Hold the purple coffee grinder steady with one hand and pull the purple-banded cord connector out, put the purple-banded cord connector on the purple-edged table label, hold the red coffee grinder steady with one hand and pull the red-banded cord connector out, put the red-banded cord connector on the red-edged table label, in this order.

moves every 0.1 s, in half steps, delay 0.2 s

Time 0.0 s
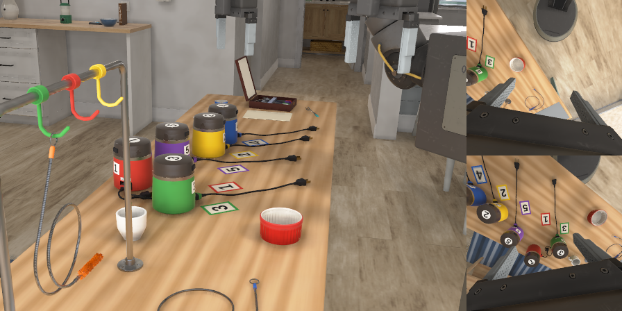C520 R502552580500600500555500417110e559482610 L562544484500600500556500417110e633477472

hold
R493508509500498500500
R480524522498494500500
R463540535496480498500
R450554546492464499500
R438564557488450499500
R433572564484442501500
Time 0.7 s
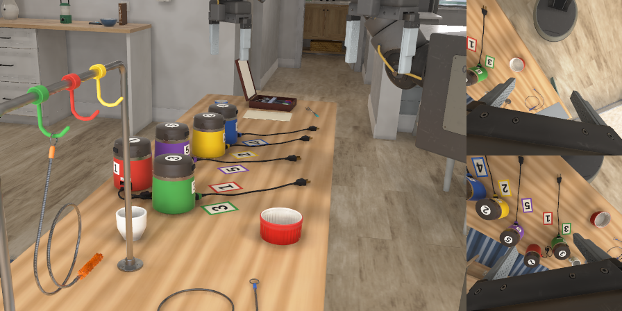C520 R497557584501600498562498422110e557485612 L562544484500600500556500417110e633477472

R431576568482436503500
R429578568482434505500
R429578570483434507500
R427576568483434509500
R431572564483438511500
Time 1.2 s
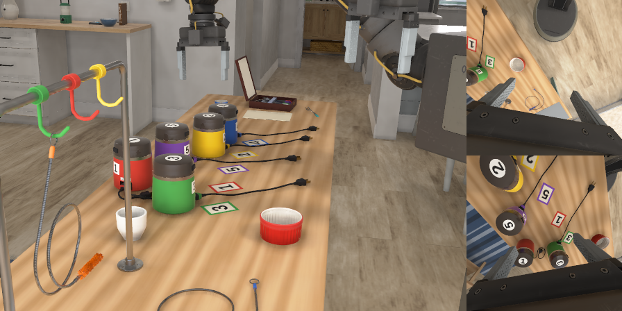C520 R481575599504599486592491462110e546496617 L562544484500600500556500417110e633477472

R437568559483444511500
R444560553485452511500
R452554546487458511500
R457544540491468509500
R463538535493480507500
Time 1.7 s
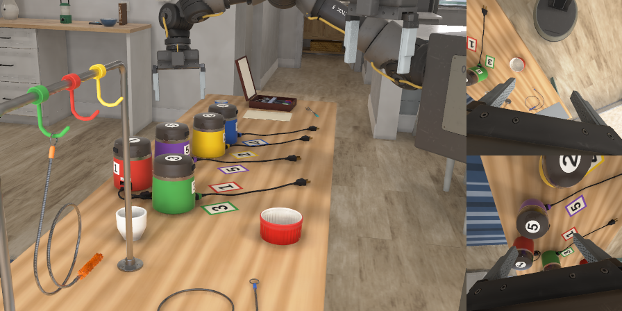C520 R465593614507596474599497513110e532517616 L562544484500600500556500417110e633477472

R474526524
R487514513498498502500
hold
hold
R502498498
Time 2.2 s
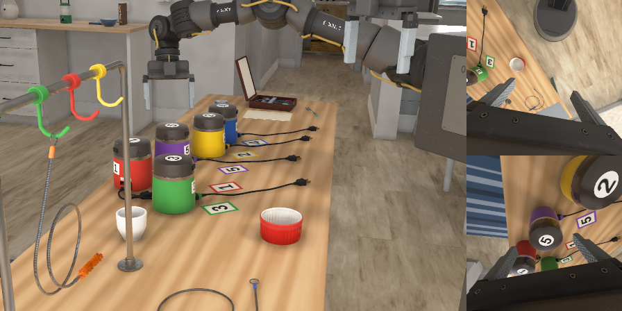C520 R459599620507596471598500522110e527527616 L562544484500600500556500417110e633477472

R502504498
R502526494
R503550488
R505568482
R504572480
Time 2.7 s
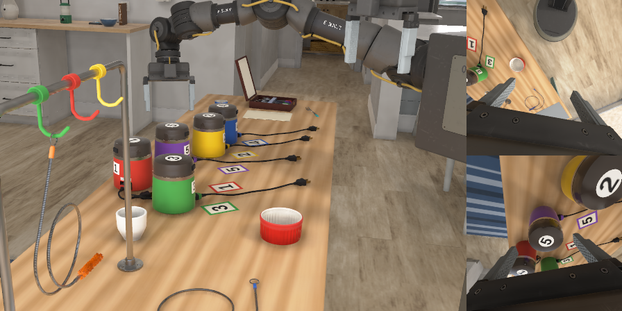C520 R459601619506596471598500522110e527527616 L562544484500600500556500417110e633477472

R504568480
R504564480
R505554484
R505546486
R503534490
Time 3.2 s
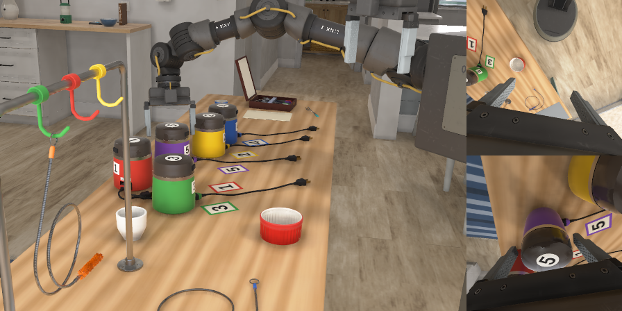C520 R460618614507596471598500522110e526533618 L562544484500600500556500417110e633477472

R501526490
R502516494
R500508496500500500460
R500502500500500500460
R500500500500500500460
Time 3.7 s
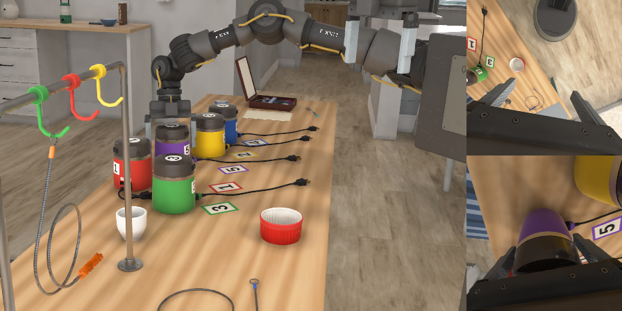C520 R461625612507596471598500522110e525537618 L562544484500600500556500417110e633477472

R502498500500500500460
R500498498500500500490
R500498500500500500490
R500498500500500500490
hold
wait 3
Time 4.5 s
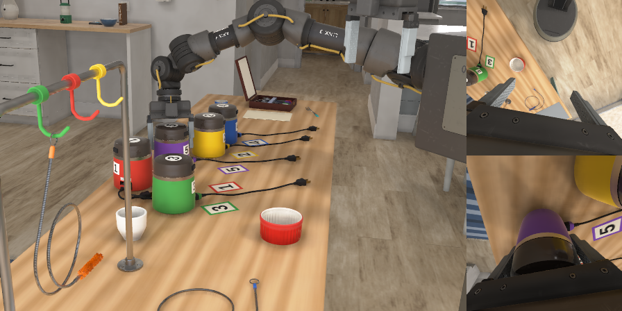C520 R461625612507596471598500522098e525538618 L562544484500600500556500417110e633477472

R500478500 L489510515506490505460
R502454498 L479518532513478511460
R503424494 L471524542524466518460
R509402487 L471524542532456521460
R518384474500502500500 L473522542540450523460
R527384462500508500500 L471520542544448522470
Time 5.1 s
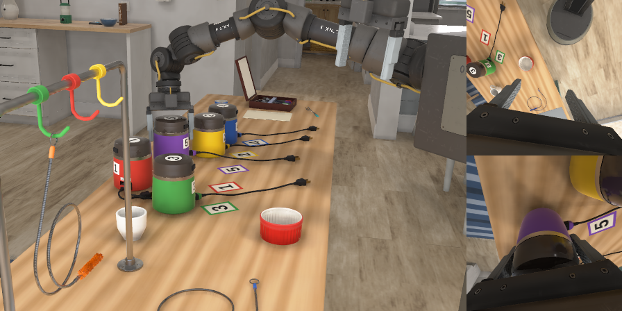C520 R461616612507596471598500522098e526533618 L557548491491599509567513427082e631479466

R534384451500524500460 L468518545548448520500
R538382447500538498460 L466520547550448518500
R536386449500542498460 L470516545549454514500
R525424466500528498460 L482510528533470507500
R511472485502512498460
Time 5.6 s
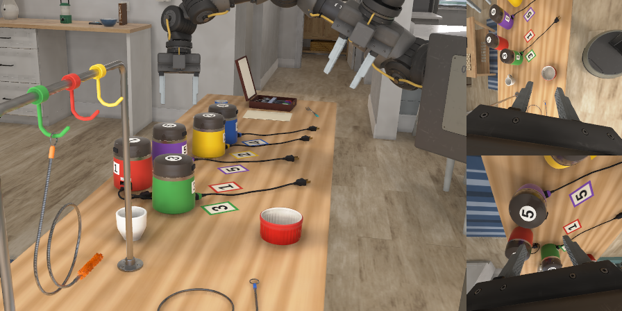C520 R468585601500595470600501501058e538508620 L549553502464586536586546477044e626493437

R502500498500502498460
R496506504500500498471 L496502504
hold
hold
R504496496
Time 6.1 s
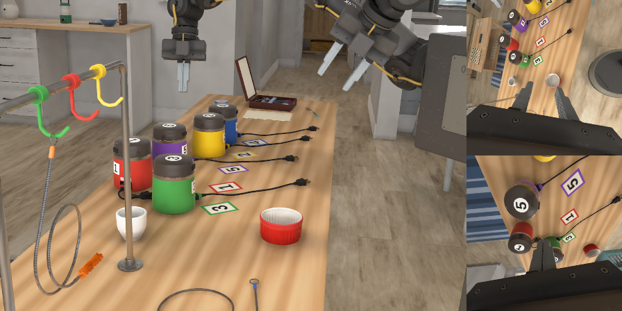C520 R470582599499596471600500496000e540506621 L548554503461583540586548484044e625495435

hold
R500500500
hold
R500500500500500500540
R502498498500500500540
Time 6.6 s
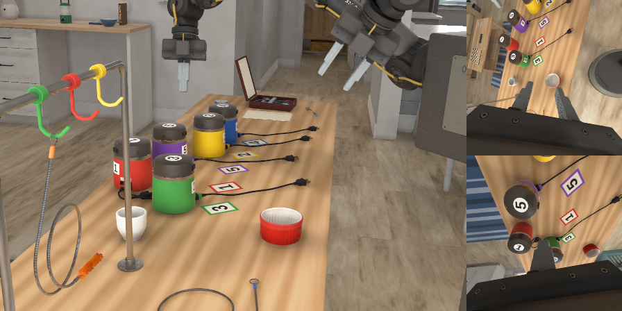C520 R470582599499596471600500496000e540506620 L548554503461583540586548484044e625495435

R502498498500500500540
R500498500500500500540
R500500500500500500540
R500500500500500500540
R502500500500500500540
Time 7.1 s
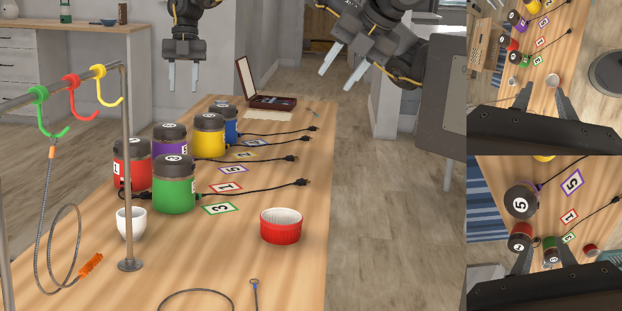C520 R470581599499596471600500496052e540506620 L548554503461583540586548484044e625495435

R502498500500500500536
hold
R500500500
hold
hold
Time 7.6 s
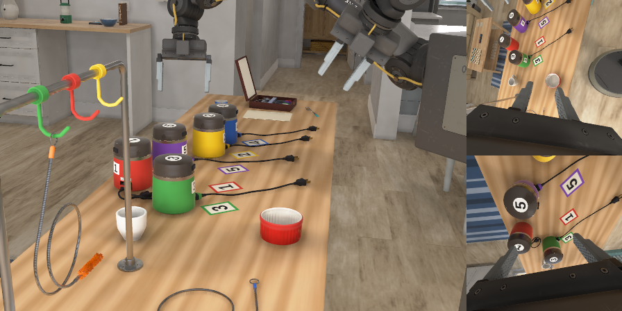C520 R470581599499596471600499496110e540506620 L548554503461583540586548484044e625495435

R495506508500496500500
R484522527500490500500
R470542549500484500500
R459558566500476500500
R456566572500470502500
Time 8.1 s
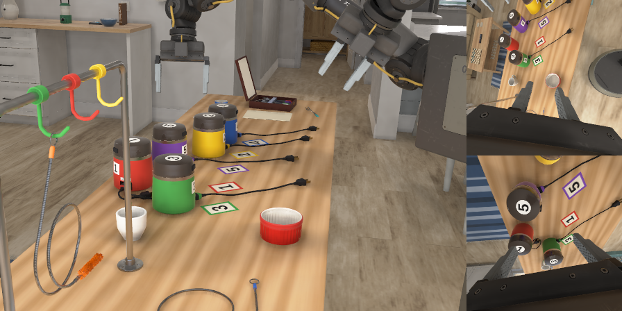C520 R468584602501596471600499500110e539507619 L548554503461583540586548484044e625495435

R454570572500468502500
R464574553500472502500
R480586526
R494592497
R502588480
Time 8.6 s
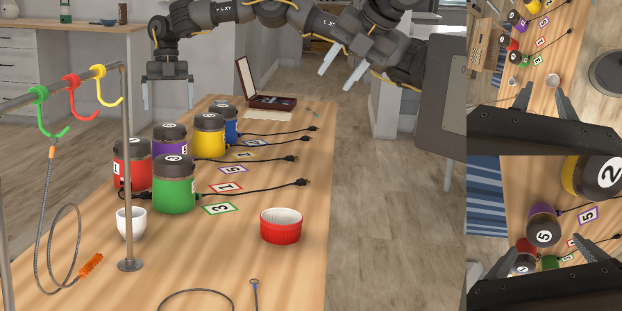C520 R458600617507596472597500523110e527526615 L548554503461583540586548484044e625495435

R506576477500500500500
R506566479
R503552484
R503542488
R503528492
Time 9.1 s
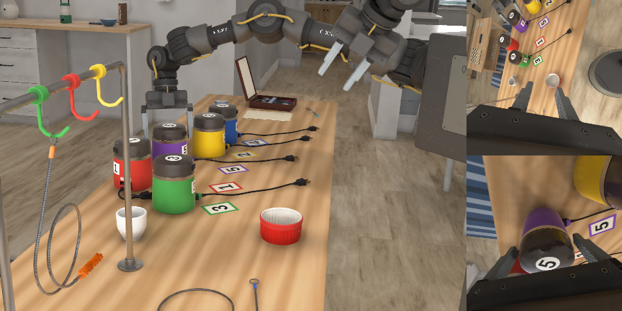C520 R459620613508596472597499524110e524536615 L548554503461583540586548484044e625495435

R502516494
R502506496500500502460
R500502498500500502460
R500500500500500500460
R500500500500500500490
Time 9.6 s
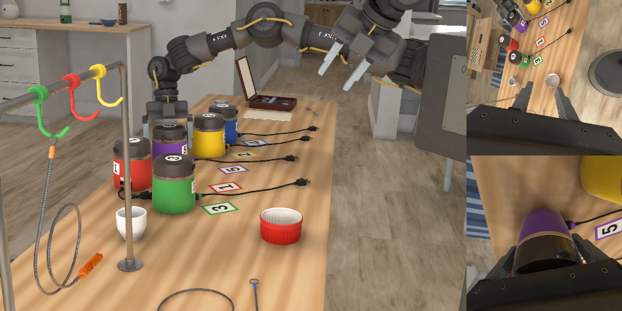C520 R459625611507596472597500524099e523539616 L548554503461583540586548484044e625495435

R500500500500500500490
R500500500500500500490
hold
hold
hold
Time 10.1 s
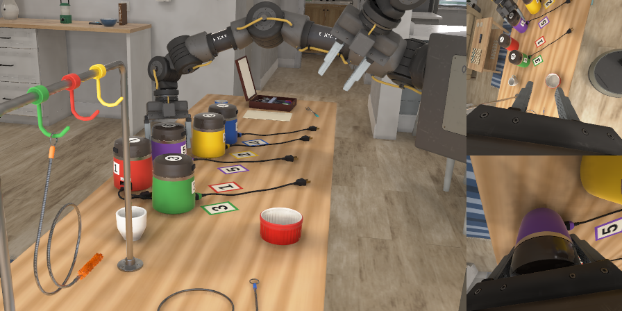C520 R459625611507596472597500524098e524539616 L548554503461583540586548484044e625495435

hold
R500478500
R500454500
R502424496
R509400489 L504498500502498500500
R520382474498502500500 L497500508510492503500
R529372462500508500500 L486504521520484504500
R536370451500524500500 L476508530530478504500
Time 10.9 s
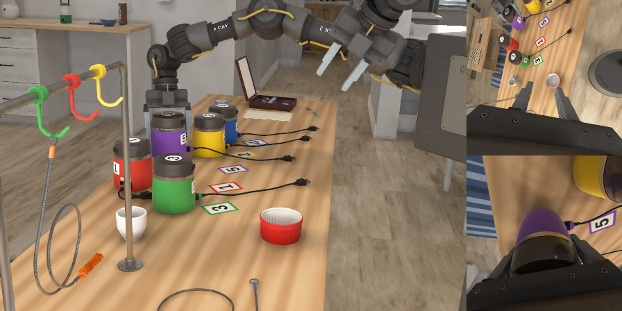C520 R459614611507596472597500524098e525532615 L547554504461583540586548484044e625495435

R538368445500538500500 L475508532538474503500
R541368440498548500500 L475506532545472504500
R545366438500550500500 L477504532547470504500
R549372434500550500500 L477502532548472502500
R552378427500550500500 L477502532550474502500
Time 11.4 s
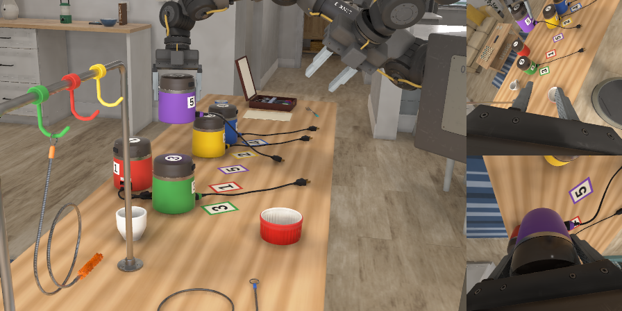C520 R468582599499596471600500498098e540505619 L541556511449568553585551516044e619508427

R559392417498550498500 L474504530552476500500
R567406408498552498500 L475504532554478500500
R572426402498550500500 L475502532556480497500
R574446400500546500500 L477502532556482497500
R572466404500542500500 L476502530556486497500
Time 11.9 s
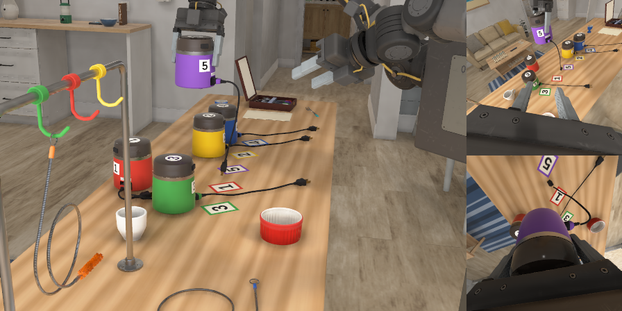C520 R480560583488596473592500460098e551494622 L535557518438546563578538549044e614523422

R567480410500538498500 L476504530554488498500e474604500
R558488421498526498500 L474506530546492498500e475588512
R552492427498516500500 L475508534536494497500e474572524
R547494440498508500500e495496484 L475508536526496498500e474562528
R538496451e487502487 L477508534518498499500
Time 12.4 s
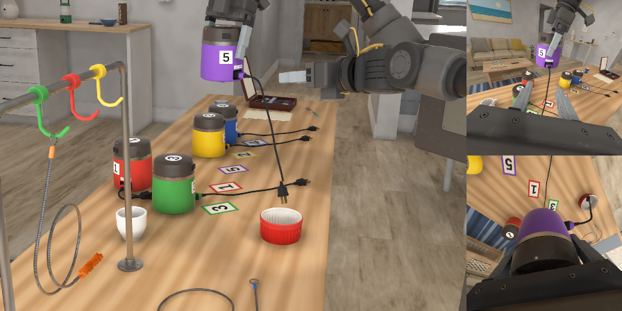C520 R497552559480596479573500431098e557488619 L528558526430516570571508570044e606549422

R524494470 L477510532
L480512528
L487506517
L497502508
R504494500
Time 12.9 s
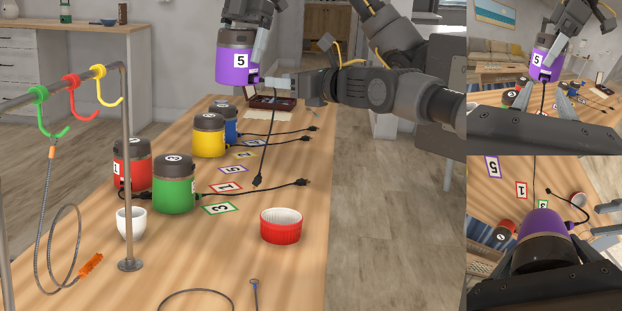C520 R503553551479596479571500429098e555488617 L522560534430509570571500571044e601556429

hold
hold
hold
hold
R504494500 L504498500
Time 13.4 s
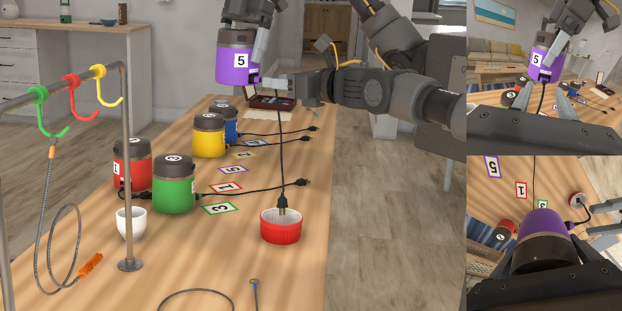C520 R503552551479596479571500429098e555488618 L522560534430509570571500571044e601556429

hold
hold
hold
hold
hold
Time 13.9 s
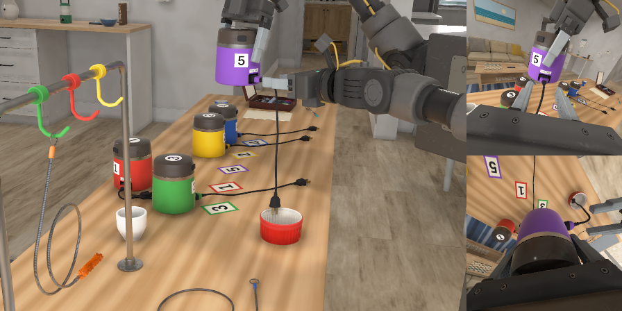C520 R503552551479596479571500429098e555488618 L522560534429509570571500571044e601556429

hold
L489502513
L476504526
L467506537
L467504537500498502500
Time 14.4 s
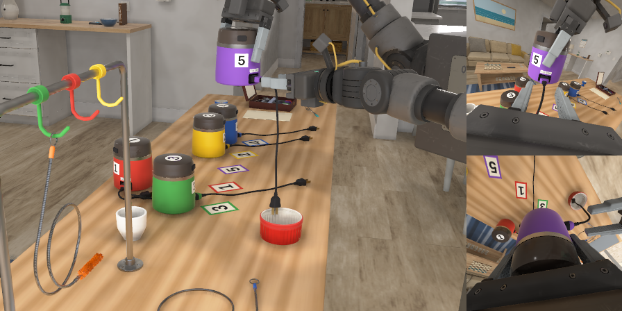C520 R503552551479596479571500429098e555488618 L520561535430509570571500571044e601556430

L474502530
L482502522
L489500511
L497500506500500500460
L498498500500500500460
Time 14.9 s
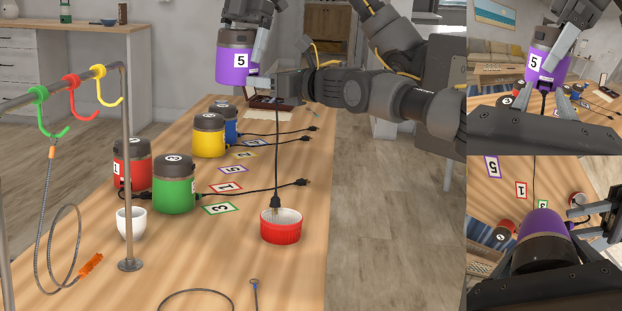C520 R503552551479596479571500429098e555488618 L513562543429509570570500571044e596558440

L502498500500500500460
L502498500500500500467
hold
hold
hold
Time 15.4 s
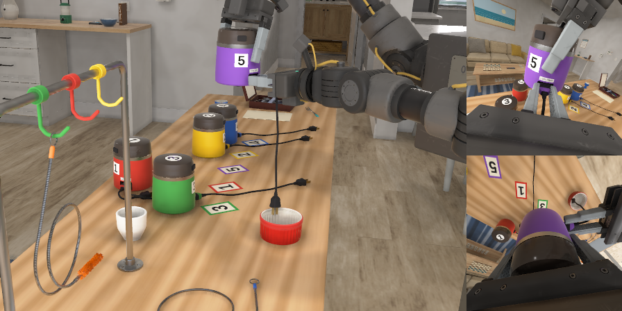C520 R503552551479596479571500429098e555488618 L513562543429509570570500571020e596558440

hold
hold
hold
L508496495498500498500
L513496489
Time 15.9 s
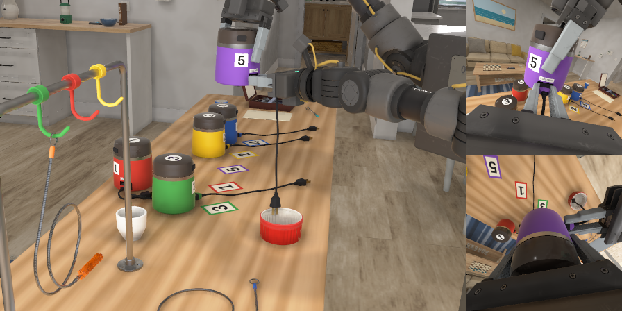C520 R503552551479596479571500429098e555488618 L513562543429509570570500571020e596558440

L517494485496500496500
L517494483
L518496480498500498500
R495496508 L520498480
L522498478
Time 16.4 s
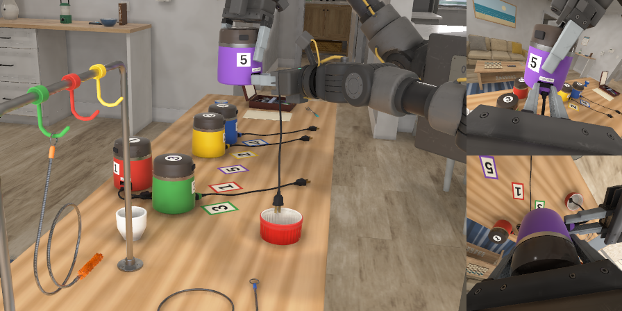C520 R504552550482596476572496430098e555489618 L515561541429512569570500571020e596555438

L524496476
L526496474
L520498480
hold
L506500498
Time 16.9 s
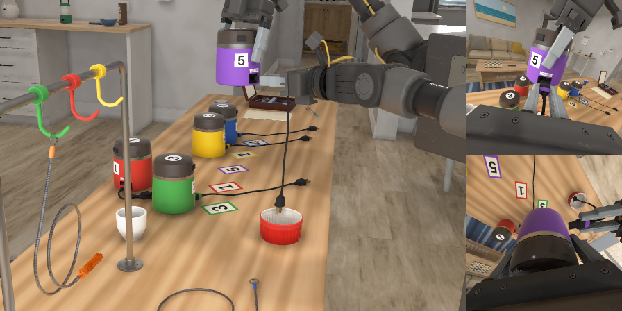C520 R503552551479596479571500430098e555488618 L519561537429512569570500571020e599555434

hold
hold
hold
hold
hold
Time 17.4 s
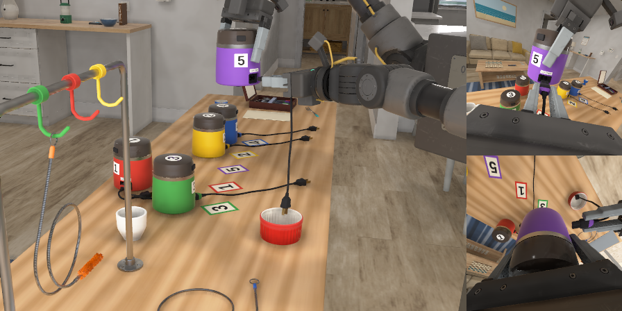C520 R503552551479596479571500429098e555488618 L520561536429512569570500571020e599555432

hold
hold
R485498517
R469504537500498500500
R455522558500492500500
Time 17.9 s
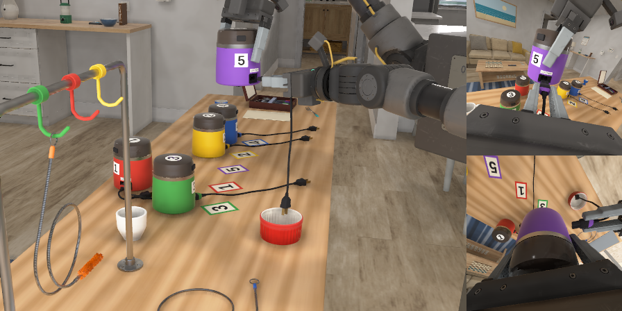C520 R503552551479596479571500430098e555488618 L520561536429512569570500571020e599555432

R449544568500482500500
R446564579500468502500
R441574587500458502500 L502498502
R439580591500452500500 L506498505496504504500
R439580591500450500500 L513500513493508509500
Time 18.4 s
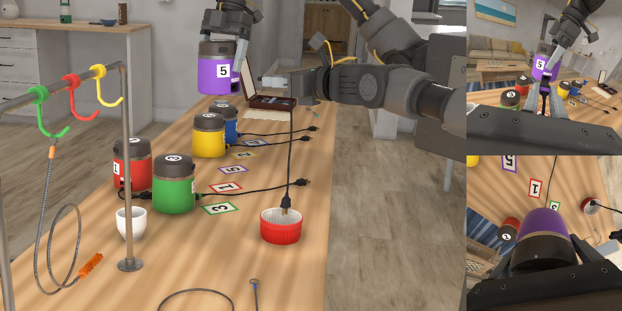C520 R491562566483596476581500441098e552495624 L520561536429512569570500571020e599555432

R437582593500448502500 L515500517491510511500
R437582593500450502500 L515500517493510513500
R437582593500450502500 L515498517493512513500
R439582593502450502500 L517500515493512513500
R441580587502450502500 L515500513491512513500
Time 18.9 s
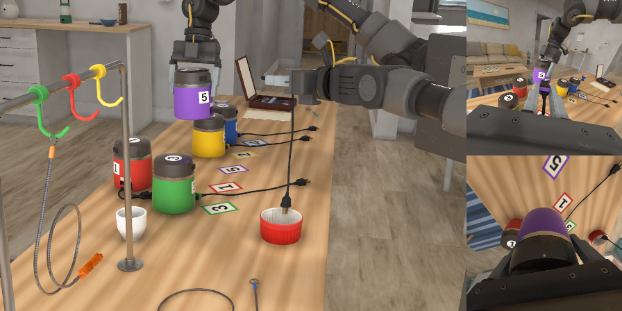C520 R475583588495595470598499479098e544507628 L522561540433511573574509567020e599554432

R445580583502452502500 L515500515491510515500
R452578570500460502500 L515500515493510515500
R461578557500468502500 L517500517493510513500
R477576536500480502500 L517500517493510513500
R489574517500490502500 L517498515493510513500e498490504
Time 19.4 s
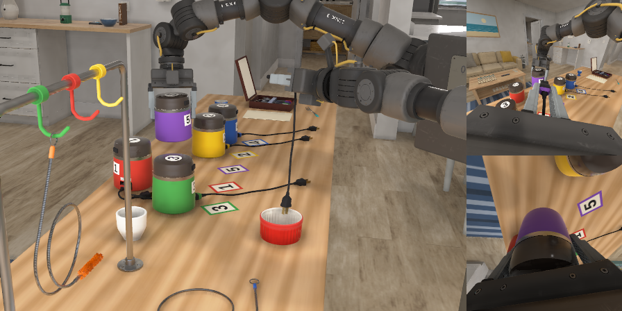C520 R461604608506595471598499517098e529522617 L525562543438509578578522559020e599555433

R500564502 L513498509
R502554498
R504542496500500500500
R502532496
R502516498
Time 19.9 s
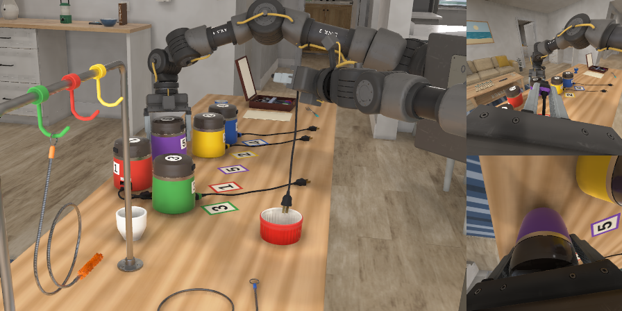C520 R459621612507596471597500524098e524537616 L527562546442509581579529554020e598554434

hold
hold
hold
hold
hold
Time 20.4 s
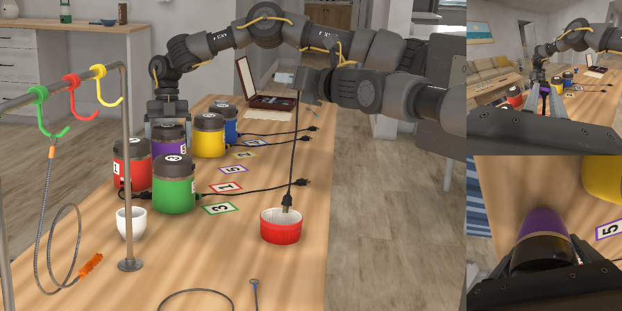C520 R459624611506596471597501524098e524540616 L527561546442508581579529554020e598554434

R504504498502500498514
hold
hold
R500500500500500498500
R500486504
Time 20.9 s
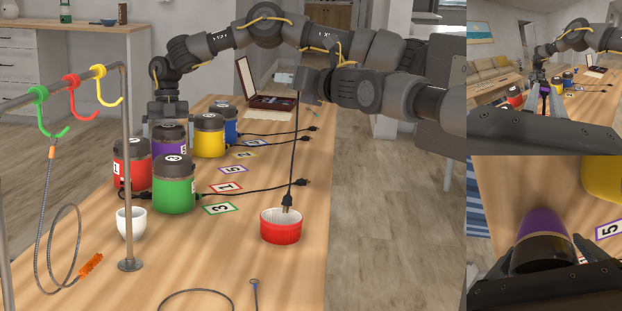C520 R459625611507596472597501524110e524540616 L527562546442508581579529554020e598554434

R499462510
R495432518
R494412525
R500392524
R511376515500498502500
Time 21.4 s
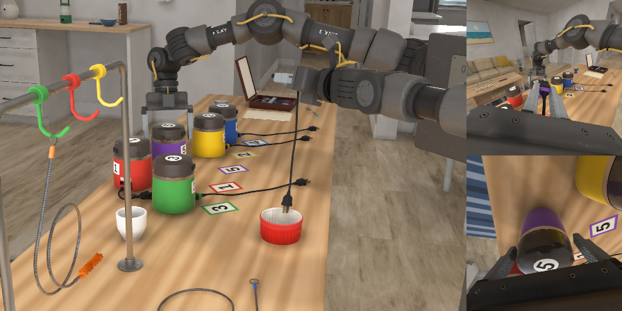C520 R458617614507596471597500524110e524537616 L527562546442508581579529554020e598554434

R531374491498494504460
R557388461499492508460
R579408433499488510460
R591426416499486512460
R597436408499486512460
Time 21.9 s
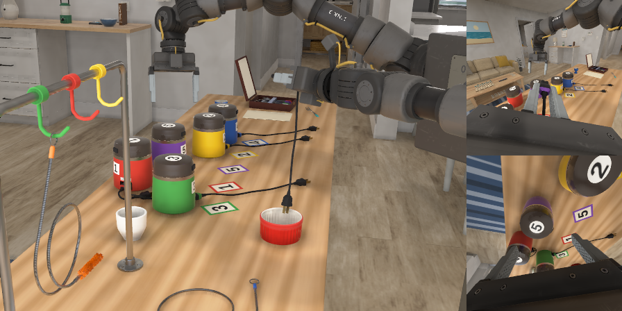C520 R465590612504596471596504528098e531518617 L527562546442508581579529554020e598554434

R596440404499486512468
R596440404501484512500
R596440404501484512500
R596440404501486512500
R598440404499486512500
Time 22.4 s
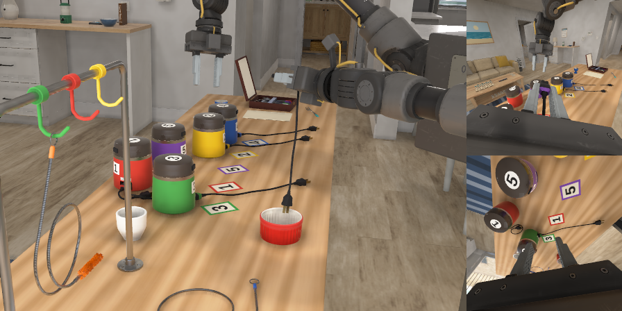C520 R489573589496595471591516540044e555496631 L527562546442508581579529554020e598554434

R597440406499486512500
R595442406499486512500
R589446410501486510500e532478497
R583448415501486510500e520484496
R574460424501488508500e513486491
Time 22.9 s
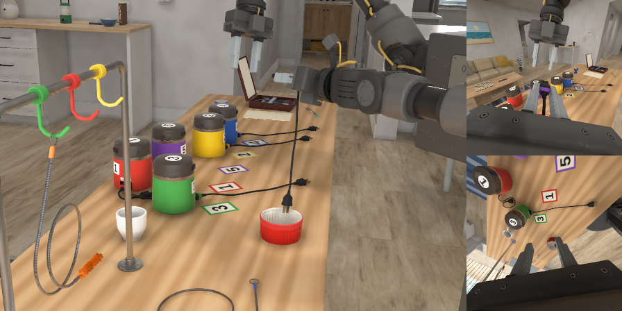C520 R510561569490595470585524548044e566490634 L527561546442508581579529554020e598554434

R565474430500492506500e501490488
R547498440500496504500e485500485
R526524452498498502500
R507542465498498500500
R498542480
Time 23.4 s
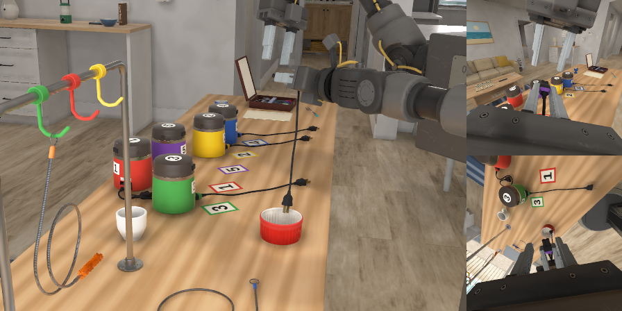C520 R525555553486594470579529553044e568487631 L528561546442508581579529554020e598554434

R497530488
R500516494
R502506498500500500460
R502500500500500500460
R500500500500500500460
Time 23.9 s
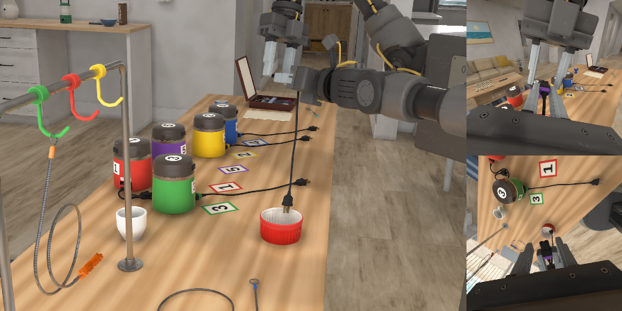C520 R525562549486594469579529554044e563489628 L527561546442508581579529554020e598554434

hold
hold
hold
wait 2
L502500500500500502524
hold
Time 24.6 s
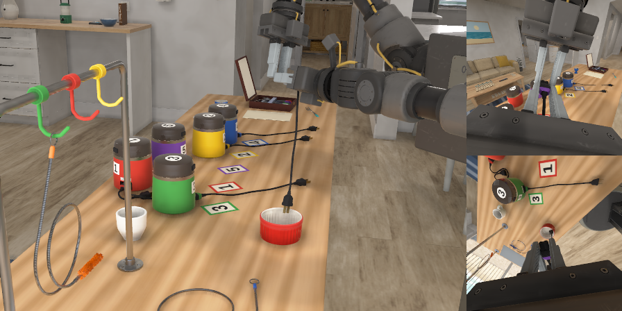C520 R525562549487594469579529554020e562489628 L527561546442508581579529554020e598554434

hold
hold
hold
hold
R497500512 L509498485
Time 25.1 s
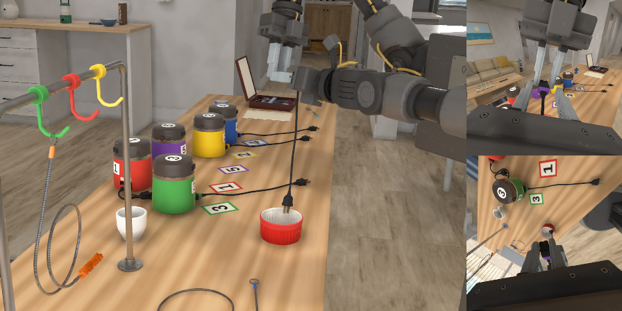C520 R525562549486594469579529554020e562489628 L528562546442508581579530554044e598554434

R489500533 L527496460
R491498559502492500500 L543492438
R503500582506482500500 L550492430
R516500601512466501500 L549492434
R524502616518450501500 L543494440
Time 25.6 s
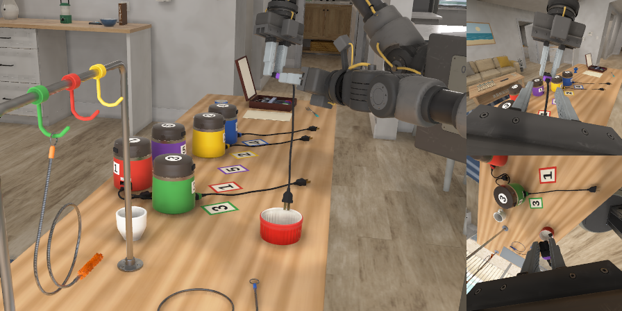C520 R524562559488595470576528558020e565492636 L534561536441508581579530554044e604554424

R526502624522438500500 L531494459
R529502628522432498500 L516498479
R529502628522430496500
R530502626520430496500
R530502626520430496500e559462491
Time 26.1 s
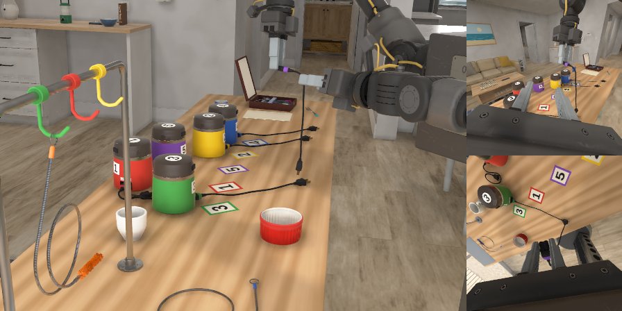C520 R529563584499598479545519587020e573495645 L541559528442508581579530554044e611553415

R532504626518432495500e561456483
R534502626518432495500
R534504626516430495500
R526520622513428493500
R511544611511430491500
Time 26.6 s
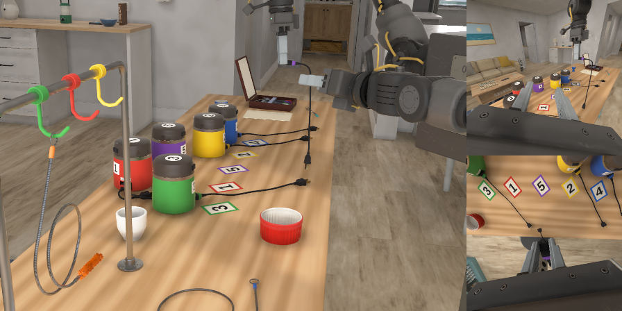C520 R536564617510599497484505599020e588487645 L541560528442508581579530554044e610553415

R488574575511438491500 L498500500
R462600525509450493500
R442616481508466495500
R432620457504482500500
R430616452
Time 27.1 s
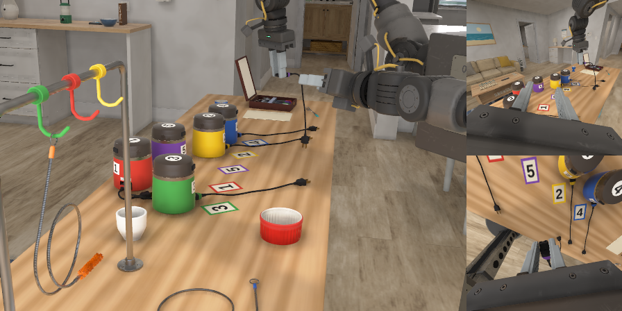C520 R534579632515598509444501583020e583490645 L541559528442508581579530554044e610553415

R430616450
R432612449
R434610449
R438604453
R442596457
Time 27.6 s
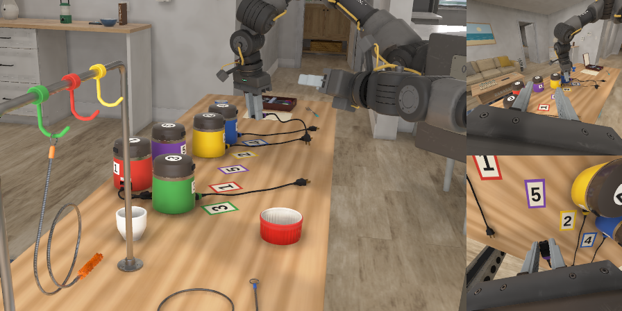C520 R518606620515598511440500580020e556505642 L540560528442508581579530554044e610553416

R449584462
R455574466498500502500
R463564471
R468556475
R474546480
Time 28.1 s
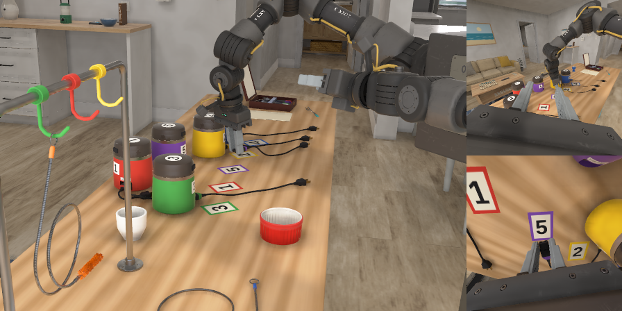C520 R505629611515598511440500580020e536520628 L540560528442508581579530554044e610553416

R481536486
R489526491
hold
hold
R500498498
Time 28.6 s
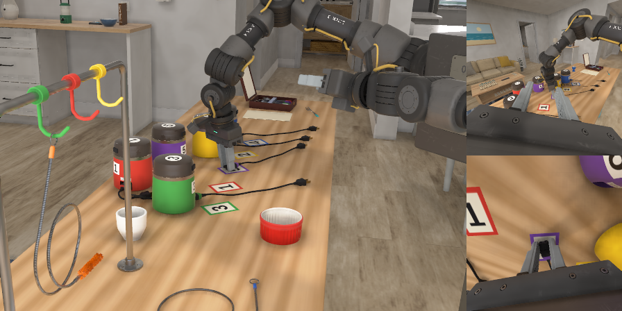C520 R500637608514598511440500580020e531525623 L540560528442508581579530554044e610553415

hold
hold
R500500500
hold
R500500500 L500500500
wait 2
R500500500500500500515
R500500500500500500514
hold
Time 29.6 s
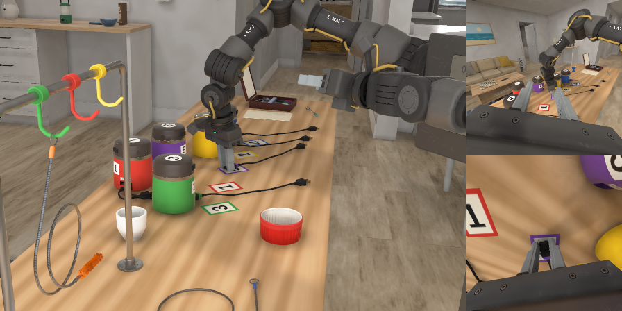C520 R500637607514598510440500580020e531525623 L540560528442508581579530554044e610553416

hold
hold
hold
R500488500
R498466498
R496440496500500500540
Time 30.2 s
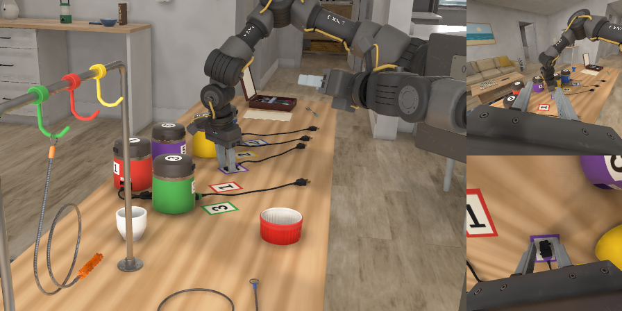C520 R500637607514598510440500580034e531525623 L540560528442508581579530554044e610553416

R496420494500502502540
R492402495503510510540
R488386495504524522540
R475382486503538534540
R456392472501544542540
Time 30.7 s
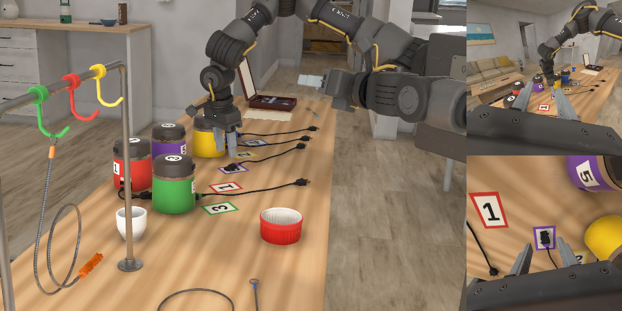C520 R499623606512599510442499581055e535517624 L540560528442508581579530554044e610553416

R430420452500546544500
R404458434498548544500
R391486423493546543500
R391498423489544543500
R402498428487538541500
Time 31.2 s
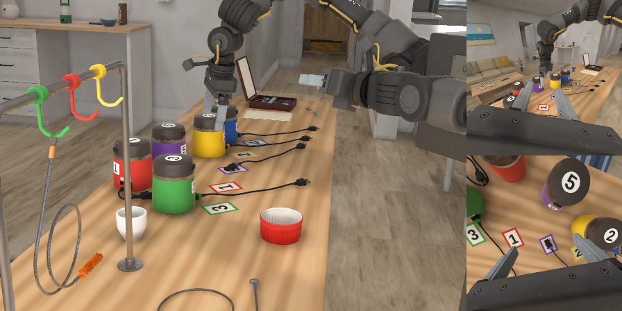C520 R486601598483598511476485596109e542506625 L541559528442508581579530554044e610553416

R412496435487534537500
R421496440487528533500 L502498500
R427498446486524529500
R438500453490518521500
R447500462493512515500
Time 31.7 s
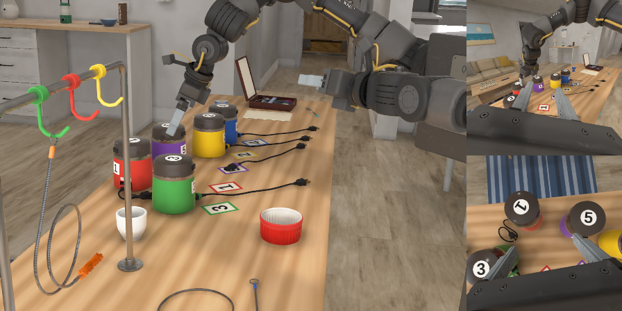C520 R464600581457590512512493599109e534509610 L540560528442508581579530554044e610553416

R464500473
R483500485
R496500494
hold
hold
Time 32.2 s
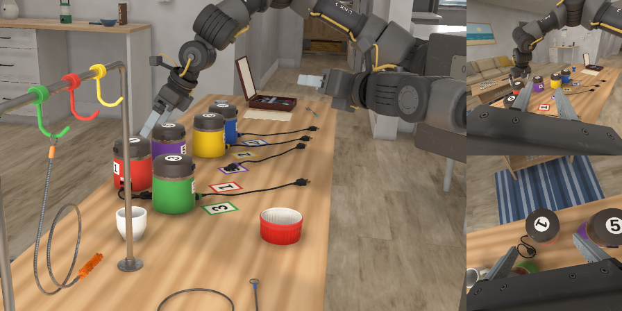C520 R453600573449585512521499598109e530512600 L540560527442508581579530554044e610553415

R488520503
R474542506
R463560509
R459566509
R461562509
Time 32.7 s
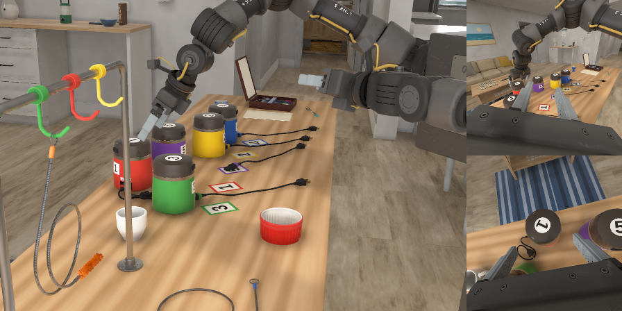C520 R450605573449585512521499598109e527516599 L540559528442508581579530554044e611553415

R466556507
R472546506
R476542506
R480532506
R486526503
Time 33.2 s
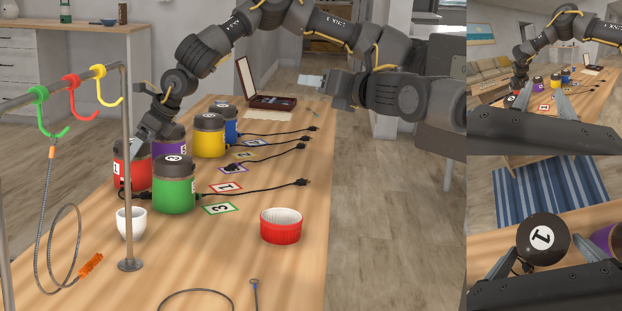C520 R442618575449585512521499598109e522526595 L540560528442508581579530554044e610553415

R490514501
R496506500500500502460 L502500500
R498500498498500502460
R502500500500500500460
R500500500500500500460
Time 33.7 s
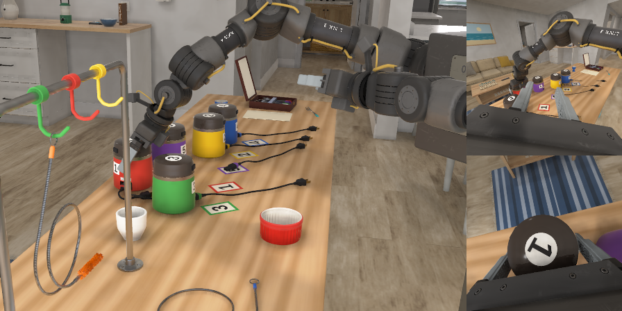C520 R438623576448585512521500598109e521531593 L540560528442508581579530554044e610553415

R500500500500500500490
R500500500500500500490
R500500500500500500490
hold
hold
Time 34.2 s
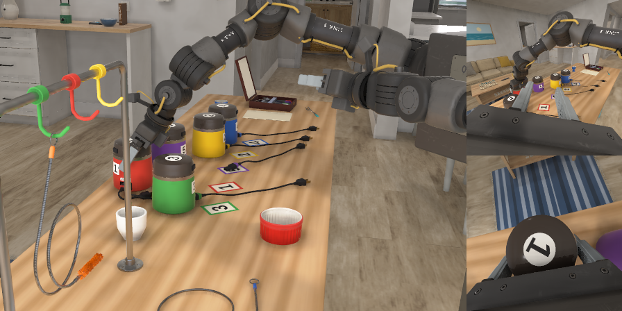C520 R438623576448585511521500598097e521531593 L540560528442508581579530554044e610553415

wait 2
R500480500
R500458500
R500428498
R506404498
R508384499500488502500e527440530
R510374501500474502500
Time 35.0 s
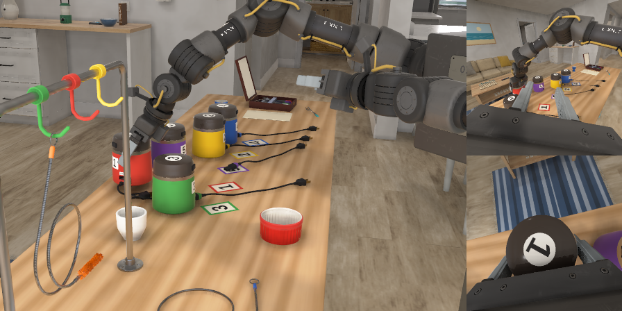C520 R438618576449585511521500598097e522527594 L540560528442508581579529554044e610553415

R512366505500456500500
R515360507500444500500
R521356508500436500500
R529360510498434502500
R545364516498434502500
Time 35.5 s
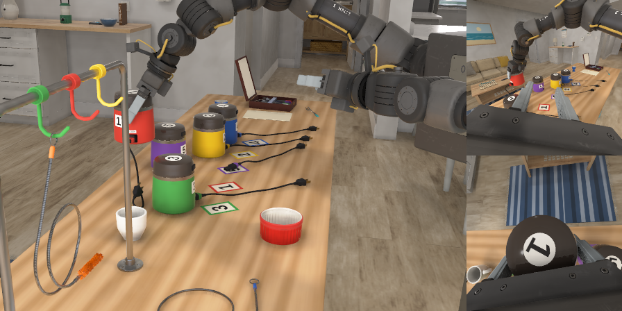C520 R440586577448585496491500600098e533509607 L540560528442508581579530554044e610553415

R562376525500434502500
R583392535500434502500
R599410538500438502500
R617428527498456500500
R623442506500476500500 L500498500500500498500
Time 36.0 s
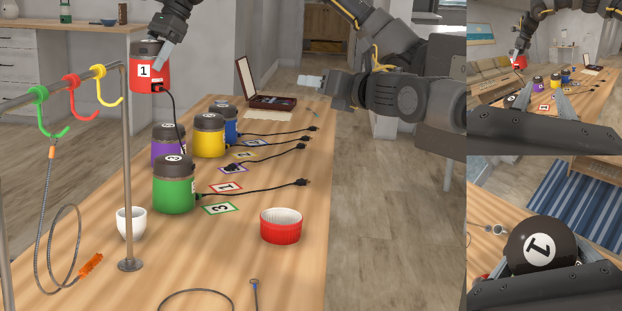C520 R453558583457585469441500581098e549498625 L540560528442508581579530554044e610553415

R624460470 L490498501505496492500
R615474438 L480498504511490485500
R599490414e534490517 L473502508515484483500e484500521
R582498405e516490501 L469502509514484481500e482498524
R571504408e505486488 L465500511513484483500
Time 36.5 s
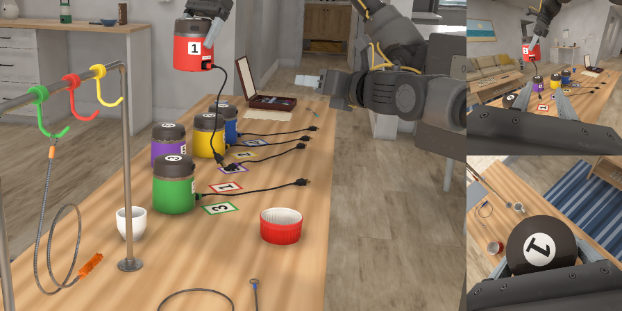C520 R479549581462585463429499571098e564493635 L538560528440508580579524557044e609553417

R563504415e504480480 L465500511513486483500
R560502423e502482478 L467500513515486485500
R555500431e496490480 L467500513513488485500
R545500442e489498485 L469500513509492491500
R534500455 L473498510
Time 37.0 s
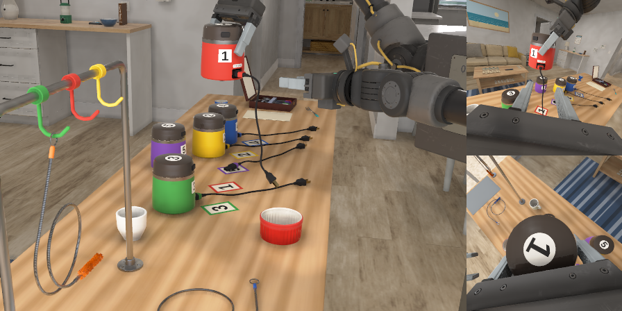C520 R495550560462585463429499571097e566489633 L530560531432509573573506568044e605554423

R522498472 L475502510
L477500508500498500500
R506494498 L487500507
hold
hold
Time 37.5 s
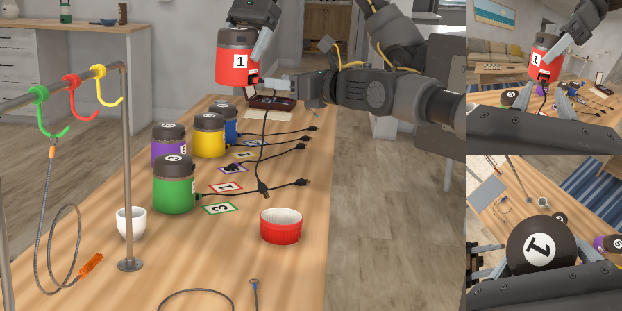C520 R502551551463585463429499571097e564488630 L522561533430509571571500571044e601555428

hold
hold
hold
R502494500498500500500
R504494500 L504498500
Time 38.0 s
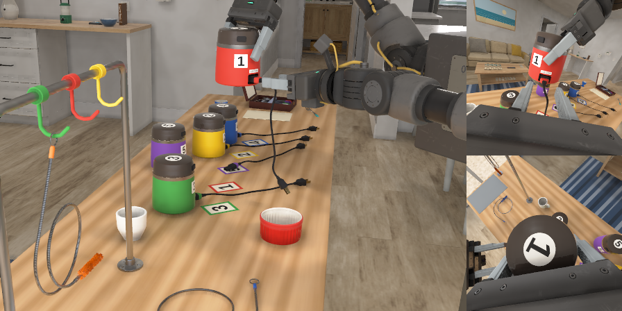C520 R502551551463585463429500571097e564488630 L521560534429509570570500571044e601555429

hold
hold
R504494500
hold
hold
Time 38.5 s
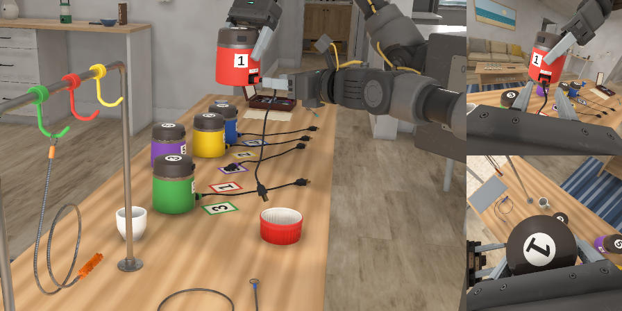C520 R503551551463585462429500571097e564488630 L522560534429509570570500571044e601555429

hold
hold
hold
hold
hold
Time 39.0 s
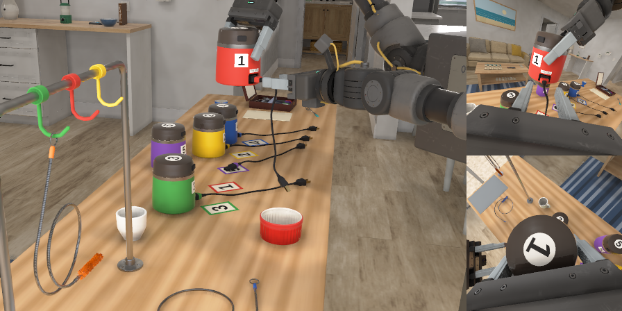C520 R503551551463585462429500571097e564488630 L522560534429509570570500571044e601555429

L489500513
L476502528498500500500
L467504537
L469504537
L474502528
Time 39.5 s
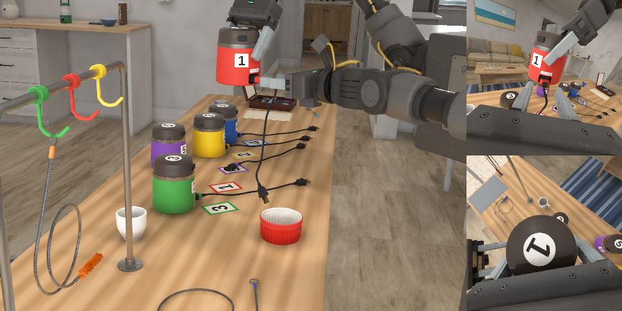C520 R503551551463585463429500571097e564488630 L520561536429509570571500571044e600555432

L484500519
L489500511500500500500
L497500506500500500460
L498500502500500500460
L502500500500500500460
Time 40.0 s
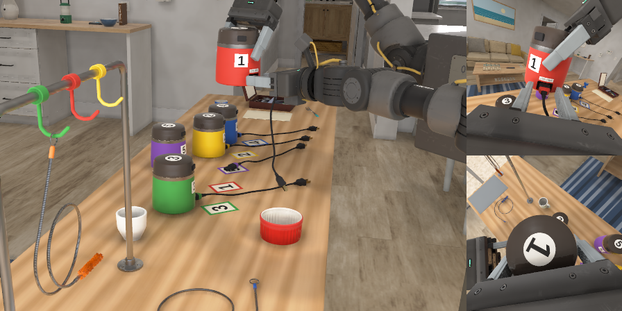C520 R503551551463585462429500571097e564488630 L513561543430509570571500571044e596555440

L502498500
L504498500500500500472
hold
hold
L502498500
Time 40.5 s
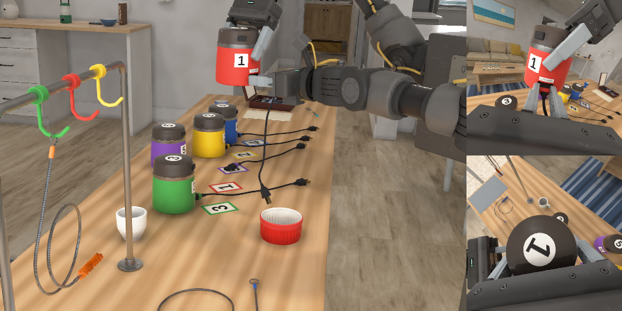C520 R503551551463585462429500571097e564488630 L513562543429510570571500571020e596555440

hold
hold
hold
hold
hold
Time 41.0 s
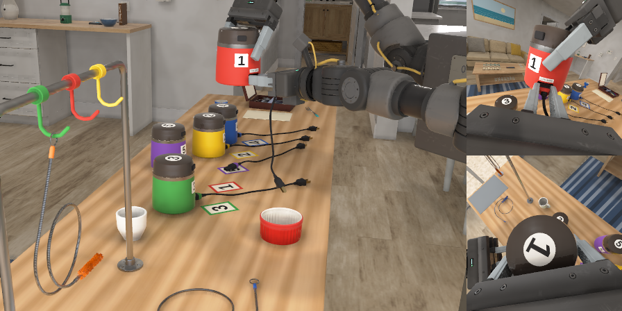C520 R503551551463585462429500571097e564488630 L513562543429510570571500571020e596555440

hold
hold
L508496495
L511496489498500498500
L515494485496500496500
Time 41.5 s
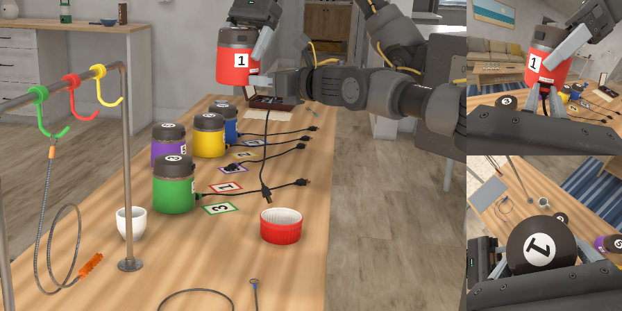C520 R503551551463585462429500571097e564488630 L513562543429510570571500571020e596555440

L517494483
L519494482498500498500
L520496480
L522496476
L522498474
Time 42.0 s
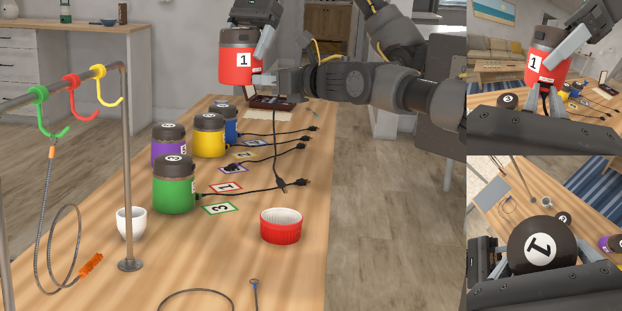C520 R504550550465585460428504570097e564489631 L515561541430513570570500571020e597553438

L524498474
R502494500 L520498480
L513498489
hold
hold
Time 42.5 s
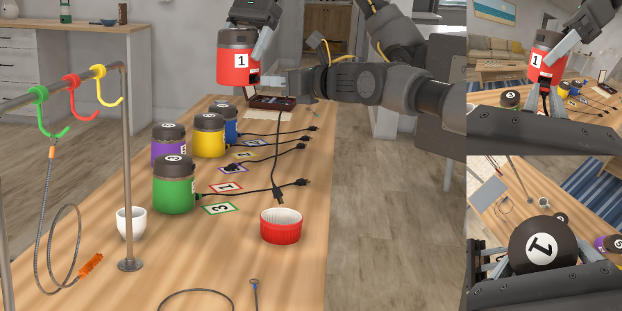C520 R503551551463585462429500571097e564488630 L519561536429513570570500571020e599553432

hold
hold
hold
hold
hold
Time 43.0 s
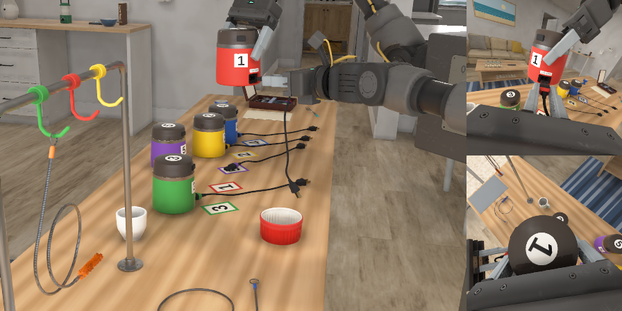C520 R503551551463585462429500571097e565488630 L520561536430513570570500571020e600553432

hold
hold
hold
hold
R485498515
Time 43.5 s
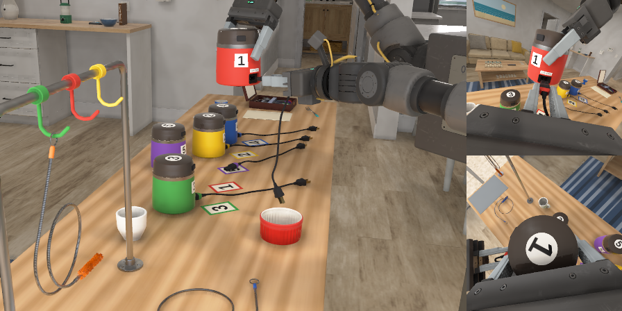C520 R503551551463585462429500571097e565488630 L520561536430513570570500571020e600553432

R466504531
R445524539500508500500
R431544538500518500500
R416564533500532500500
R408574532500542502500
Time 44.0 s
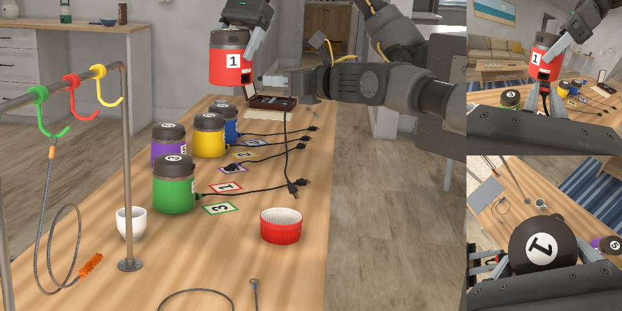C520 R495554556462585463431500573097e561492631 L520561536430513570570500571020e600553432

R404582532500550502500 L498500500496496504500
R403586536500552502500 L494500502493492509500
R401584536500552500500 L493500507491490511500
R401584538500552500500 L493500507491488513500
R401582536500552502500 L493500507491488513500
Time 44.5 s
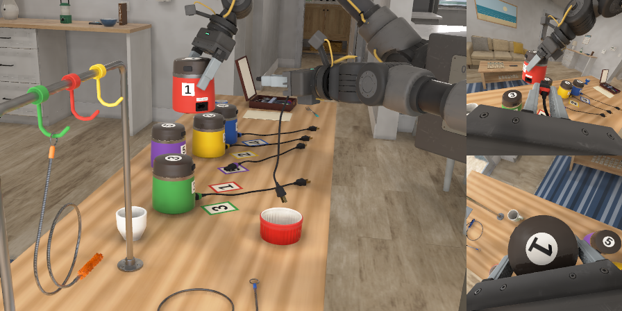C520 R475571563452585478458500591097e549497623 L519561536428513568569503573020e599552433

R402584534500552502500 L494500502489488513500
R408582532500550502500 L494500504489488511500
R418580529500546502500 L494500504489488511500
R432578526500540502500 L494500504491488511500
R445576521500532502500 L494498504489486511500
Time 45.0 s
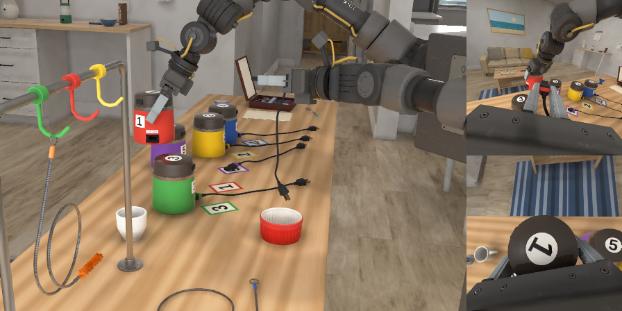C520 R448595572448585501503500600097e530511602 L516561538420511559560517578020e597551437

R469572511500518502500 L495500506491488509500
R488568503500508502500 L495500506491488509500
R500560500 L498500504493492507500
R504552498
R504540498500500500500
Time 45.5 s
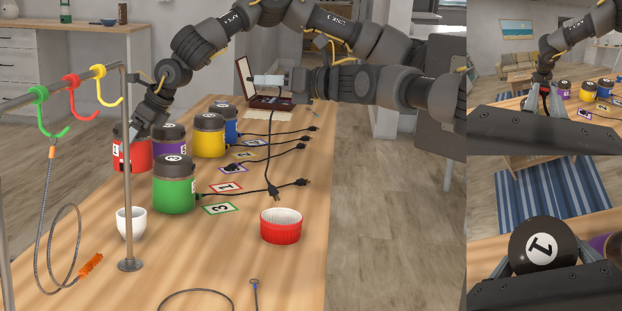C520 R438613576448585511521500598097e523524594 L514562539414509550551527582020e595550441

R504530498
R502512498
R504502500
hold
hold
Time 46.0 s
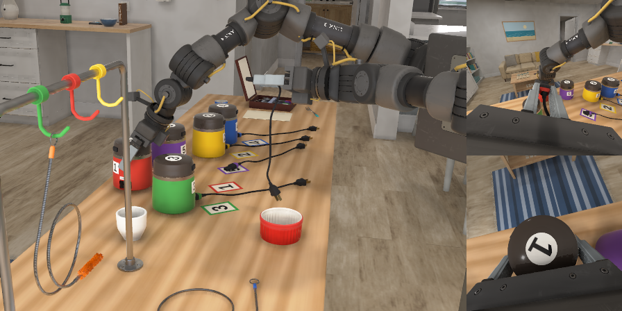C520 R438622576448585512521499598098e521530592 L514562539413509549549530582020e595550442

hold
hold
L500498500
hold
hold
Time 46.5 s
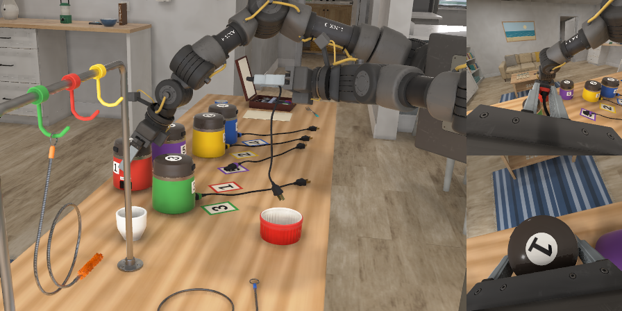C520 R438622575448584512521499598097e521530592 L514562539413509549549530582020e595550442

L500500502
hold
L500500500
hold
hold
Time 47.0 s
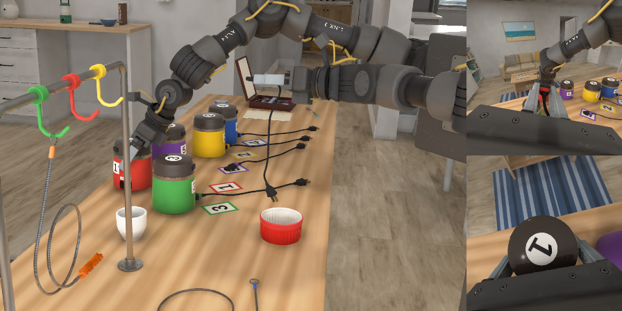C520 R438622576448584512521499598097e521530592 L514562539413509549549530582020e595550443

hold
hold
hold
hold
R502506500498502498514
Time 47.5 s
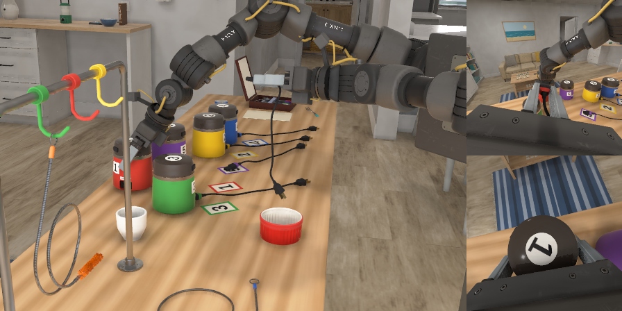C520 R438622576448584512521499598097e521530592 L514562539413509549549530582020e595550443

hold
hold
hold
R502494500
R514474497500500500500
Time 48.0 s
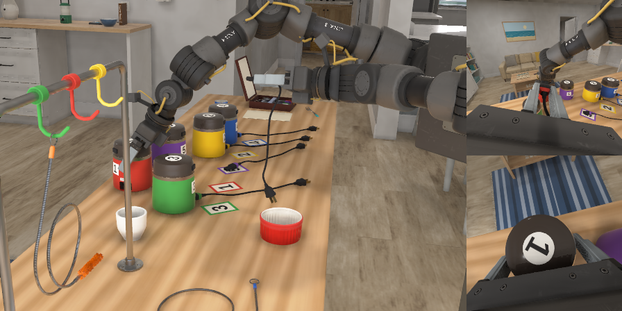C520 R438623576448585512522500598110e521530592 L514562539413509549549530582020e595550443

R530452494 L502498500
R543430490
R553414488e531434534
R565400481496500496500e539426539
R578394476489502491460
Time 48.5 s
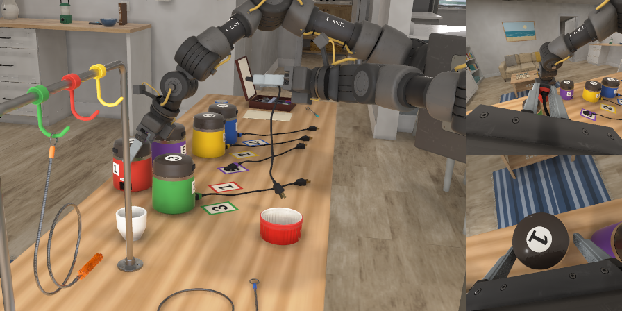C520 R443616575448585511521500598110e523523595 L514562539413509549549530582020e595550443

R590394467478506482460
R597398460472508476460
R602402451467510471460
R608408449467510469461
R610410445469510466500
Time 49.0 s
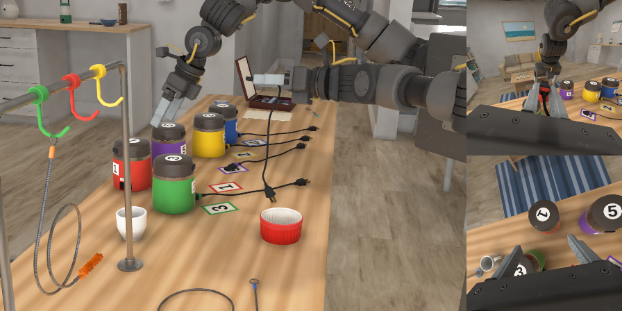C520 R461592568456590502525509596083e534506606 L514562539413509549549530582020e595550443

R610412445471508466500
R608412445471508466500
R606414447473510466500
R598420452475510468500
R589428455480508472500
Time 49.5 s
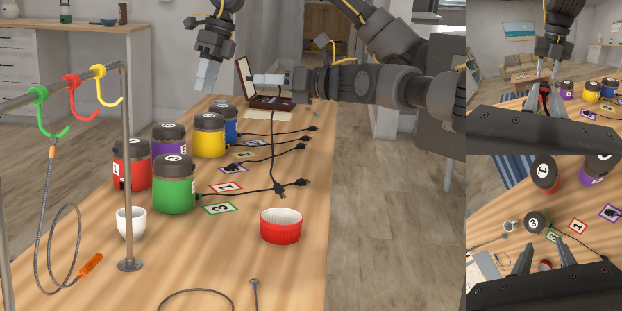C520 R487570556479596482536525590044e544497615 L514562539413509549549530582020e595550443

R579444457484506475500
R567464458488504481500
R549498462491502487500
R527528468e480524504
R510540477
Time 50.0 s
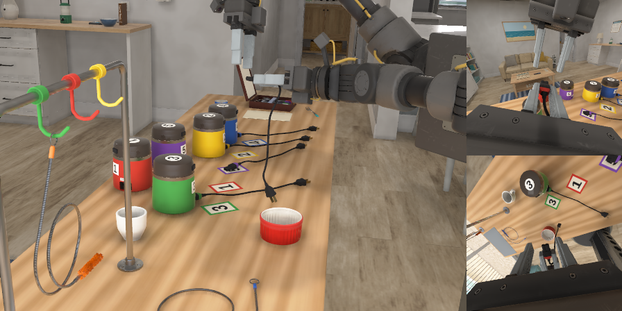C520 R507555546498595468548529583044e550494619 L514561539413509549549530582020e595550443

R501534484
R501520490
R504510496500500500460
R502502498500500500460
R500500500500500500460
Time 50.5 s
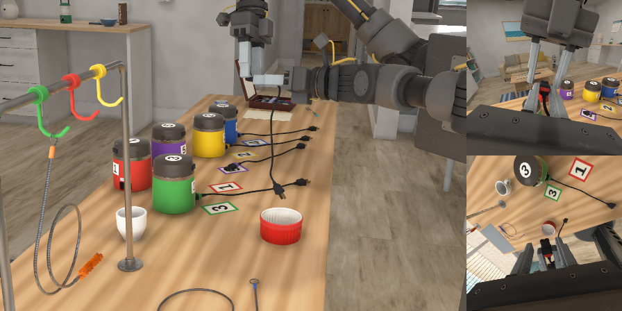C520 R511562541500594466549530582044e546498619 L514562539413509549549530582020e595550443

R500500500500500500473
hold
hold
hold
R500498498
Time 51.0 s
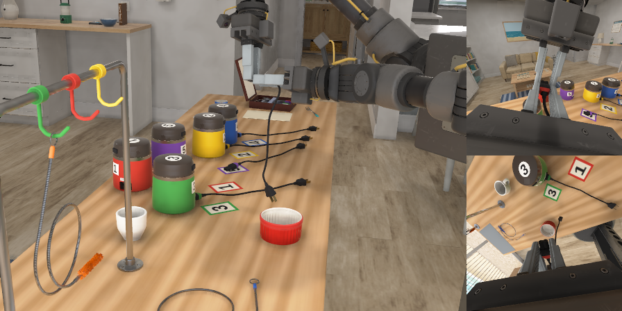C520 R511562541501594466549529582020e546498619 L514562539413508548548530582020e595550443

hold
hold
hold
hold
L502500502500502500524
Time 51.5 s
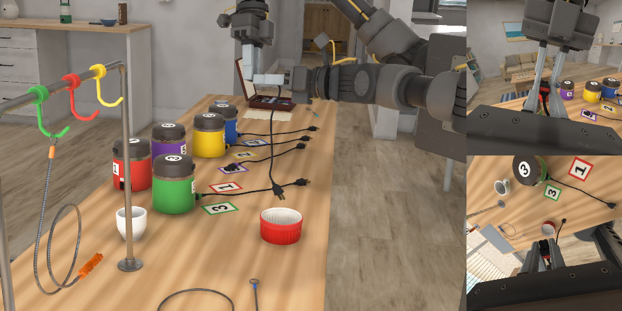C520 R511562541501594466549529582020e546498619 L514561539413508548548530582020e595550443

hold
hold
hold
hold
hold
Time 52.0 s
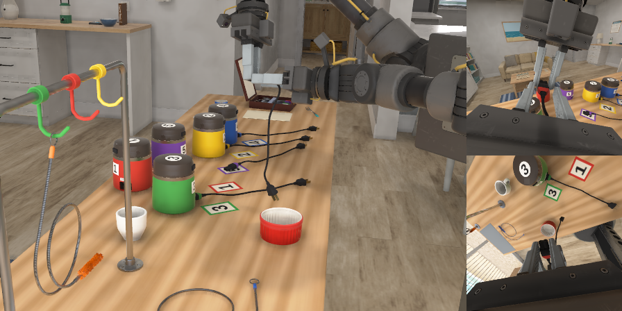C520 R511562541500594466549530582020e546498619 L514561539413508549549530582043e595550443

R497500506 L511498493
R488500523 L536496479e513488469
R490500545502494500500 L561494463
R512500567506484502500 L575492458
R541502583512472503500 L575492458
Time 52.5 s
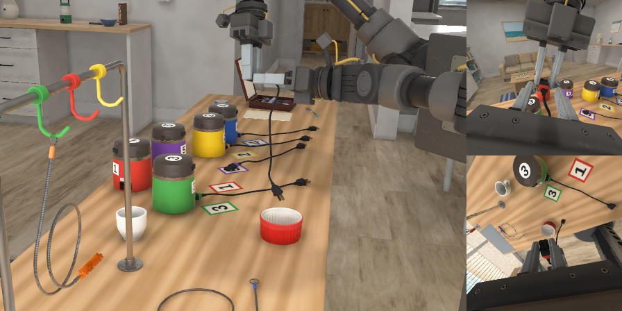C520 R510562542500594466549530582020e546498620 L517561538413508549549530582044e596549440

R562502595518458503500 L565492465
R571502605522448502500 L552494472
R573502608522444500500e561470531
R575504610522442500500e574458526 L509500493
R578508614522440498500e578458522
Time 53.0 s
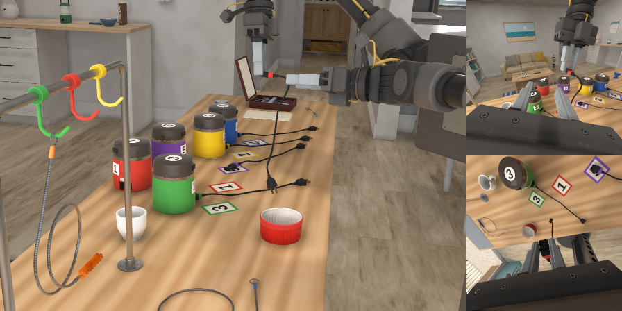C520 R519563562506597476525522594020e554497630 L533560529413508549549530582044e602547428

R569520609522440496500e566466517
R550548596522440494500e538478503
R516578569520446494500e495494488
R474602528516456495500e439518471
R443614493510470495500e402540458
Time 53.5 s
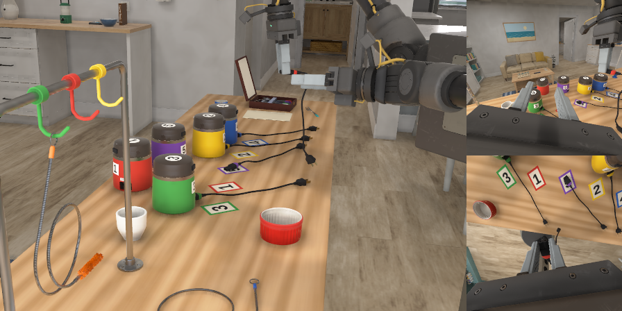C520 R534567588513599497478506597020e569490637 L534559528413508549549530582044e603547427

R427618470504484498500
R423616464
R425612464
R427608464
R427606464
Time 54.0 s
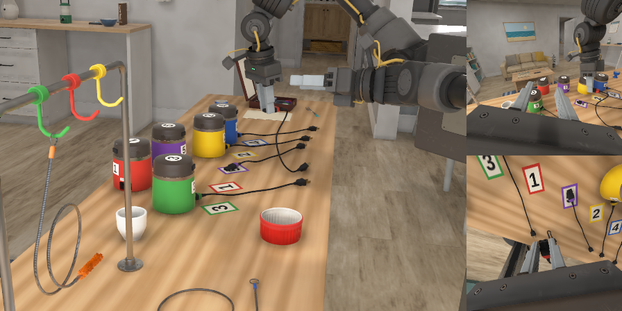C520 R523594588517598508456500590020e549498626 L533560528413509549549530582044e603547427

R429598466
R435592469
R444582473
R452572476
R456562478
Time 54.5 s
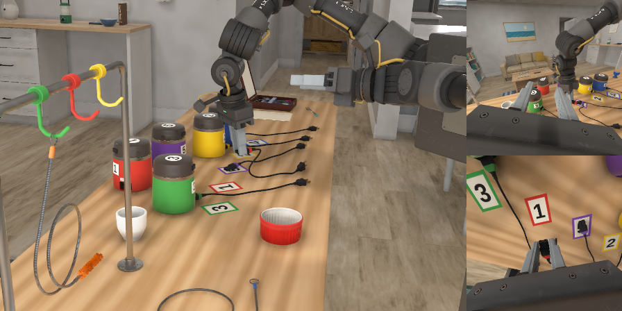C520 R506618580517598508456500590020e532512610 L534560528413509549549530582044e603547427

R462554481
R471546484
R479538490
R485526493
R492514495
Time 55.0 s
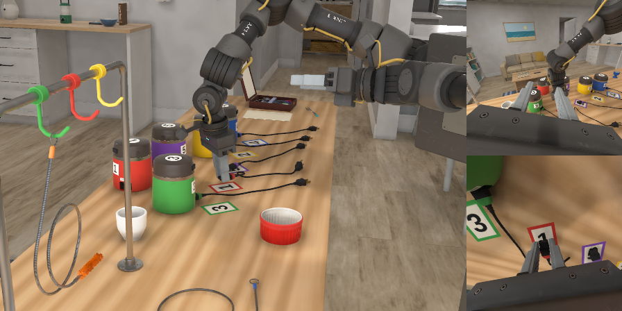C520 R496634575516598508456500590020e523524599 L534560528413509549549530582044e603547427

hold
hold
hold
hold
R500500500500500500514
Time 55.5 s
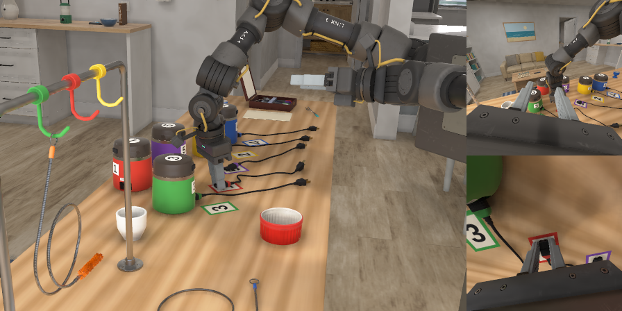C520 R495637574516598508456500590020e523526598 L534560528413508549549530582044e603547427

hold
hold
hold
R500490500
R496470498
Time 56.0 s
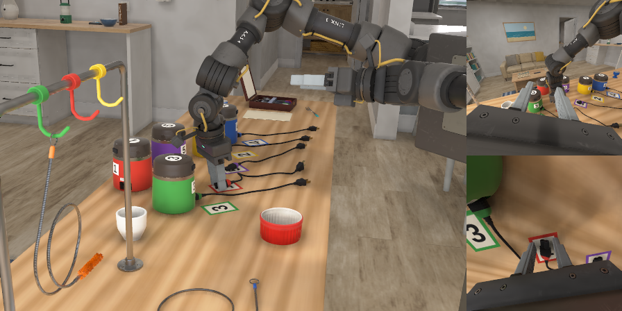C520 R495637574516598508456500590034e523526598 L534560528413508549549530582044e603547427

R492446497
R490426495
R490414495
R492410495
R494414497e520458502
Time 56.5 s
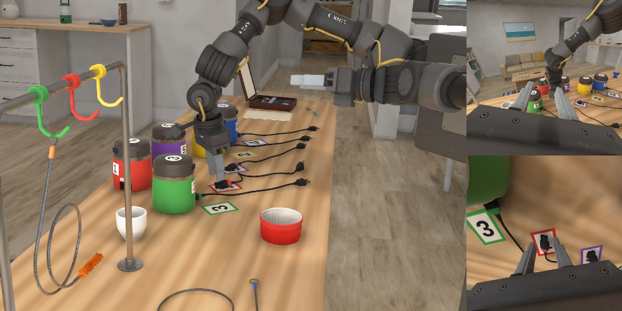C520 R493628573516599507456500590034e525520598 L534560528413508549549530582044e603547427

R498420498e517470511
R500430500e515476509
R500440500e514478503
R500454500e510482499
R502474500e504492500
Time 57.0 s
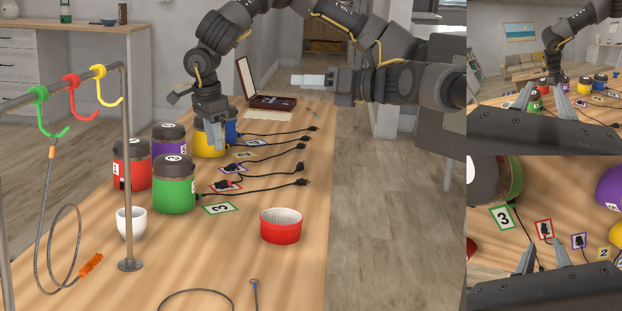C520 R492609573515599507456500590034e530511600 L534560528413508549549530582044e603547427

R502492500 L500500500
hold
hold
hold
hold
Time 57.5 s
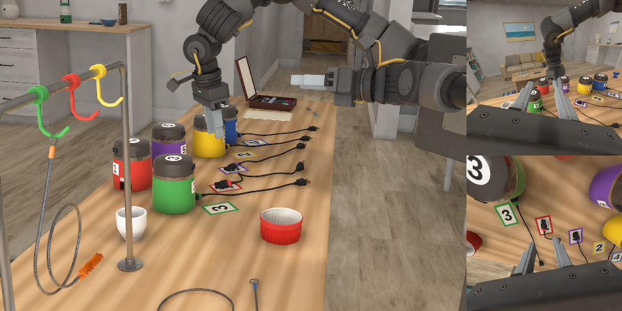C520 R492603573516598508456500590034e531509600 L534560528413508549549530582044e603547427

R500500498
hold
hold
hold
hold
hold
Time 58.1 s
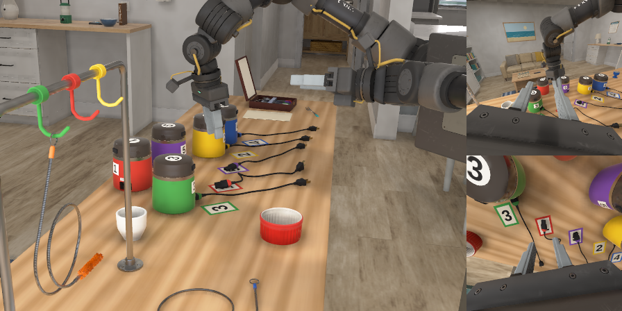C520 R492603573516598508456500590034e531509600 L534560528413508549549530582044e603547427

hold
hold
hold
hold
hold
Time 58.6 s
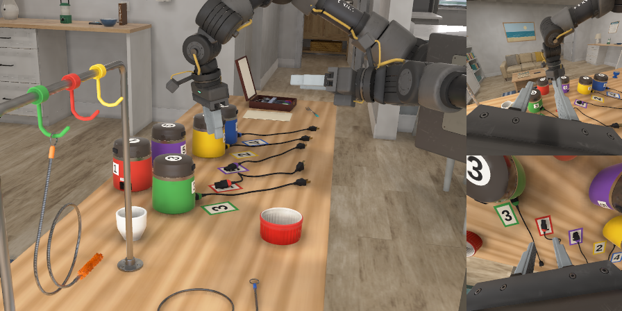C520 R492603573516598508456500590034e531509600 L534560528413508549549530582044e603547427

done
